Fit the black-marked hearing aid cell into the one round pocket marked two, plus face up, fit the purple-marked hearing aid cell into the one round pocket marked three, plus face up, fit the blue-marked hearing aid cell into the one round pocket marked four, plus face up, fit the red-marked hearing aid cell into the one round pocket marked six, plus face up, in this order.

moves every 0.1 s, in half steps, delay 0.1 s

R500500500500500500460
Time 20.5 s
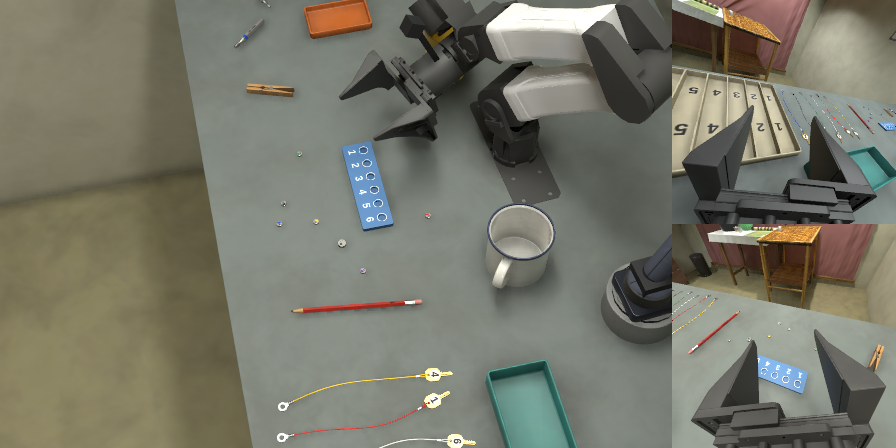C557 R497800486421534449441479578075 L544803323403516519516483597075

R494502496505496491460
R486508491512492480460
R478508487519488473465
R475508486524486469500
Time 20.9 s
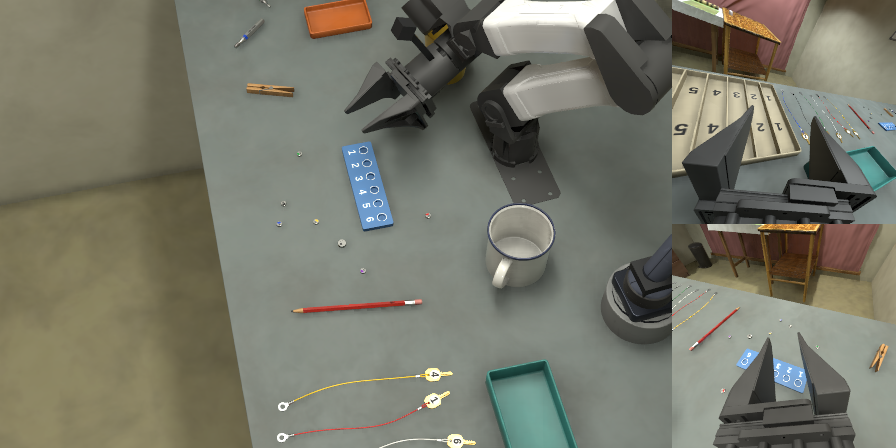C557 R495802485425542448437481575031 L544803323403516519516483597075

R477510485527486470500
R479514485528482472500
R481516486528482474500
R480514488529480476500
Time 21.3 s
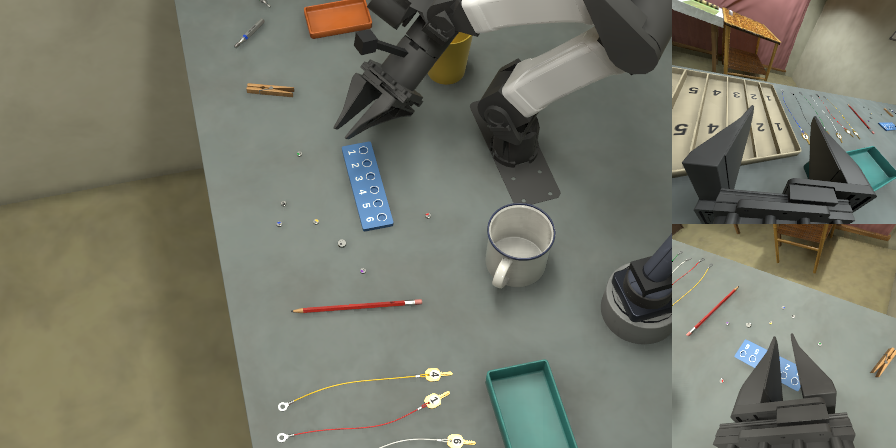C557 R491804482440563450427482566018 L544803323403516519516483597075

R480512488530480477500
R480514488530480477500
R480516488531480479500
R480516488532480479500
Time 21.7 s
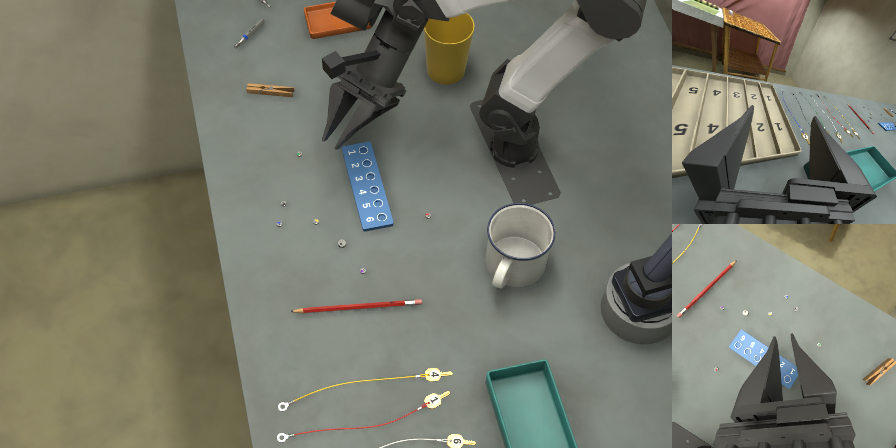C557 R487807480456579457417483553018 L544803323403516519516483597075

R481516490532478479500
R481516490531478481500
R481518490532478483500
R481518490532476483500
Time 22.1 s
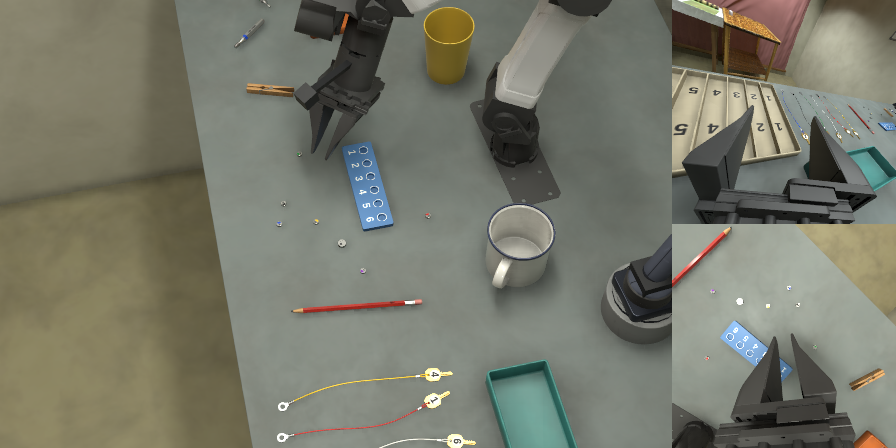C557 R484810478472591470409485538018 L544803323403516519516483597075

R482516492531476486500
R480518493531476486500
R482518492532476487500
R480520493533474487500
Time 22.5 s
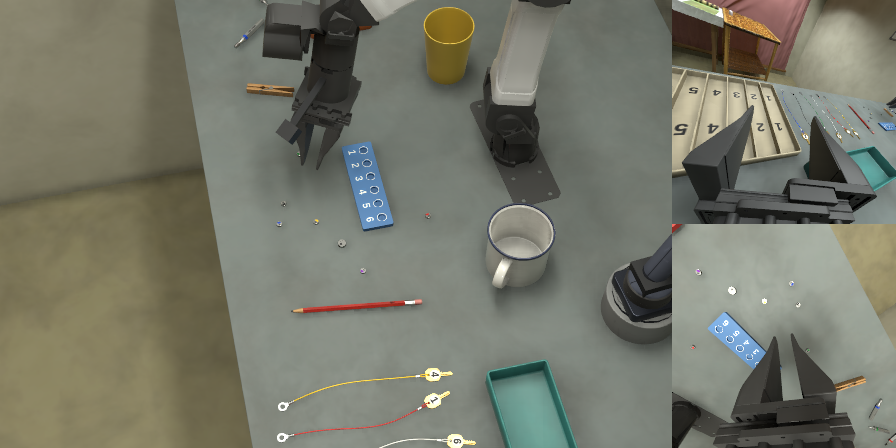C557 R480814477485598486403488522018 L544803323403516519516483597075

R482518492532474489500
R480518493532474489500
R482518492532474489500
R479520491533474491500
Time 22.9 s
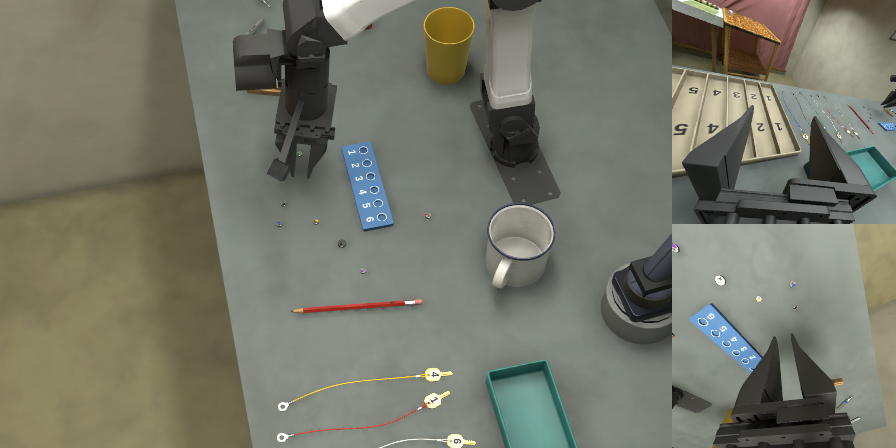C557 R476818475493599507400493502018 L544803323403516519516483597075

R479520491531472492500
R479522491531472492500
R482520492529474493500
R484518491528476495500
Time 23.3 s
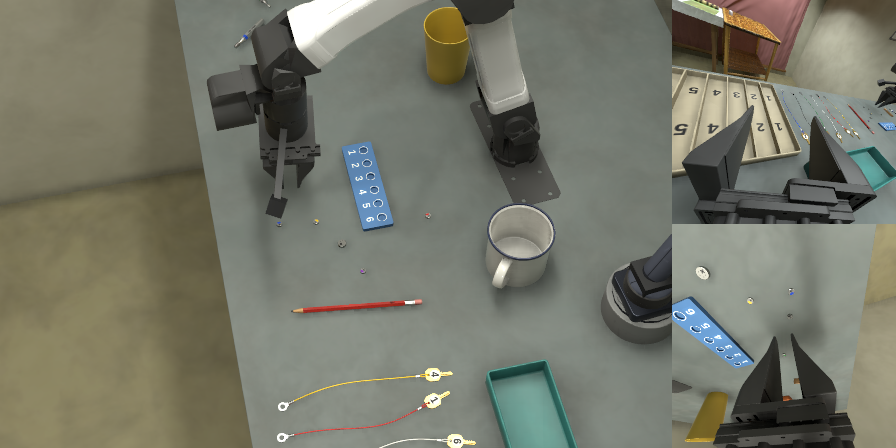C557 R473821474495597523401498487018 L544803323403516519516483597075

R487514494523480497500
R490512496516486498500
R495508498509490496500
R497504497
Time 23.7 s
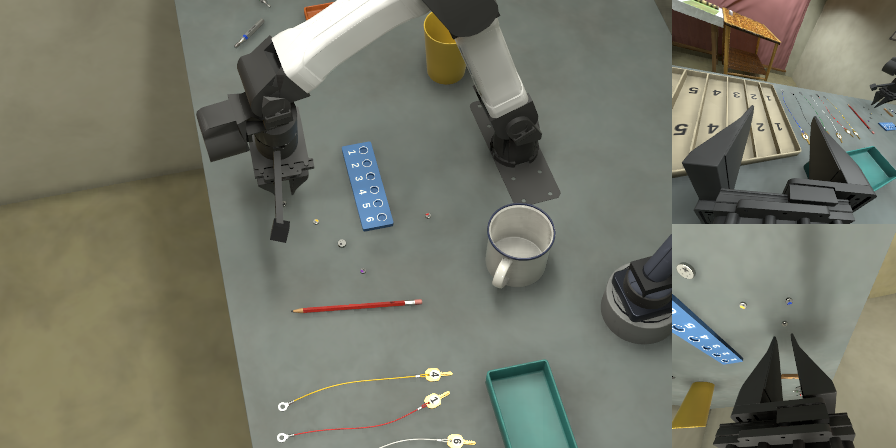C557 R471824473493594535403501477018 L544803323403516519516483597075

hold
hold
R498504501
R500516504504500499500
R500528511501502497500
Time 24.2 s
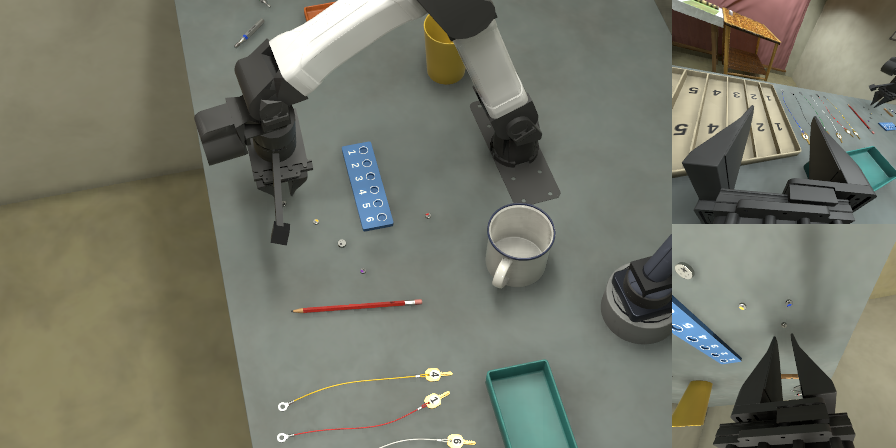C557 R470824473493593535403502475018 L544803323403516519516483597075

R502534510
R503532507
R502526506
R502520506
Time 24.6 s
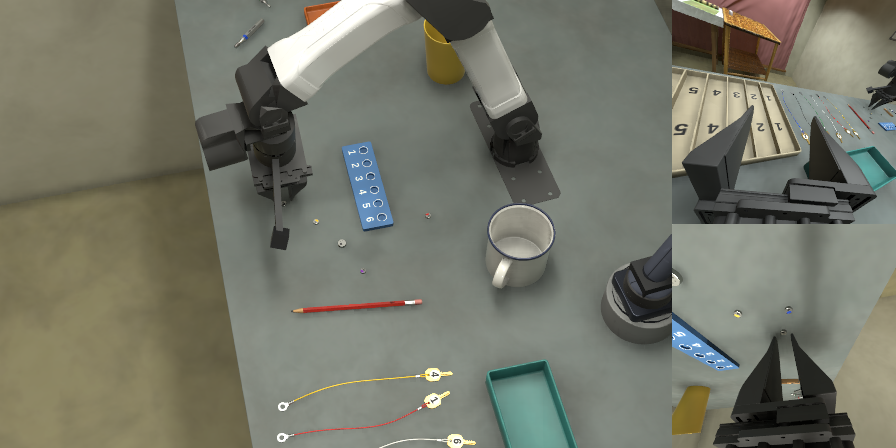C557 R470828474493593535403502476018 L544803323403516519516483597075

R504516505
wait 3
R501504502502500499500
R497498499501500502497
R496496501
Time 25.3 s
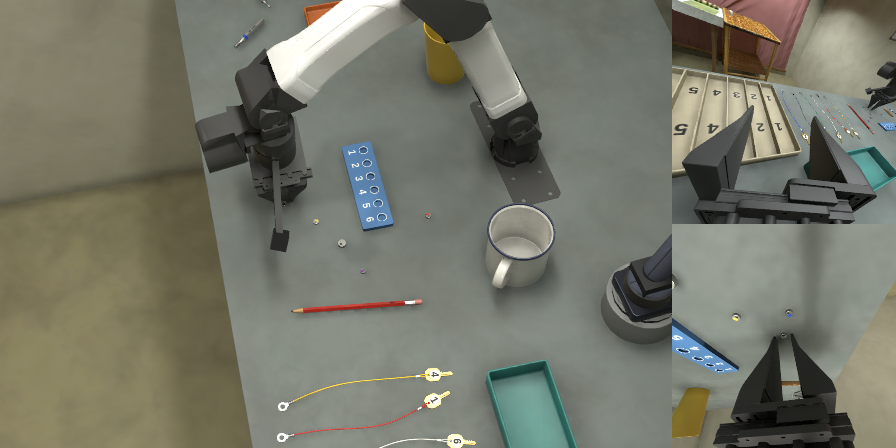C557 R470829474493593535403502476018 L544803323403516519516483597075

hold
R497498499501500502497
hold
R496496501501500502497
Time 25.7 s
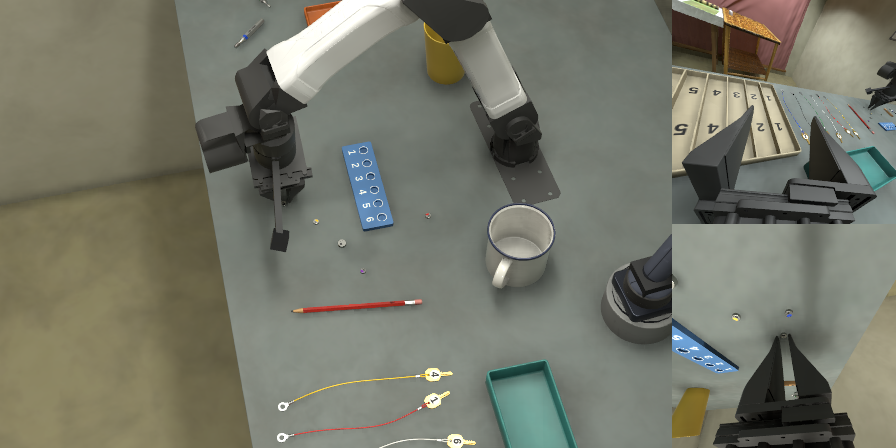C557 R470829474493593535403502476012 L544803323403516518516483597075

hold
R496498501501500502497
hold
hold
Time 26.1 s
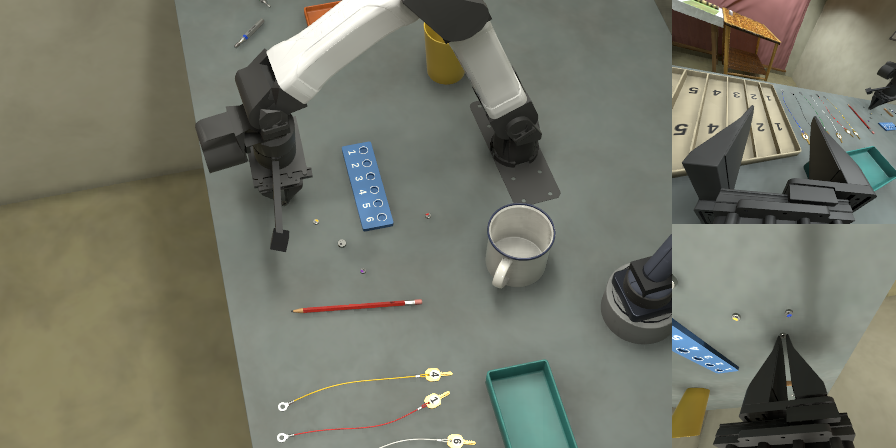C557 R470829474493593535403502476007 L544803323403516519516483597075

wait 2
R497480503
R504466509500500504500
R527458519499500503500
R555460534501500502500
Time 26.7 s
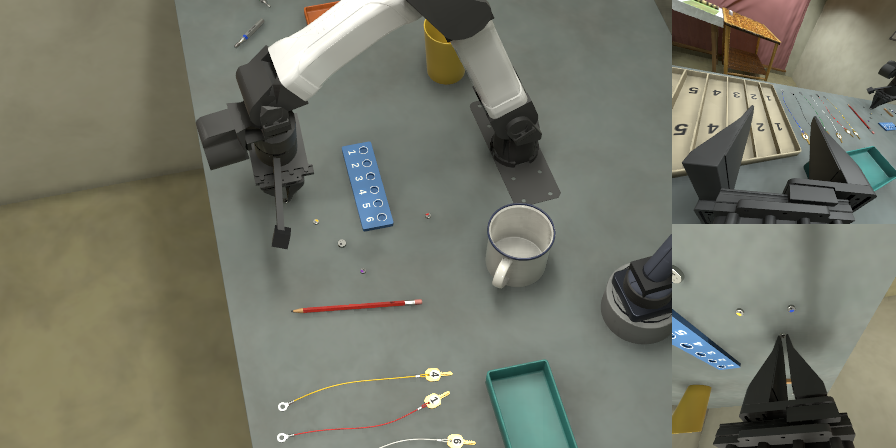C557 R471826475493593535403502476007 L544803323403516519516483597075

R579472548503500501500
R589484555
R594496557
R590504554
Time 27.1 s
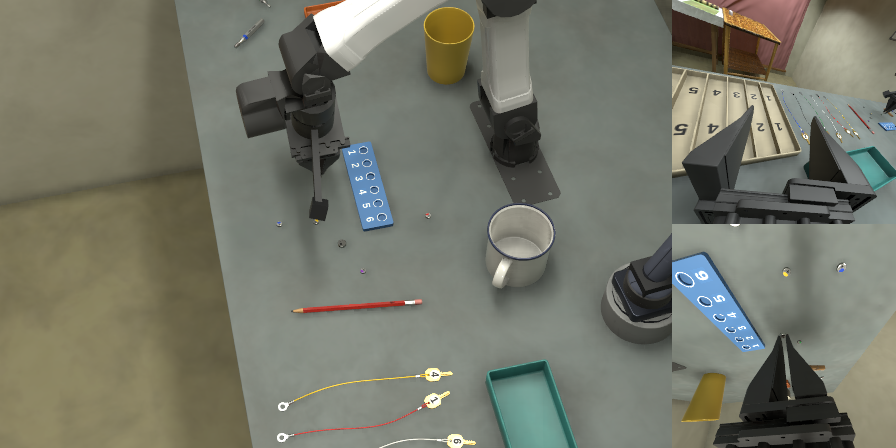C557 R485822483493593536403501477007 L544803323403516519516483597075

R573514544
R552518533
R530518522
R519512514
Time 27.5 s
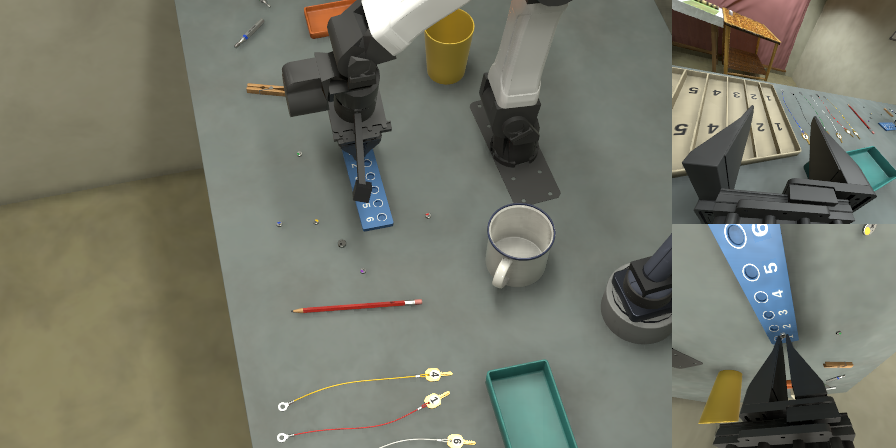C557 R497824490493593536403502477007 L544803323403516519516483597075

hold
R504502505
hold
hold
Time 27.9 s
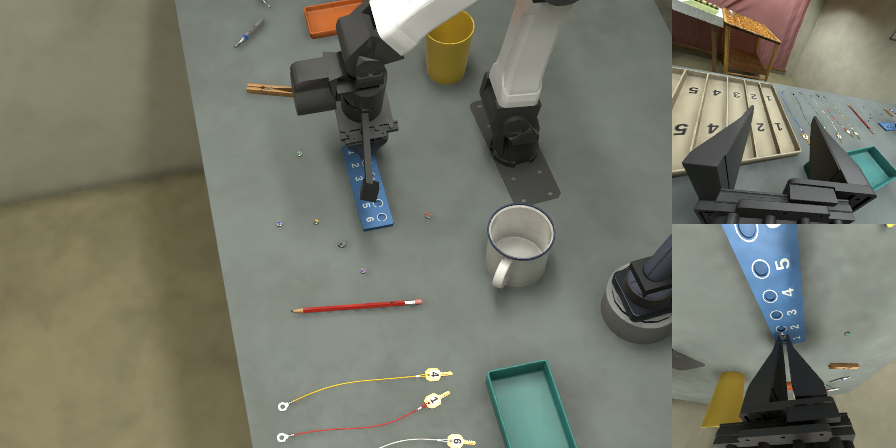C557 R499825491493593536403502476007 L544803323403516519516483597075

R503508501
R507516495500500500500
R505516496
R503512497
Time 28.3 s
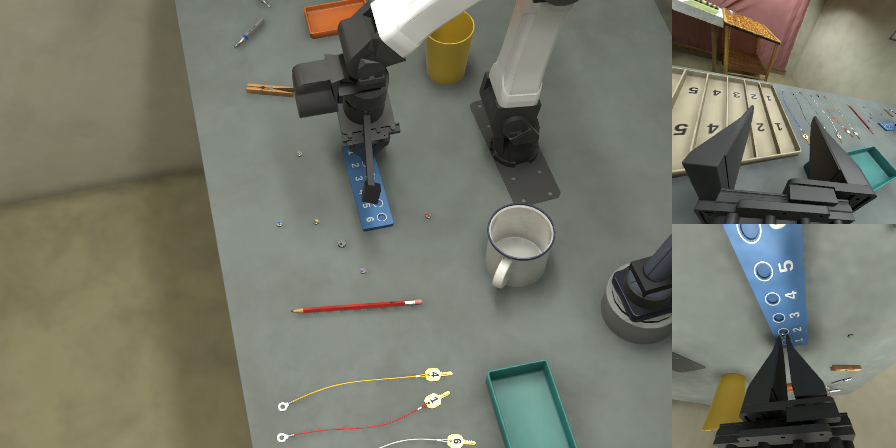C557 R500827490493593536403502477007 L544803323403516519516483597075

R502510499
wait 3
R500502500
R498500501500500500506
hold
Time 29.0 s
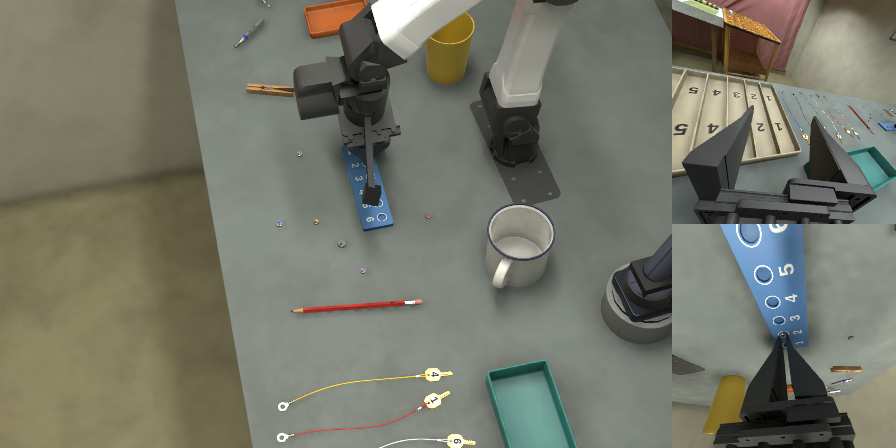C557 R500827490493593536403501477007 L544803323403516519516483597075

hold
hold
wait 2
R498488494499498503505
R496478484499496503500
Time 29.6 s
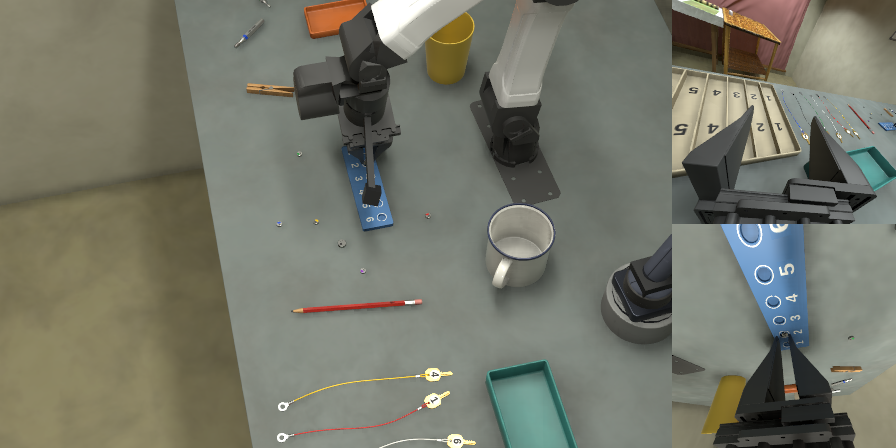C557 R500827490493593536403501477013 L544803323403516519516483597075

R495472459499492503500
R492472432498490501500
R492480409497488499500
R495488396497488499500
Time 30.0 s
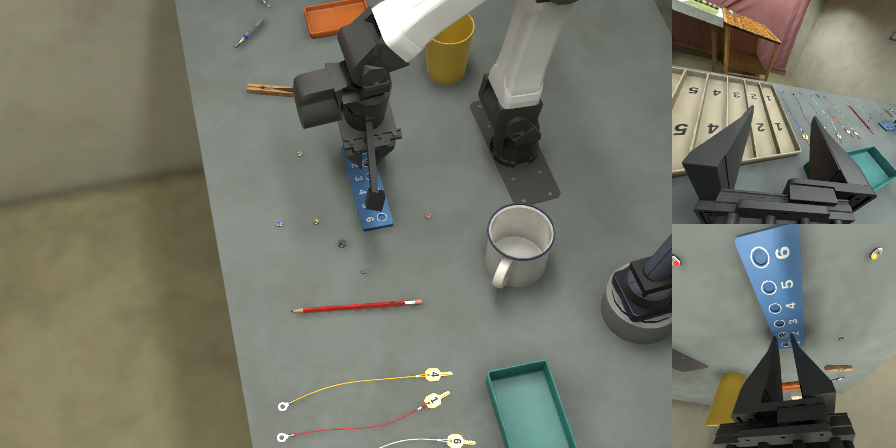C557 R500824484491593535404501472018 L544803323403516519516483597075

R497496389498486501500
R496500387500486500500
R498506387499486498500
R500510390499488498500
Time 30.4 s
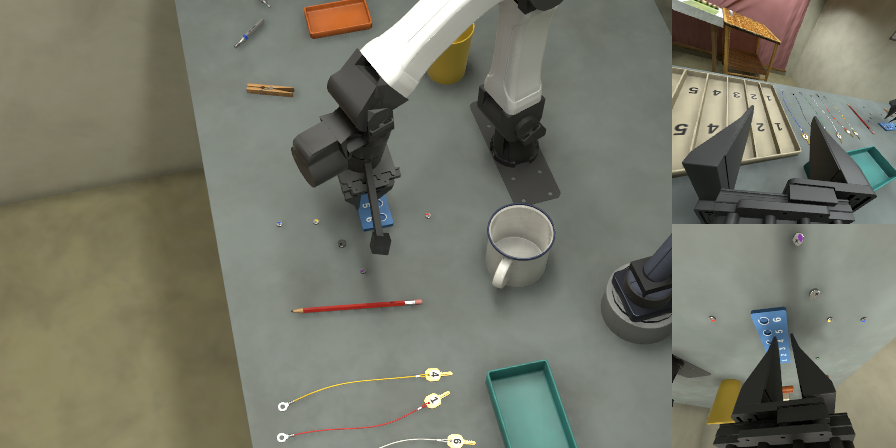C557 R498822464487594533407500464018 L544803323403516518516483597075

R500516408497490499500
R497522428496490501500
R496520452
R496514469498496501500
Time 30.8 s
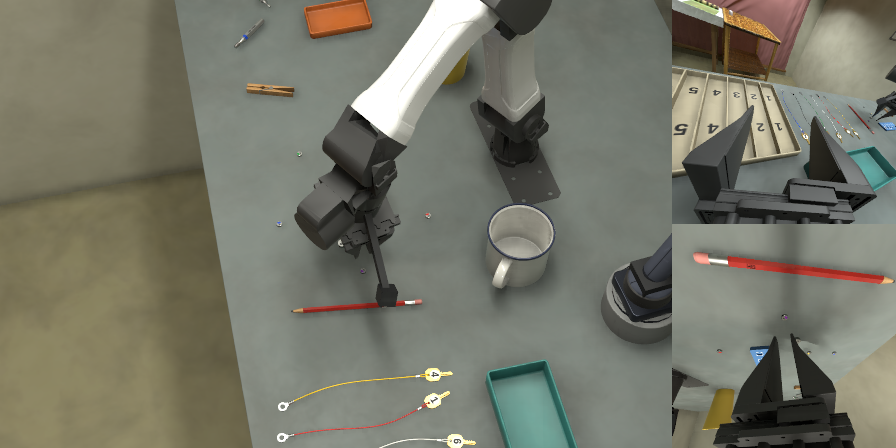C557 R498825447484594531410499457018 L544803323403516519516483597075

R496506480
hold
hold
hold
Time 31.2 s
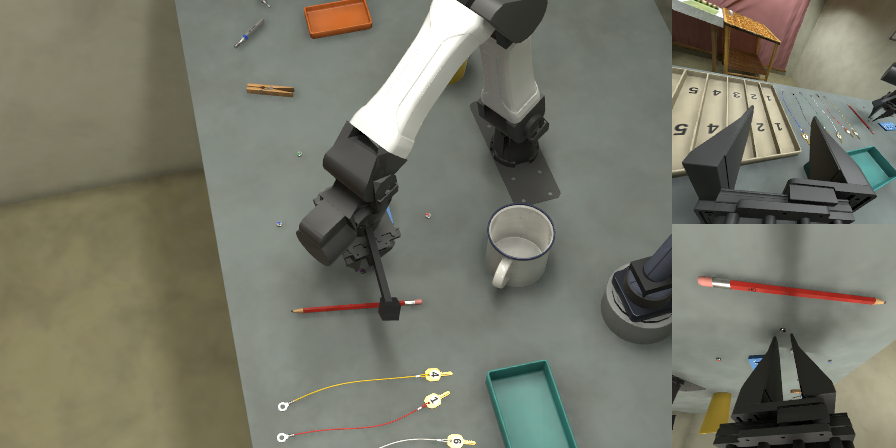C557 R498827444484594531411499455018 L544803323403516519516483597075

R499512496500500500500
R501520504502500499500
R502522506
R504518505504500499500
R503514503
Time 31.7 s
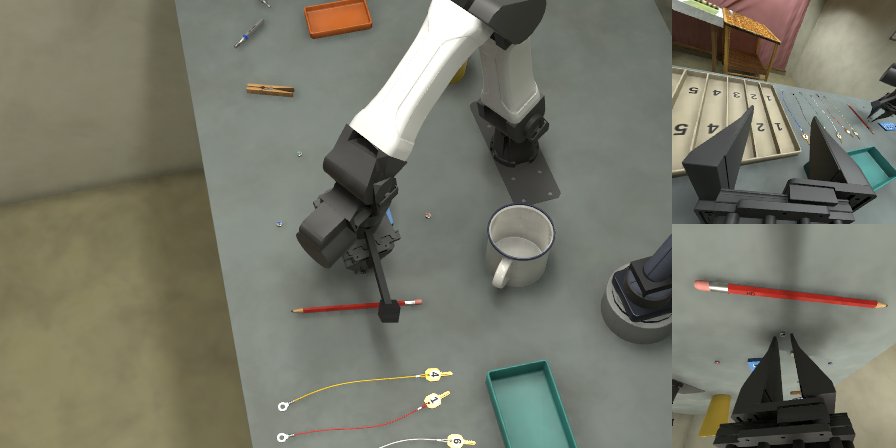C557 R497828444484594531411499455018 L544803323403516519516483597075

hold
hold
R498502501500500500500
R497498499501500502497
R499496496
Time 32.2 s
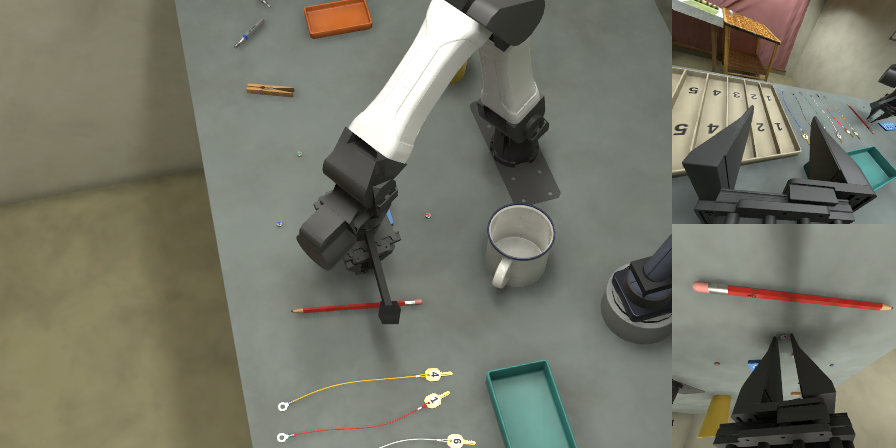C557 R498829445484594531411500455018 L544803323403516519516483597075

R497498497499500503497
R497498497
R497498497499500503497
hold
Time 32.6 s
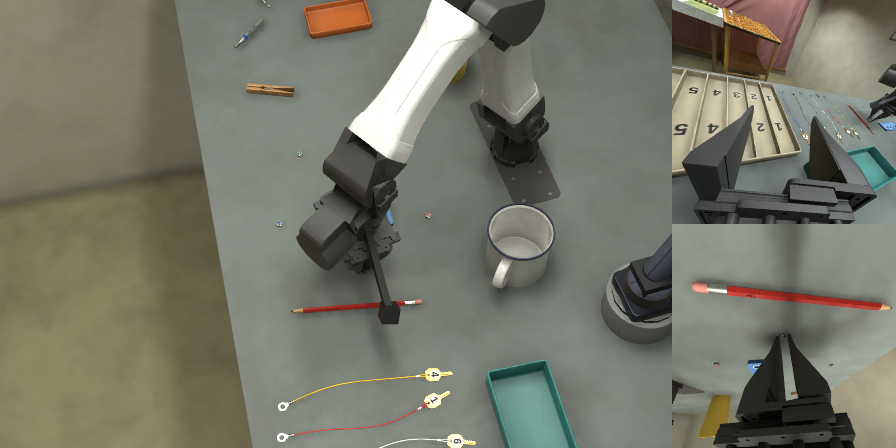C557 R497829444484594531411499455008 L544803323403516518516483597075

R497496499500500500497
hold
hold
hold
R494482502499500503500
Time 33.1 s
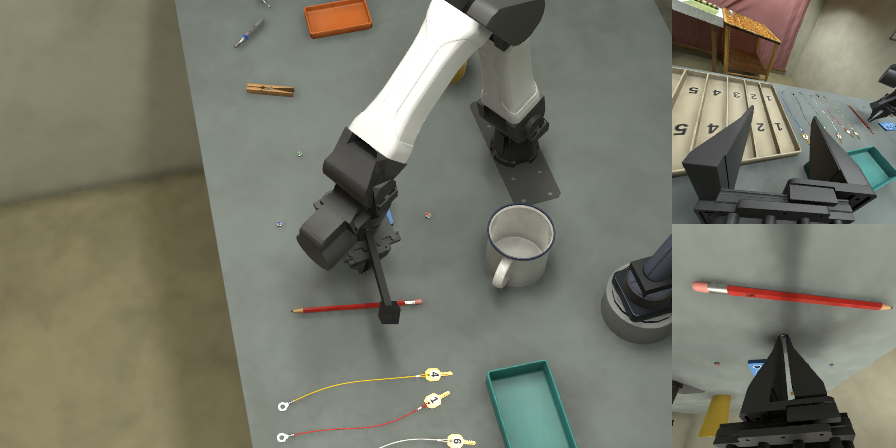C557 R498829445484594531411500455006 L544803323403516519516483597075

R494468511497502503500
R499460541499504503500
R504460576501506502500
R510472606503508501500
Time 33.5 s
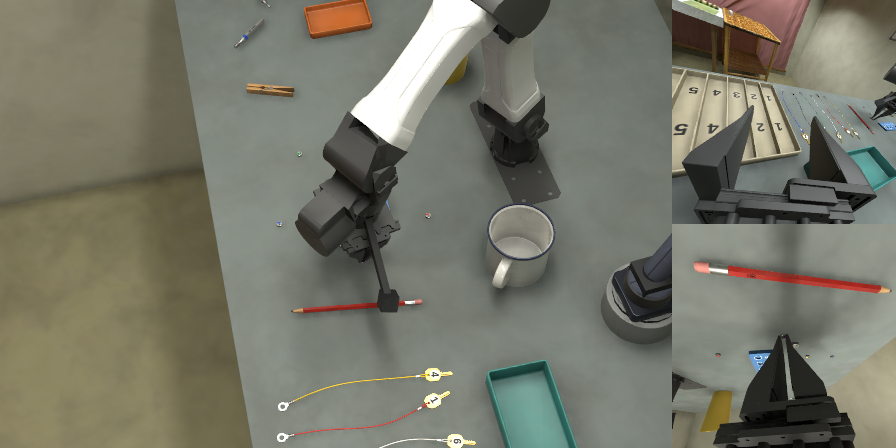C557 R497824449484594531410499457006 L544803323403516519516483597075

R511486620503508501500
R512500627504508499500
R512508622504506499500
R512516601502506499500
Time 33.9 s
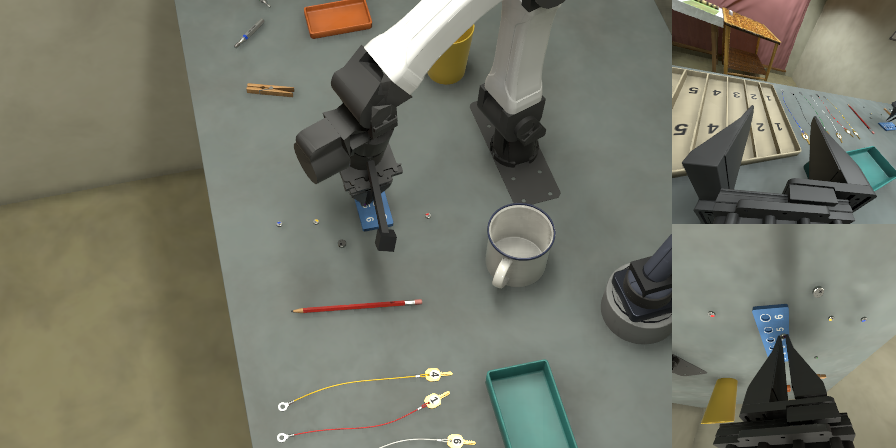C557 R499822471486593533407500462006 L544803323403516519516483597075

R511520575
R507518549500504500500
R505512528
R501506513501502502500
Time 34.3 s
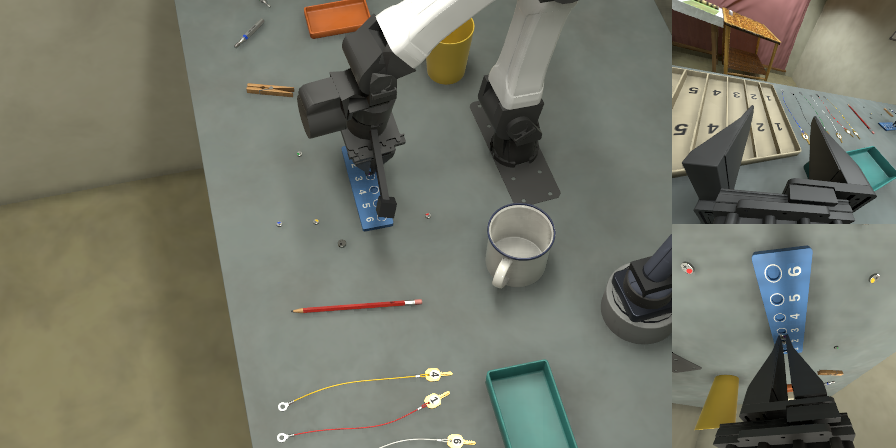C557 R500825484488593534406501465006 L544803323403516519516483597075

hold
hold
hold
R504508499500500500500
R505514496
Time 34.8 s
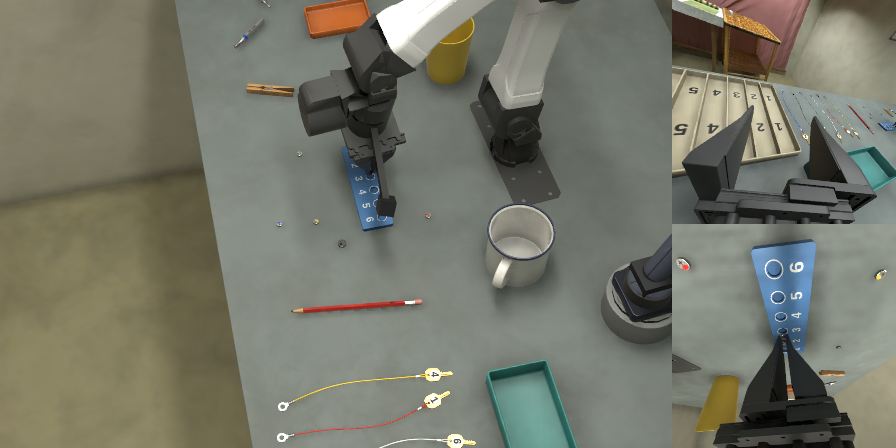C557 R501826484488593534406501465006 L544803323403516518516483597075

R503514497501500497500
R501512497
hold
R501508497500500500500
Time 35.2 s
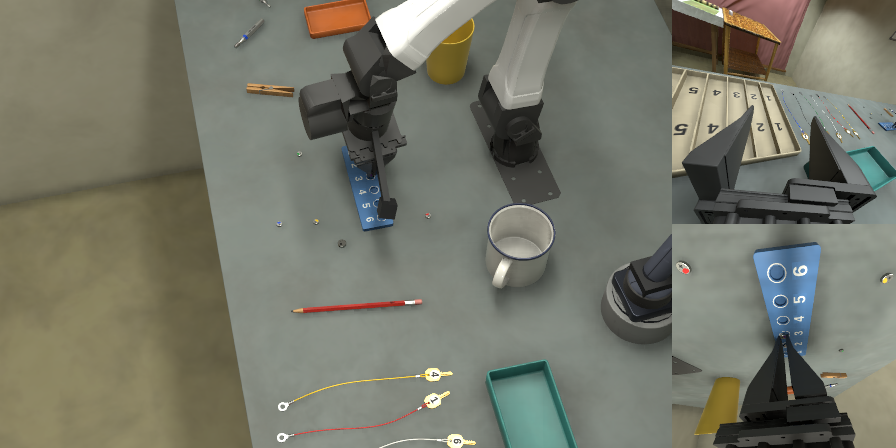C557 R501827484489593535406501465006 L544803323403516519516483597075

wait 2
R499502498
R497496499
R493496498
R488498496499500503500
R492502497500500500500
R499506498
R500508500
hold
R502508499
hold
R500506500
R497502499
R495498498501500502506
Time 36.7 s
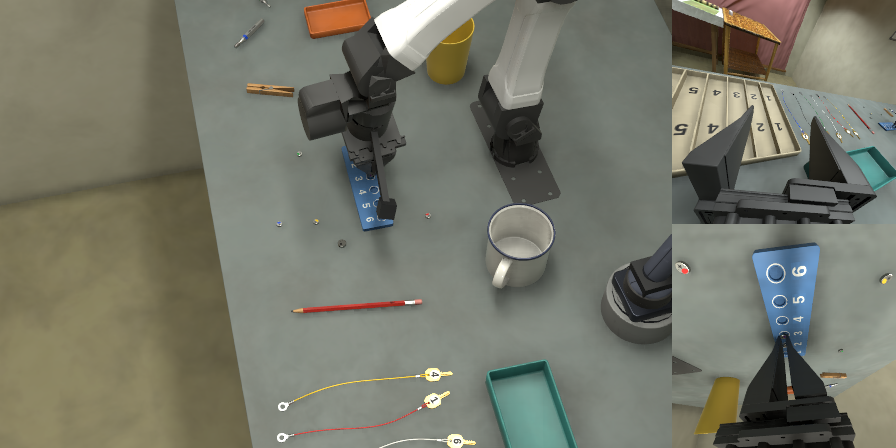C557 R501827484489593535406502465006 L544803323403516519516483597075

R493496498
hold
hold
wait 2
R494490496498498501505
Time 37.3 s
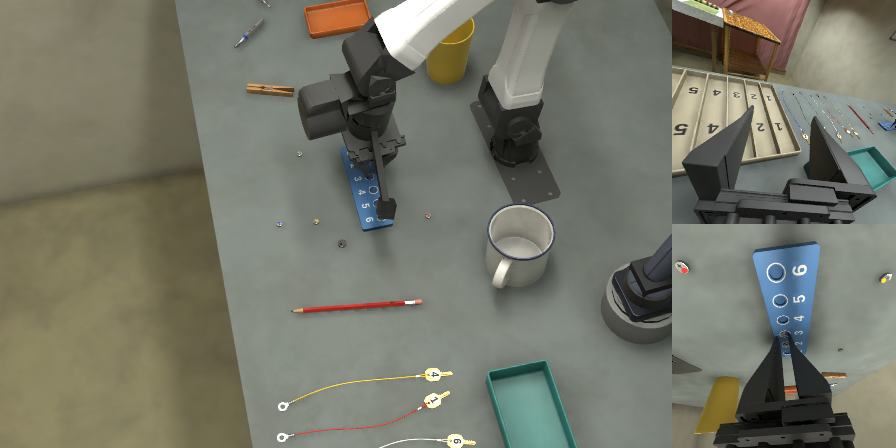C557 R501827484489593535406502465012 L544803323403516519516483597075

R490480491497498499500
R468474474495494498500
R443474460495492498500
R420484446494488496500
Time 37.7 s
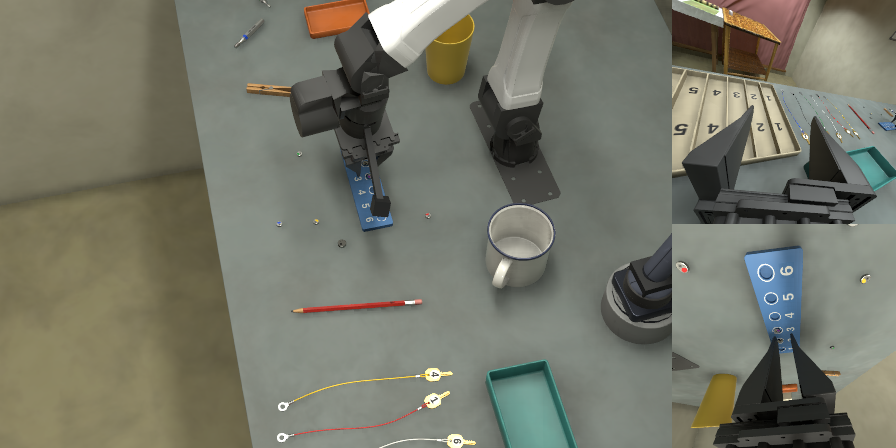C557 R497824482489594533407501464017 L544803323403516519516483597075

R409492439494488496500
R401502436494490496500
R406510436494490496500
R420520444495490498500
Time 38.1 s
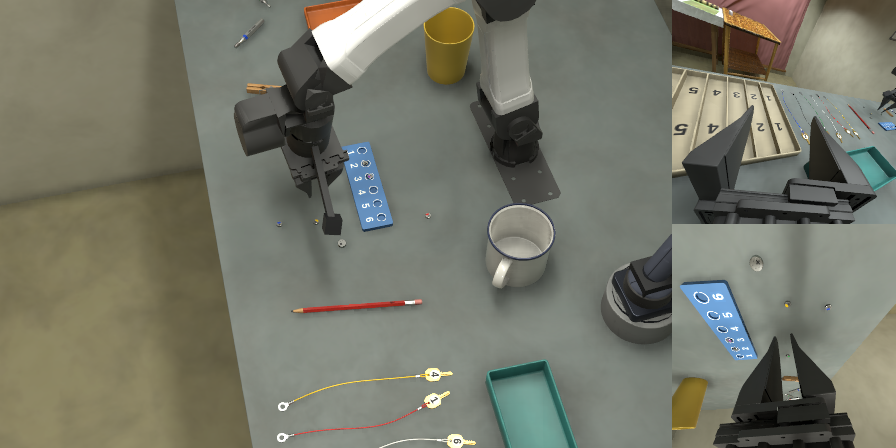C557 R479823471487595529409501458017 L544803323403516519516483597075

R437526456495492498500
R460524471495494498500
R475518480
hold
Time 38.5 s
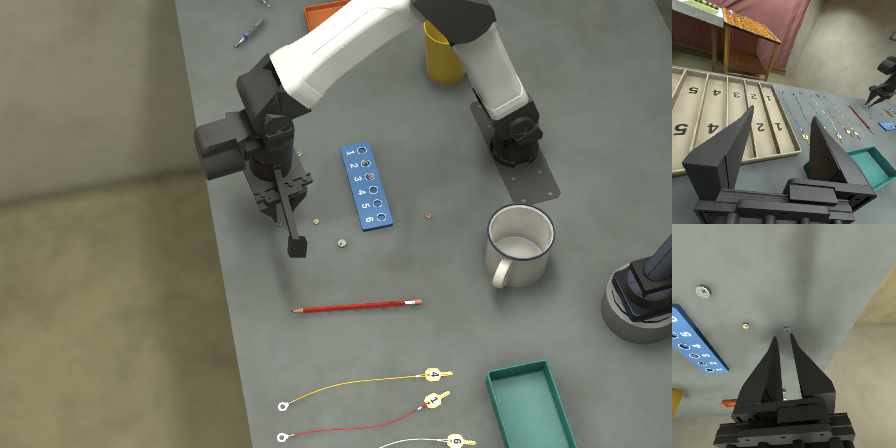C557 R469826464488596525411500455017 L544803323403516519516483597075

hold
hold
R496512501500498500500
R498522507501500497500
R500526506
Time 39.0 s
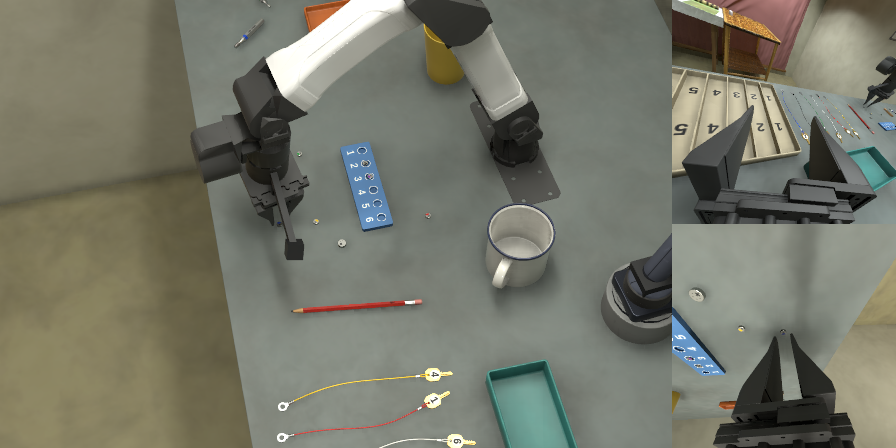C557 R468827464487596525411500455017 L544803323403516519516483597075

R503524507
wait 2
R504512505
hold
R504510505
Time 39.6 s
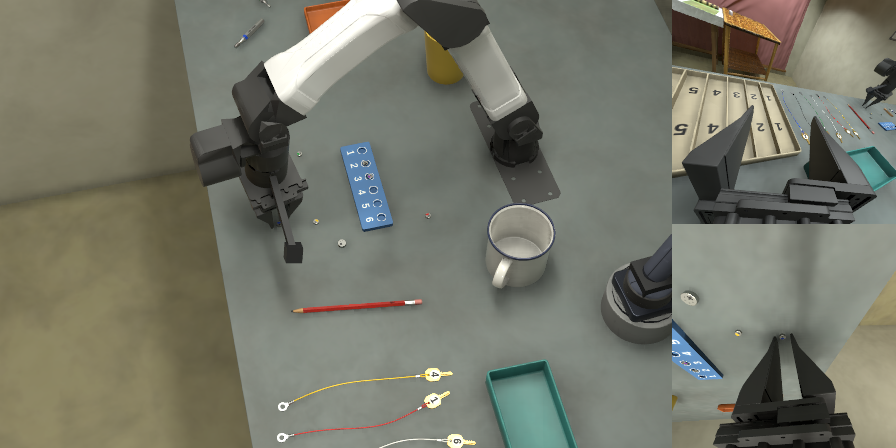C557 R468829465488596525411500455017 L544803323403516519516483597075

R501504502502500499500
R497498499500500500497
R496496501
R497496499500500500497
hold
R494496500501500502497
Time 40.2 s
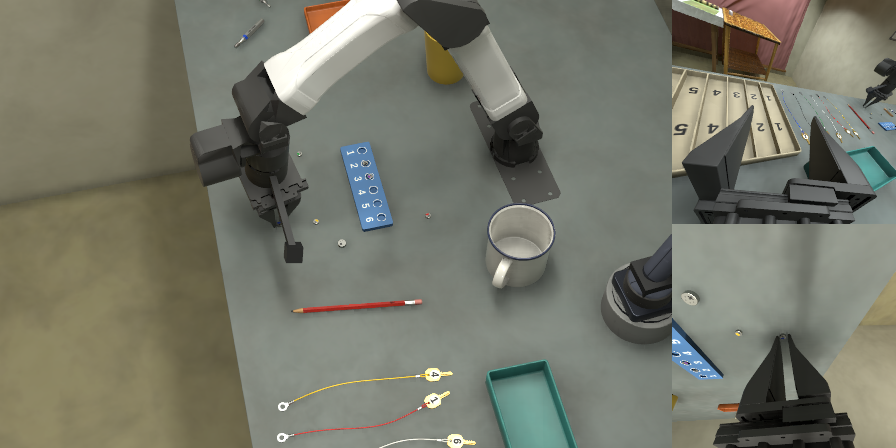C557 R468829464488596525411501455011 L544803323403516518516483597075

hold
R496496500501500502497
R496496500
hold
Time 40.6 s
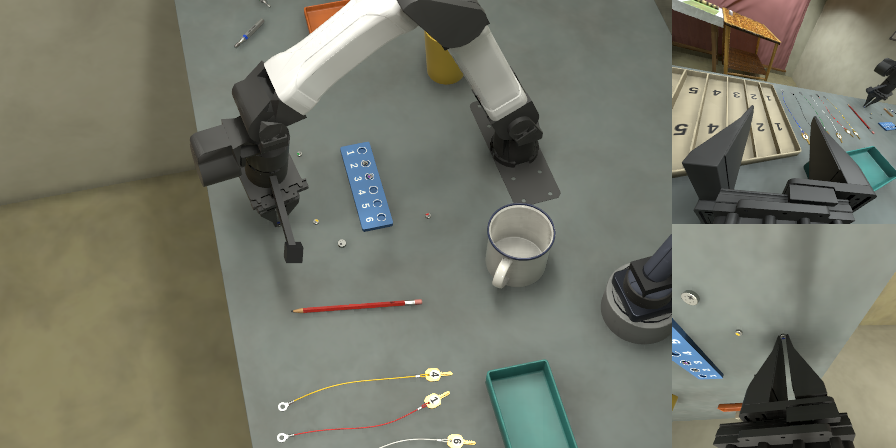C557 R468829464487596526411501454007 L544803323403516518516483597075

hold
R498480501499500503500
R506466504
R532458515499500503500
R560460528501502502500
R586472539501500502500
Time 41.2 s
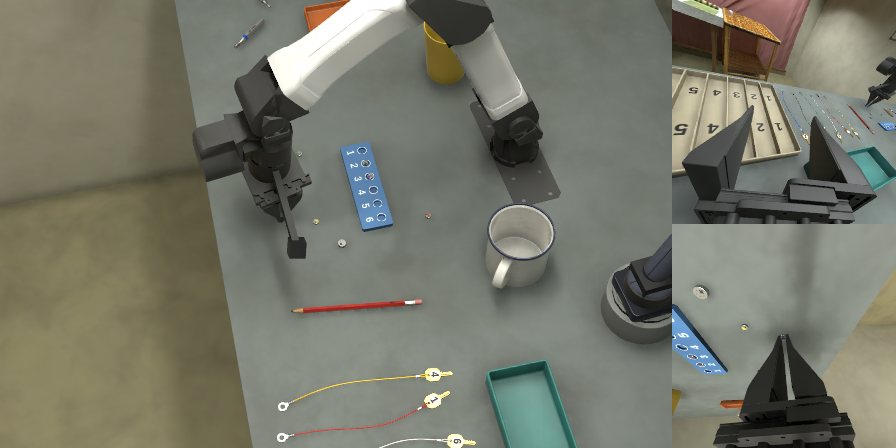C557 R470826466488596526411501455007 L544803323403516519516483597075

R599486543
R606500546500500500500
R604508545
R586518537
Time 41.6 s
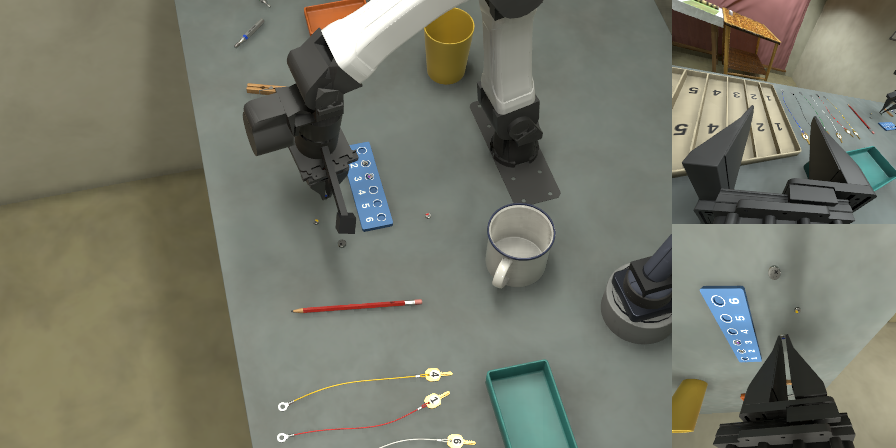C557 R490823473487596526411500455007 L544803323403516519516483597075

R560522528
R535520518
R520512512
R509506505
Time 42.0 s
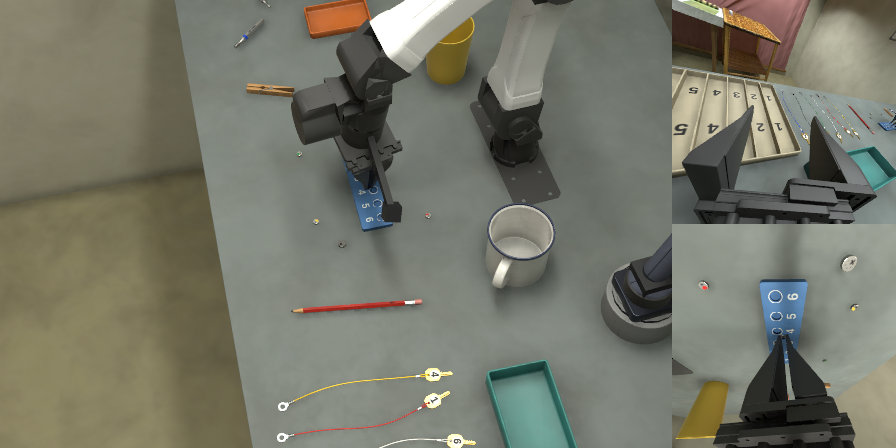C557 R500826478488596526411501455007 L544803323403516519516483597075

hold
hold
hold
R504506500500500500500
R506512498501498497500
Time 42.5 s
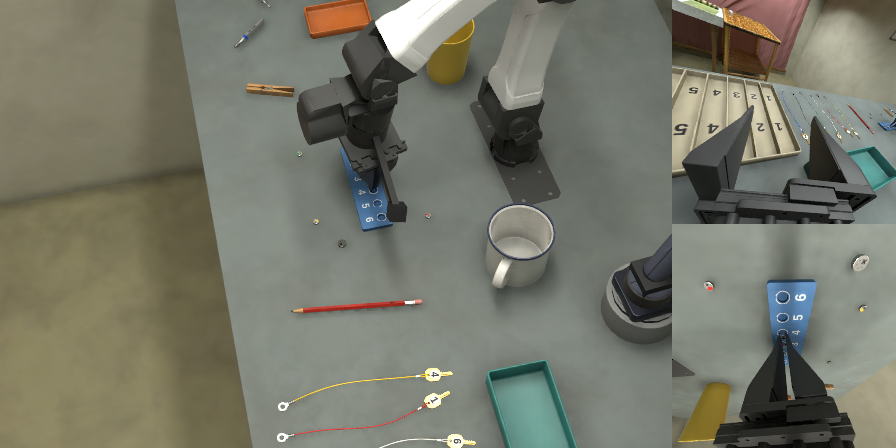C557 R501827478488596526411500455007 L544803323403516519516483597075

R506512498
R504510499
R504508499500500500500
hold
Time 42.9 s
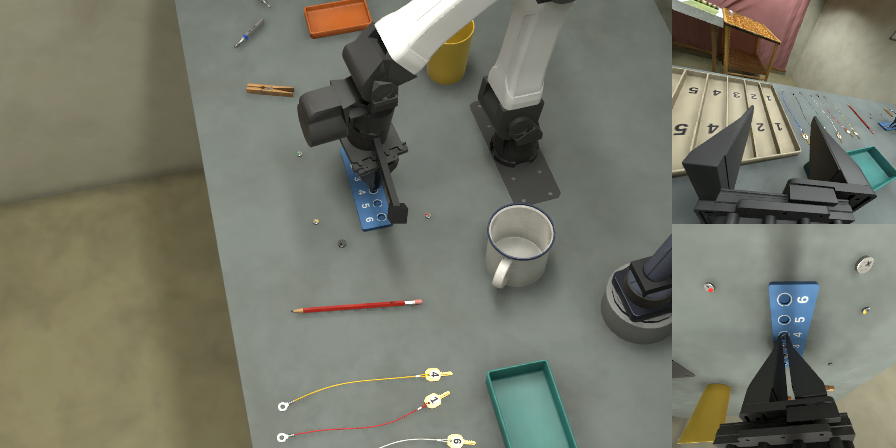C557 R502827478488596526411501455007 L544803323403516518516483597075

hold
R499502498
R495498498501500502506
R495496498
hold
R495498498499500503500
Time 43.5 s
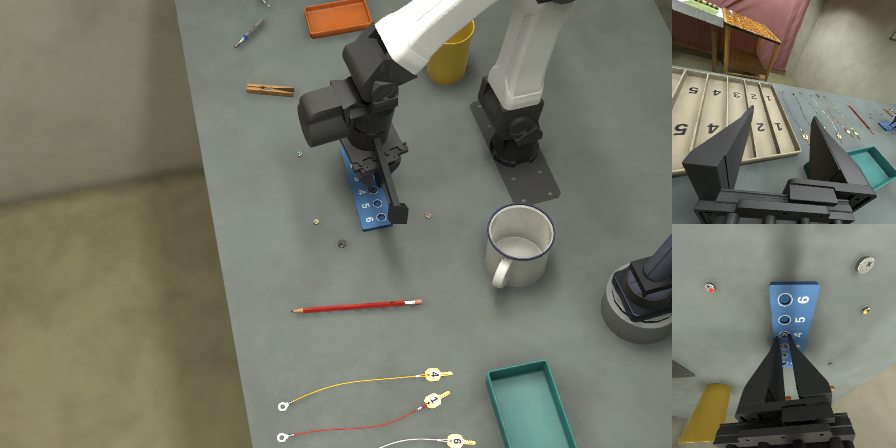C557 R502827478488596526411501455013 L544803323403516519516483597075

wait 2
R498486494499500503505
R505478491
R526472485498500501500
R550474474498502501500
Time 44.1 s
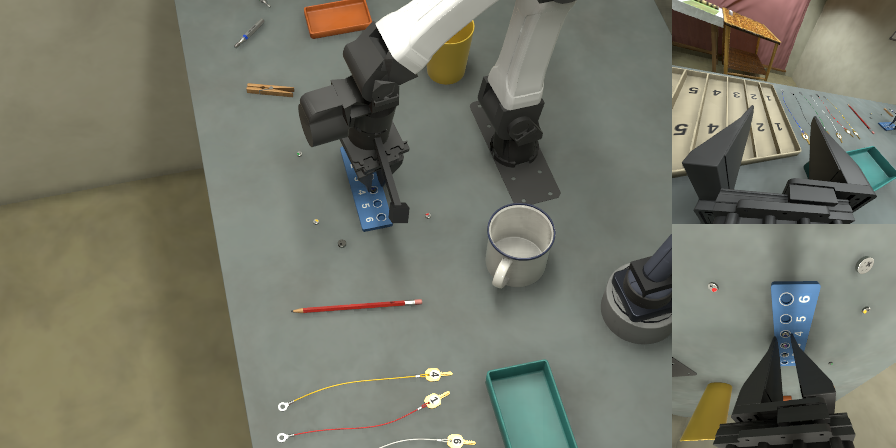C557 R503826477488596526411501455018 L544803323403516519516483597075

R569486462498502501500
R578506458
R572520465497502499500
R552524473498502501500
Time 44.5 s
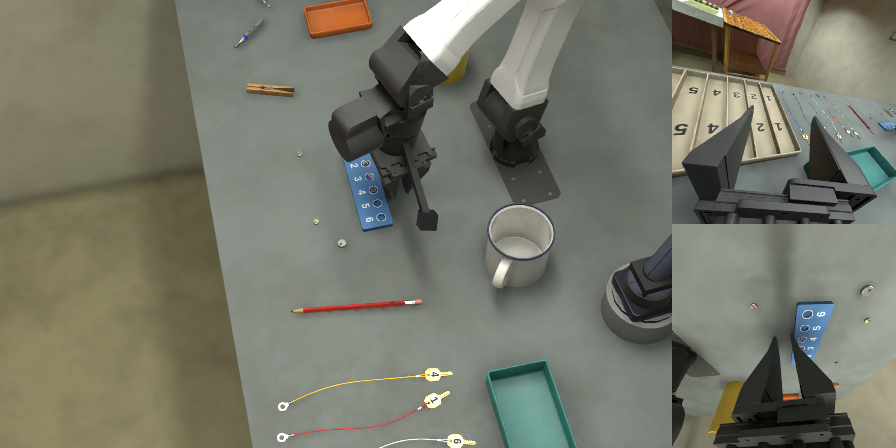C557 R513823471487596525411500455018 L544803323403516519516483597075

R534520482
R521514487498500501500
hold
hold
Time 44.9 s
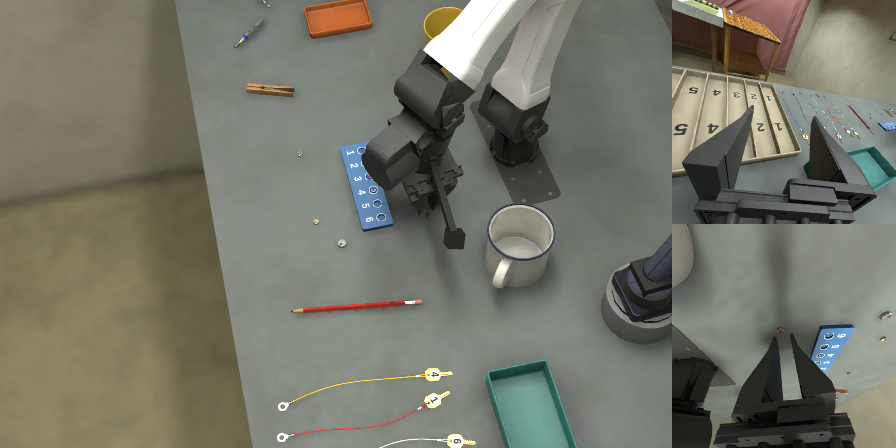C557 R520827467487596524410499456018 L544803323403516519516483597075

hold
R504510500500500500500
R505516502502500499500
R505516502
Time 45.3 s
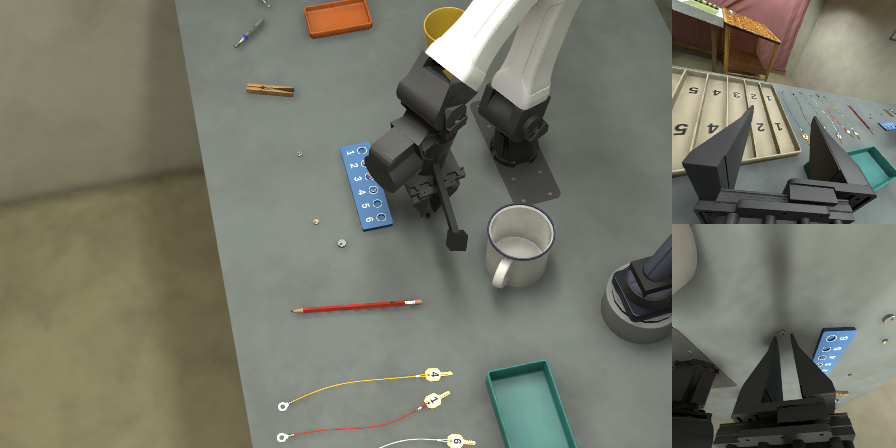C557 R520828467487596524411499455018 L544803323403516519516483597075

R503512501
hold
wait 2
R496502500
R490498496499500503500
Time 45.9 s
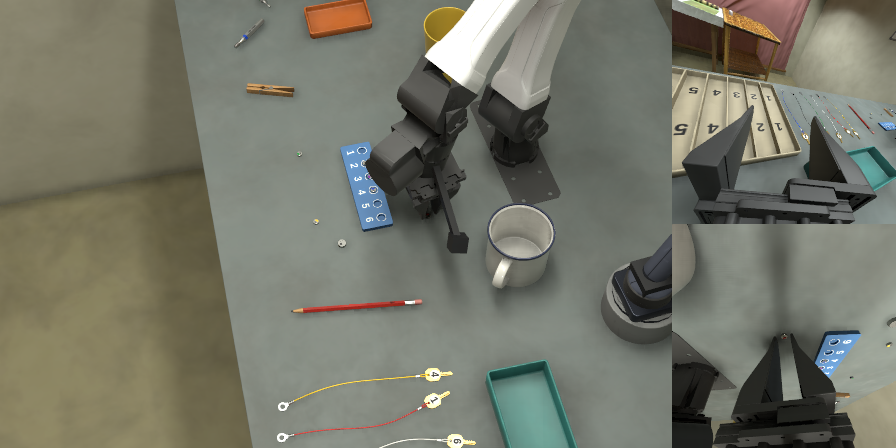C557 R521829467487596525411500455018 L544803323403516519516483597075

R489496494
R489496494
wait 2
R494498496499500503500
R497498499500500500497
R497498499500500500496
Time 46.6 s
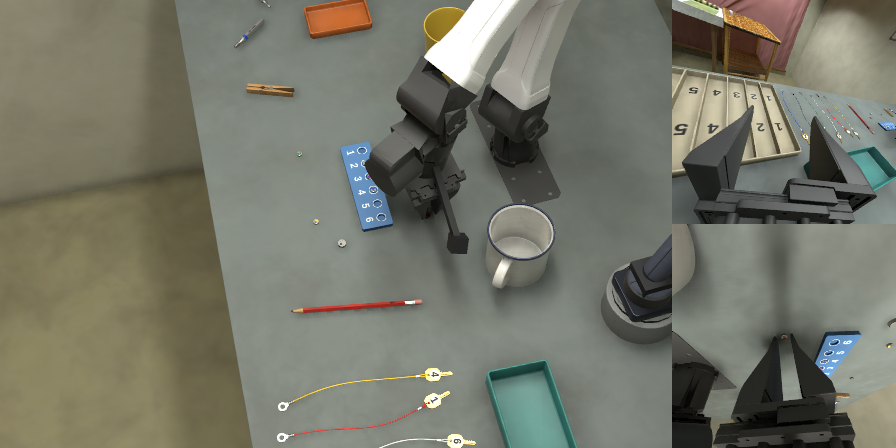C557 R521829467488596525411500455017 L544803323403516519516483597075

hold
R495498498499500503497
hold
R497498499500500500497
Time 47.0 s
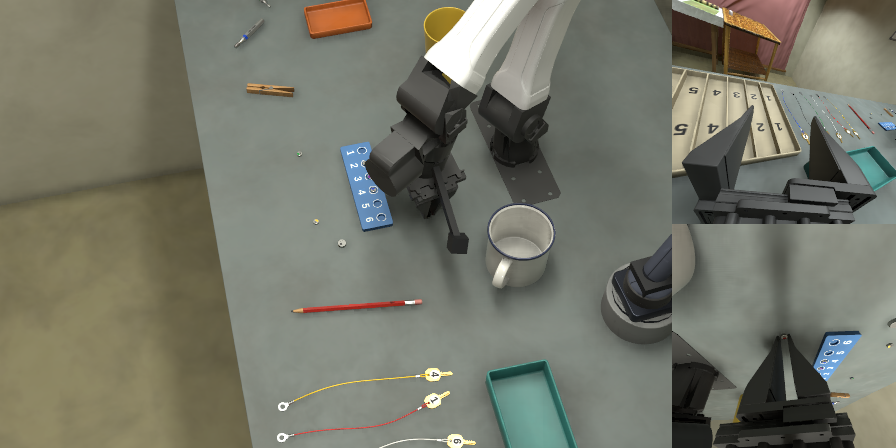C557 R521829467488596525411500455011 L544803323403516519516483597075

hold
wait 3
R493486498499502503500
R488472498
R474462500501504502500
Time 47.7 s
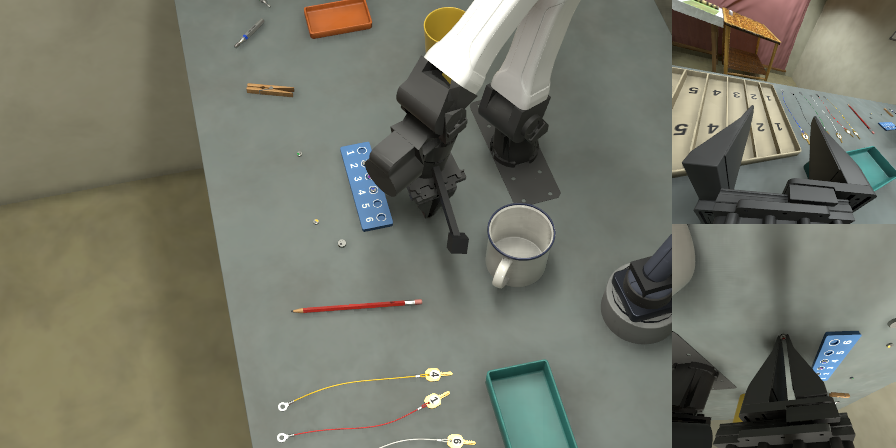C557 R521829467488596525410500456007 L544803323403516519516483597075

R459460499
R436476497501506502500
R424496493501506502500
R434512496
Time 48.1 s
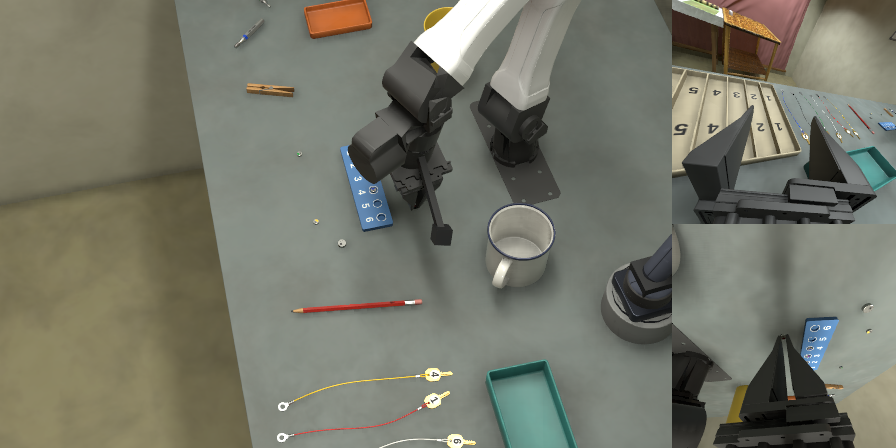C557 R512823466488596525409499459007 L544803323403516519516483597075

R449516497501504502500
R464514497
R473508498
hold
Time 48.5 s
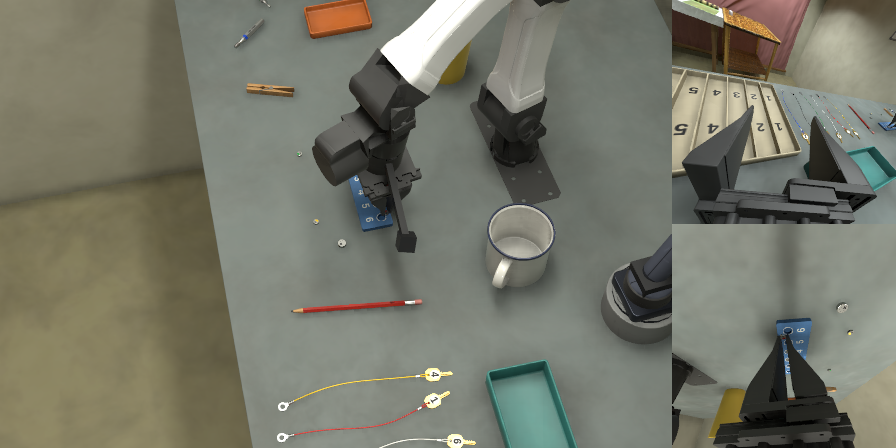C557 R505826466489596526408500461007 L544803323403516519516483597075

R487500499
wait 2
R497504499500500500500
R503512501502500499500
R504514500
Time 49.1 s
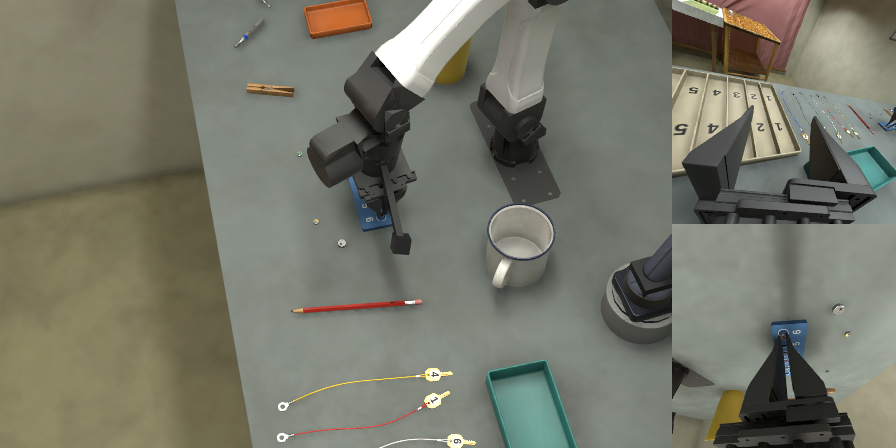C557 R504827466489596526408500461007 L544803323403516519516483597075

hold
R503510503501500497500
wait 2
R499502498500500500500
R497496497499500503506
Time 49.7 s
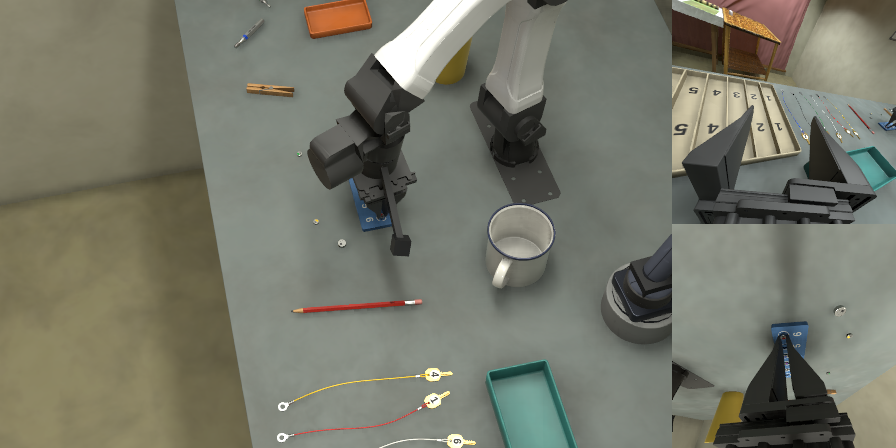C557 R504827466489596526408500461007 L544803323403516519516483597075

R495496498
R495496498
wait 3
R495482498495500504500
R494466496492498507527
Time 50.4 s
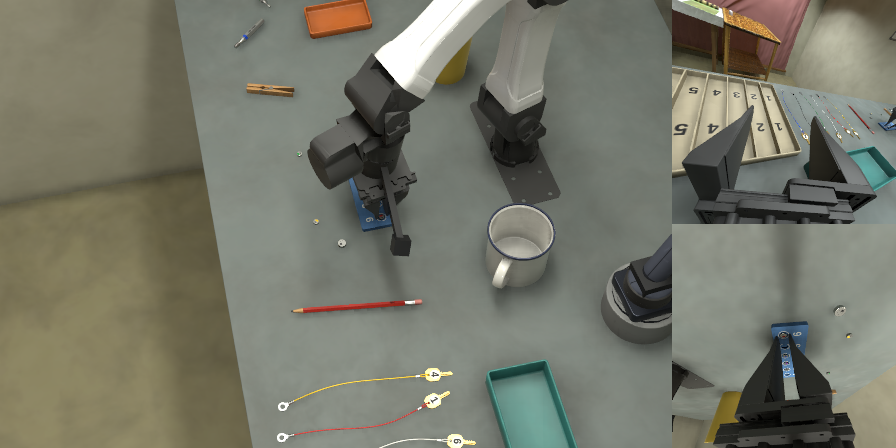C557 R504827466489596526408500461013 L544803323403516519516483597075

R482442488484494519500
R465424477475492529500
R454410471470490533500
R448404467470488533500
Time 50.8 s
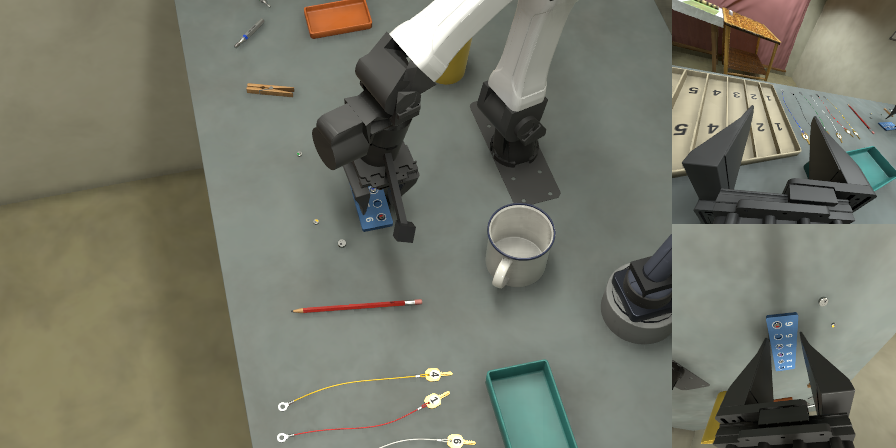C557 R502819464479596518410488459040 L544803323403516519516483597075

R447408469470488533500
R451416470470488533500
R463436476471490531500
R473454481474490527500
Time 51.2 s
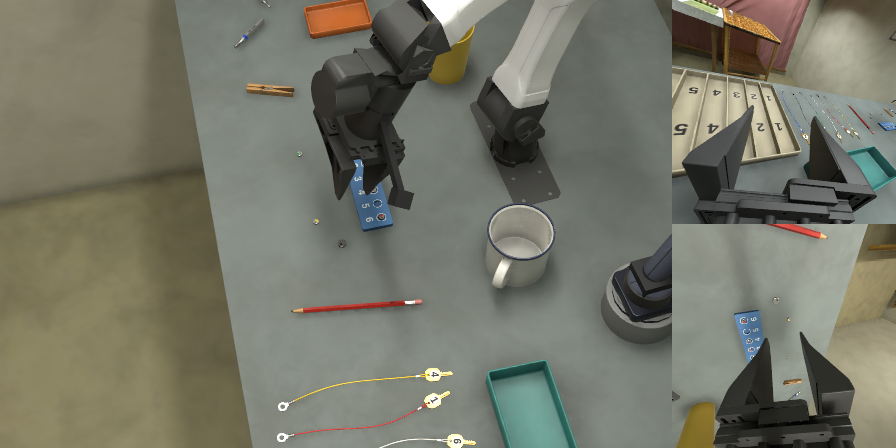C557 R493804459460592498417463457040 L544803323403516519516483597075

R485472489482492520500
hold
hold
hold
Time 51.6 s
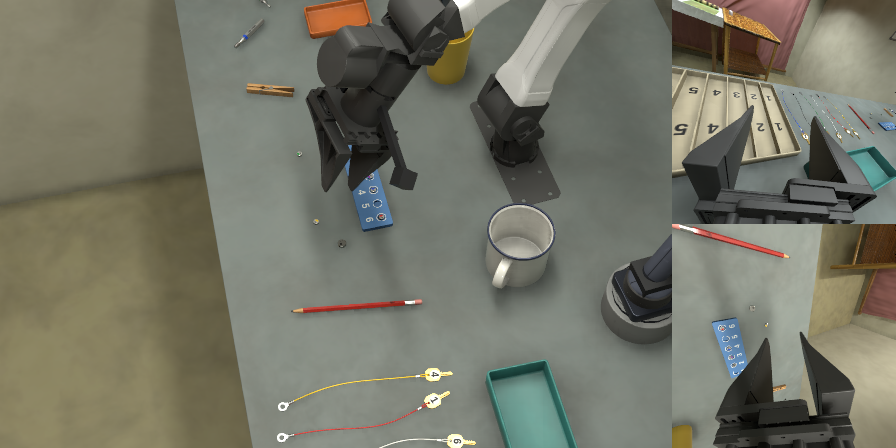C557 R490798456449585486425448459040 L544803323403516519516483597075

hold
hold
hold
hold
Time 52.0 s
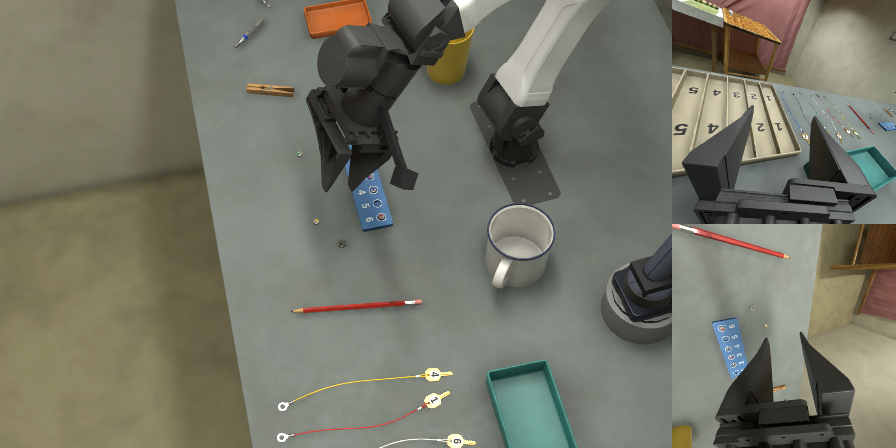C557 R490798456449585486425448459040 L544803323403516519516483597075

hold
hold
hold
hold
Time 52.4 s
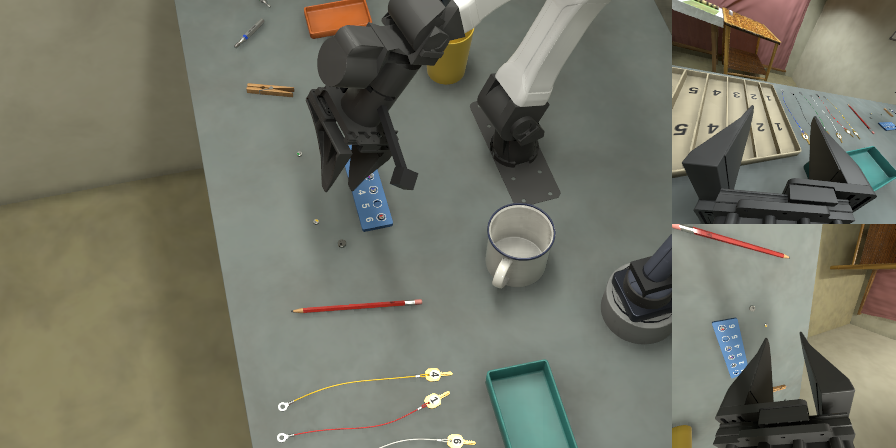C557 R490798456449585486425448459040 L544803323403516519516483597075

done
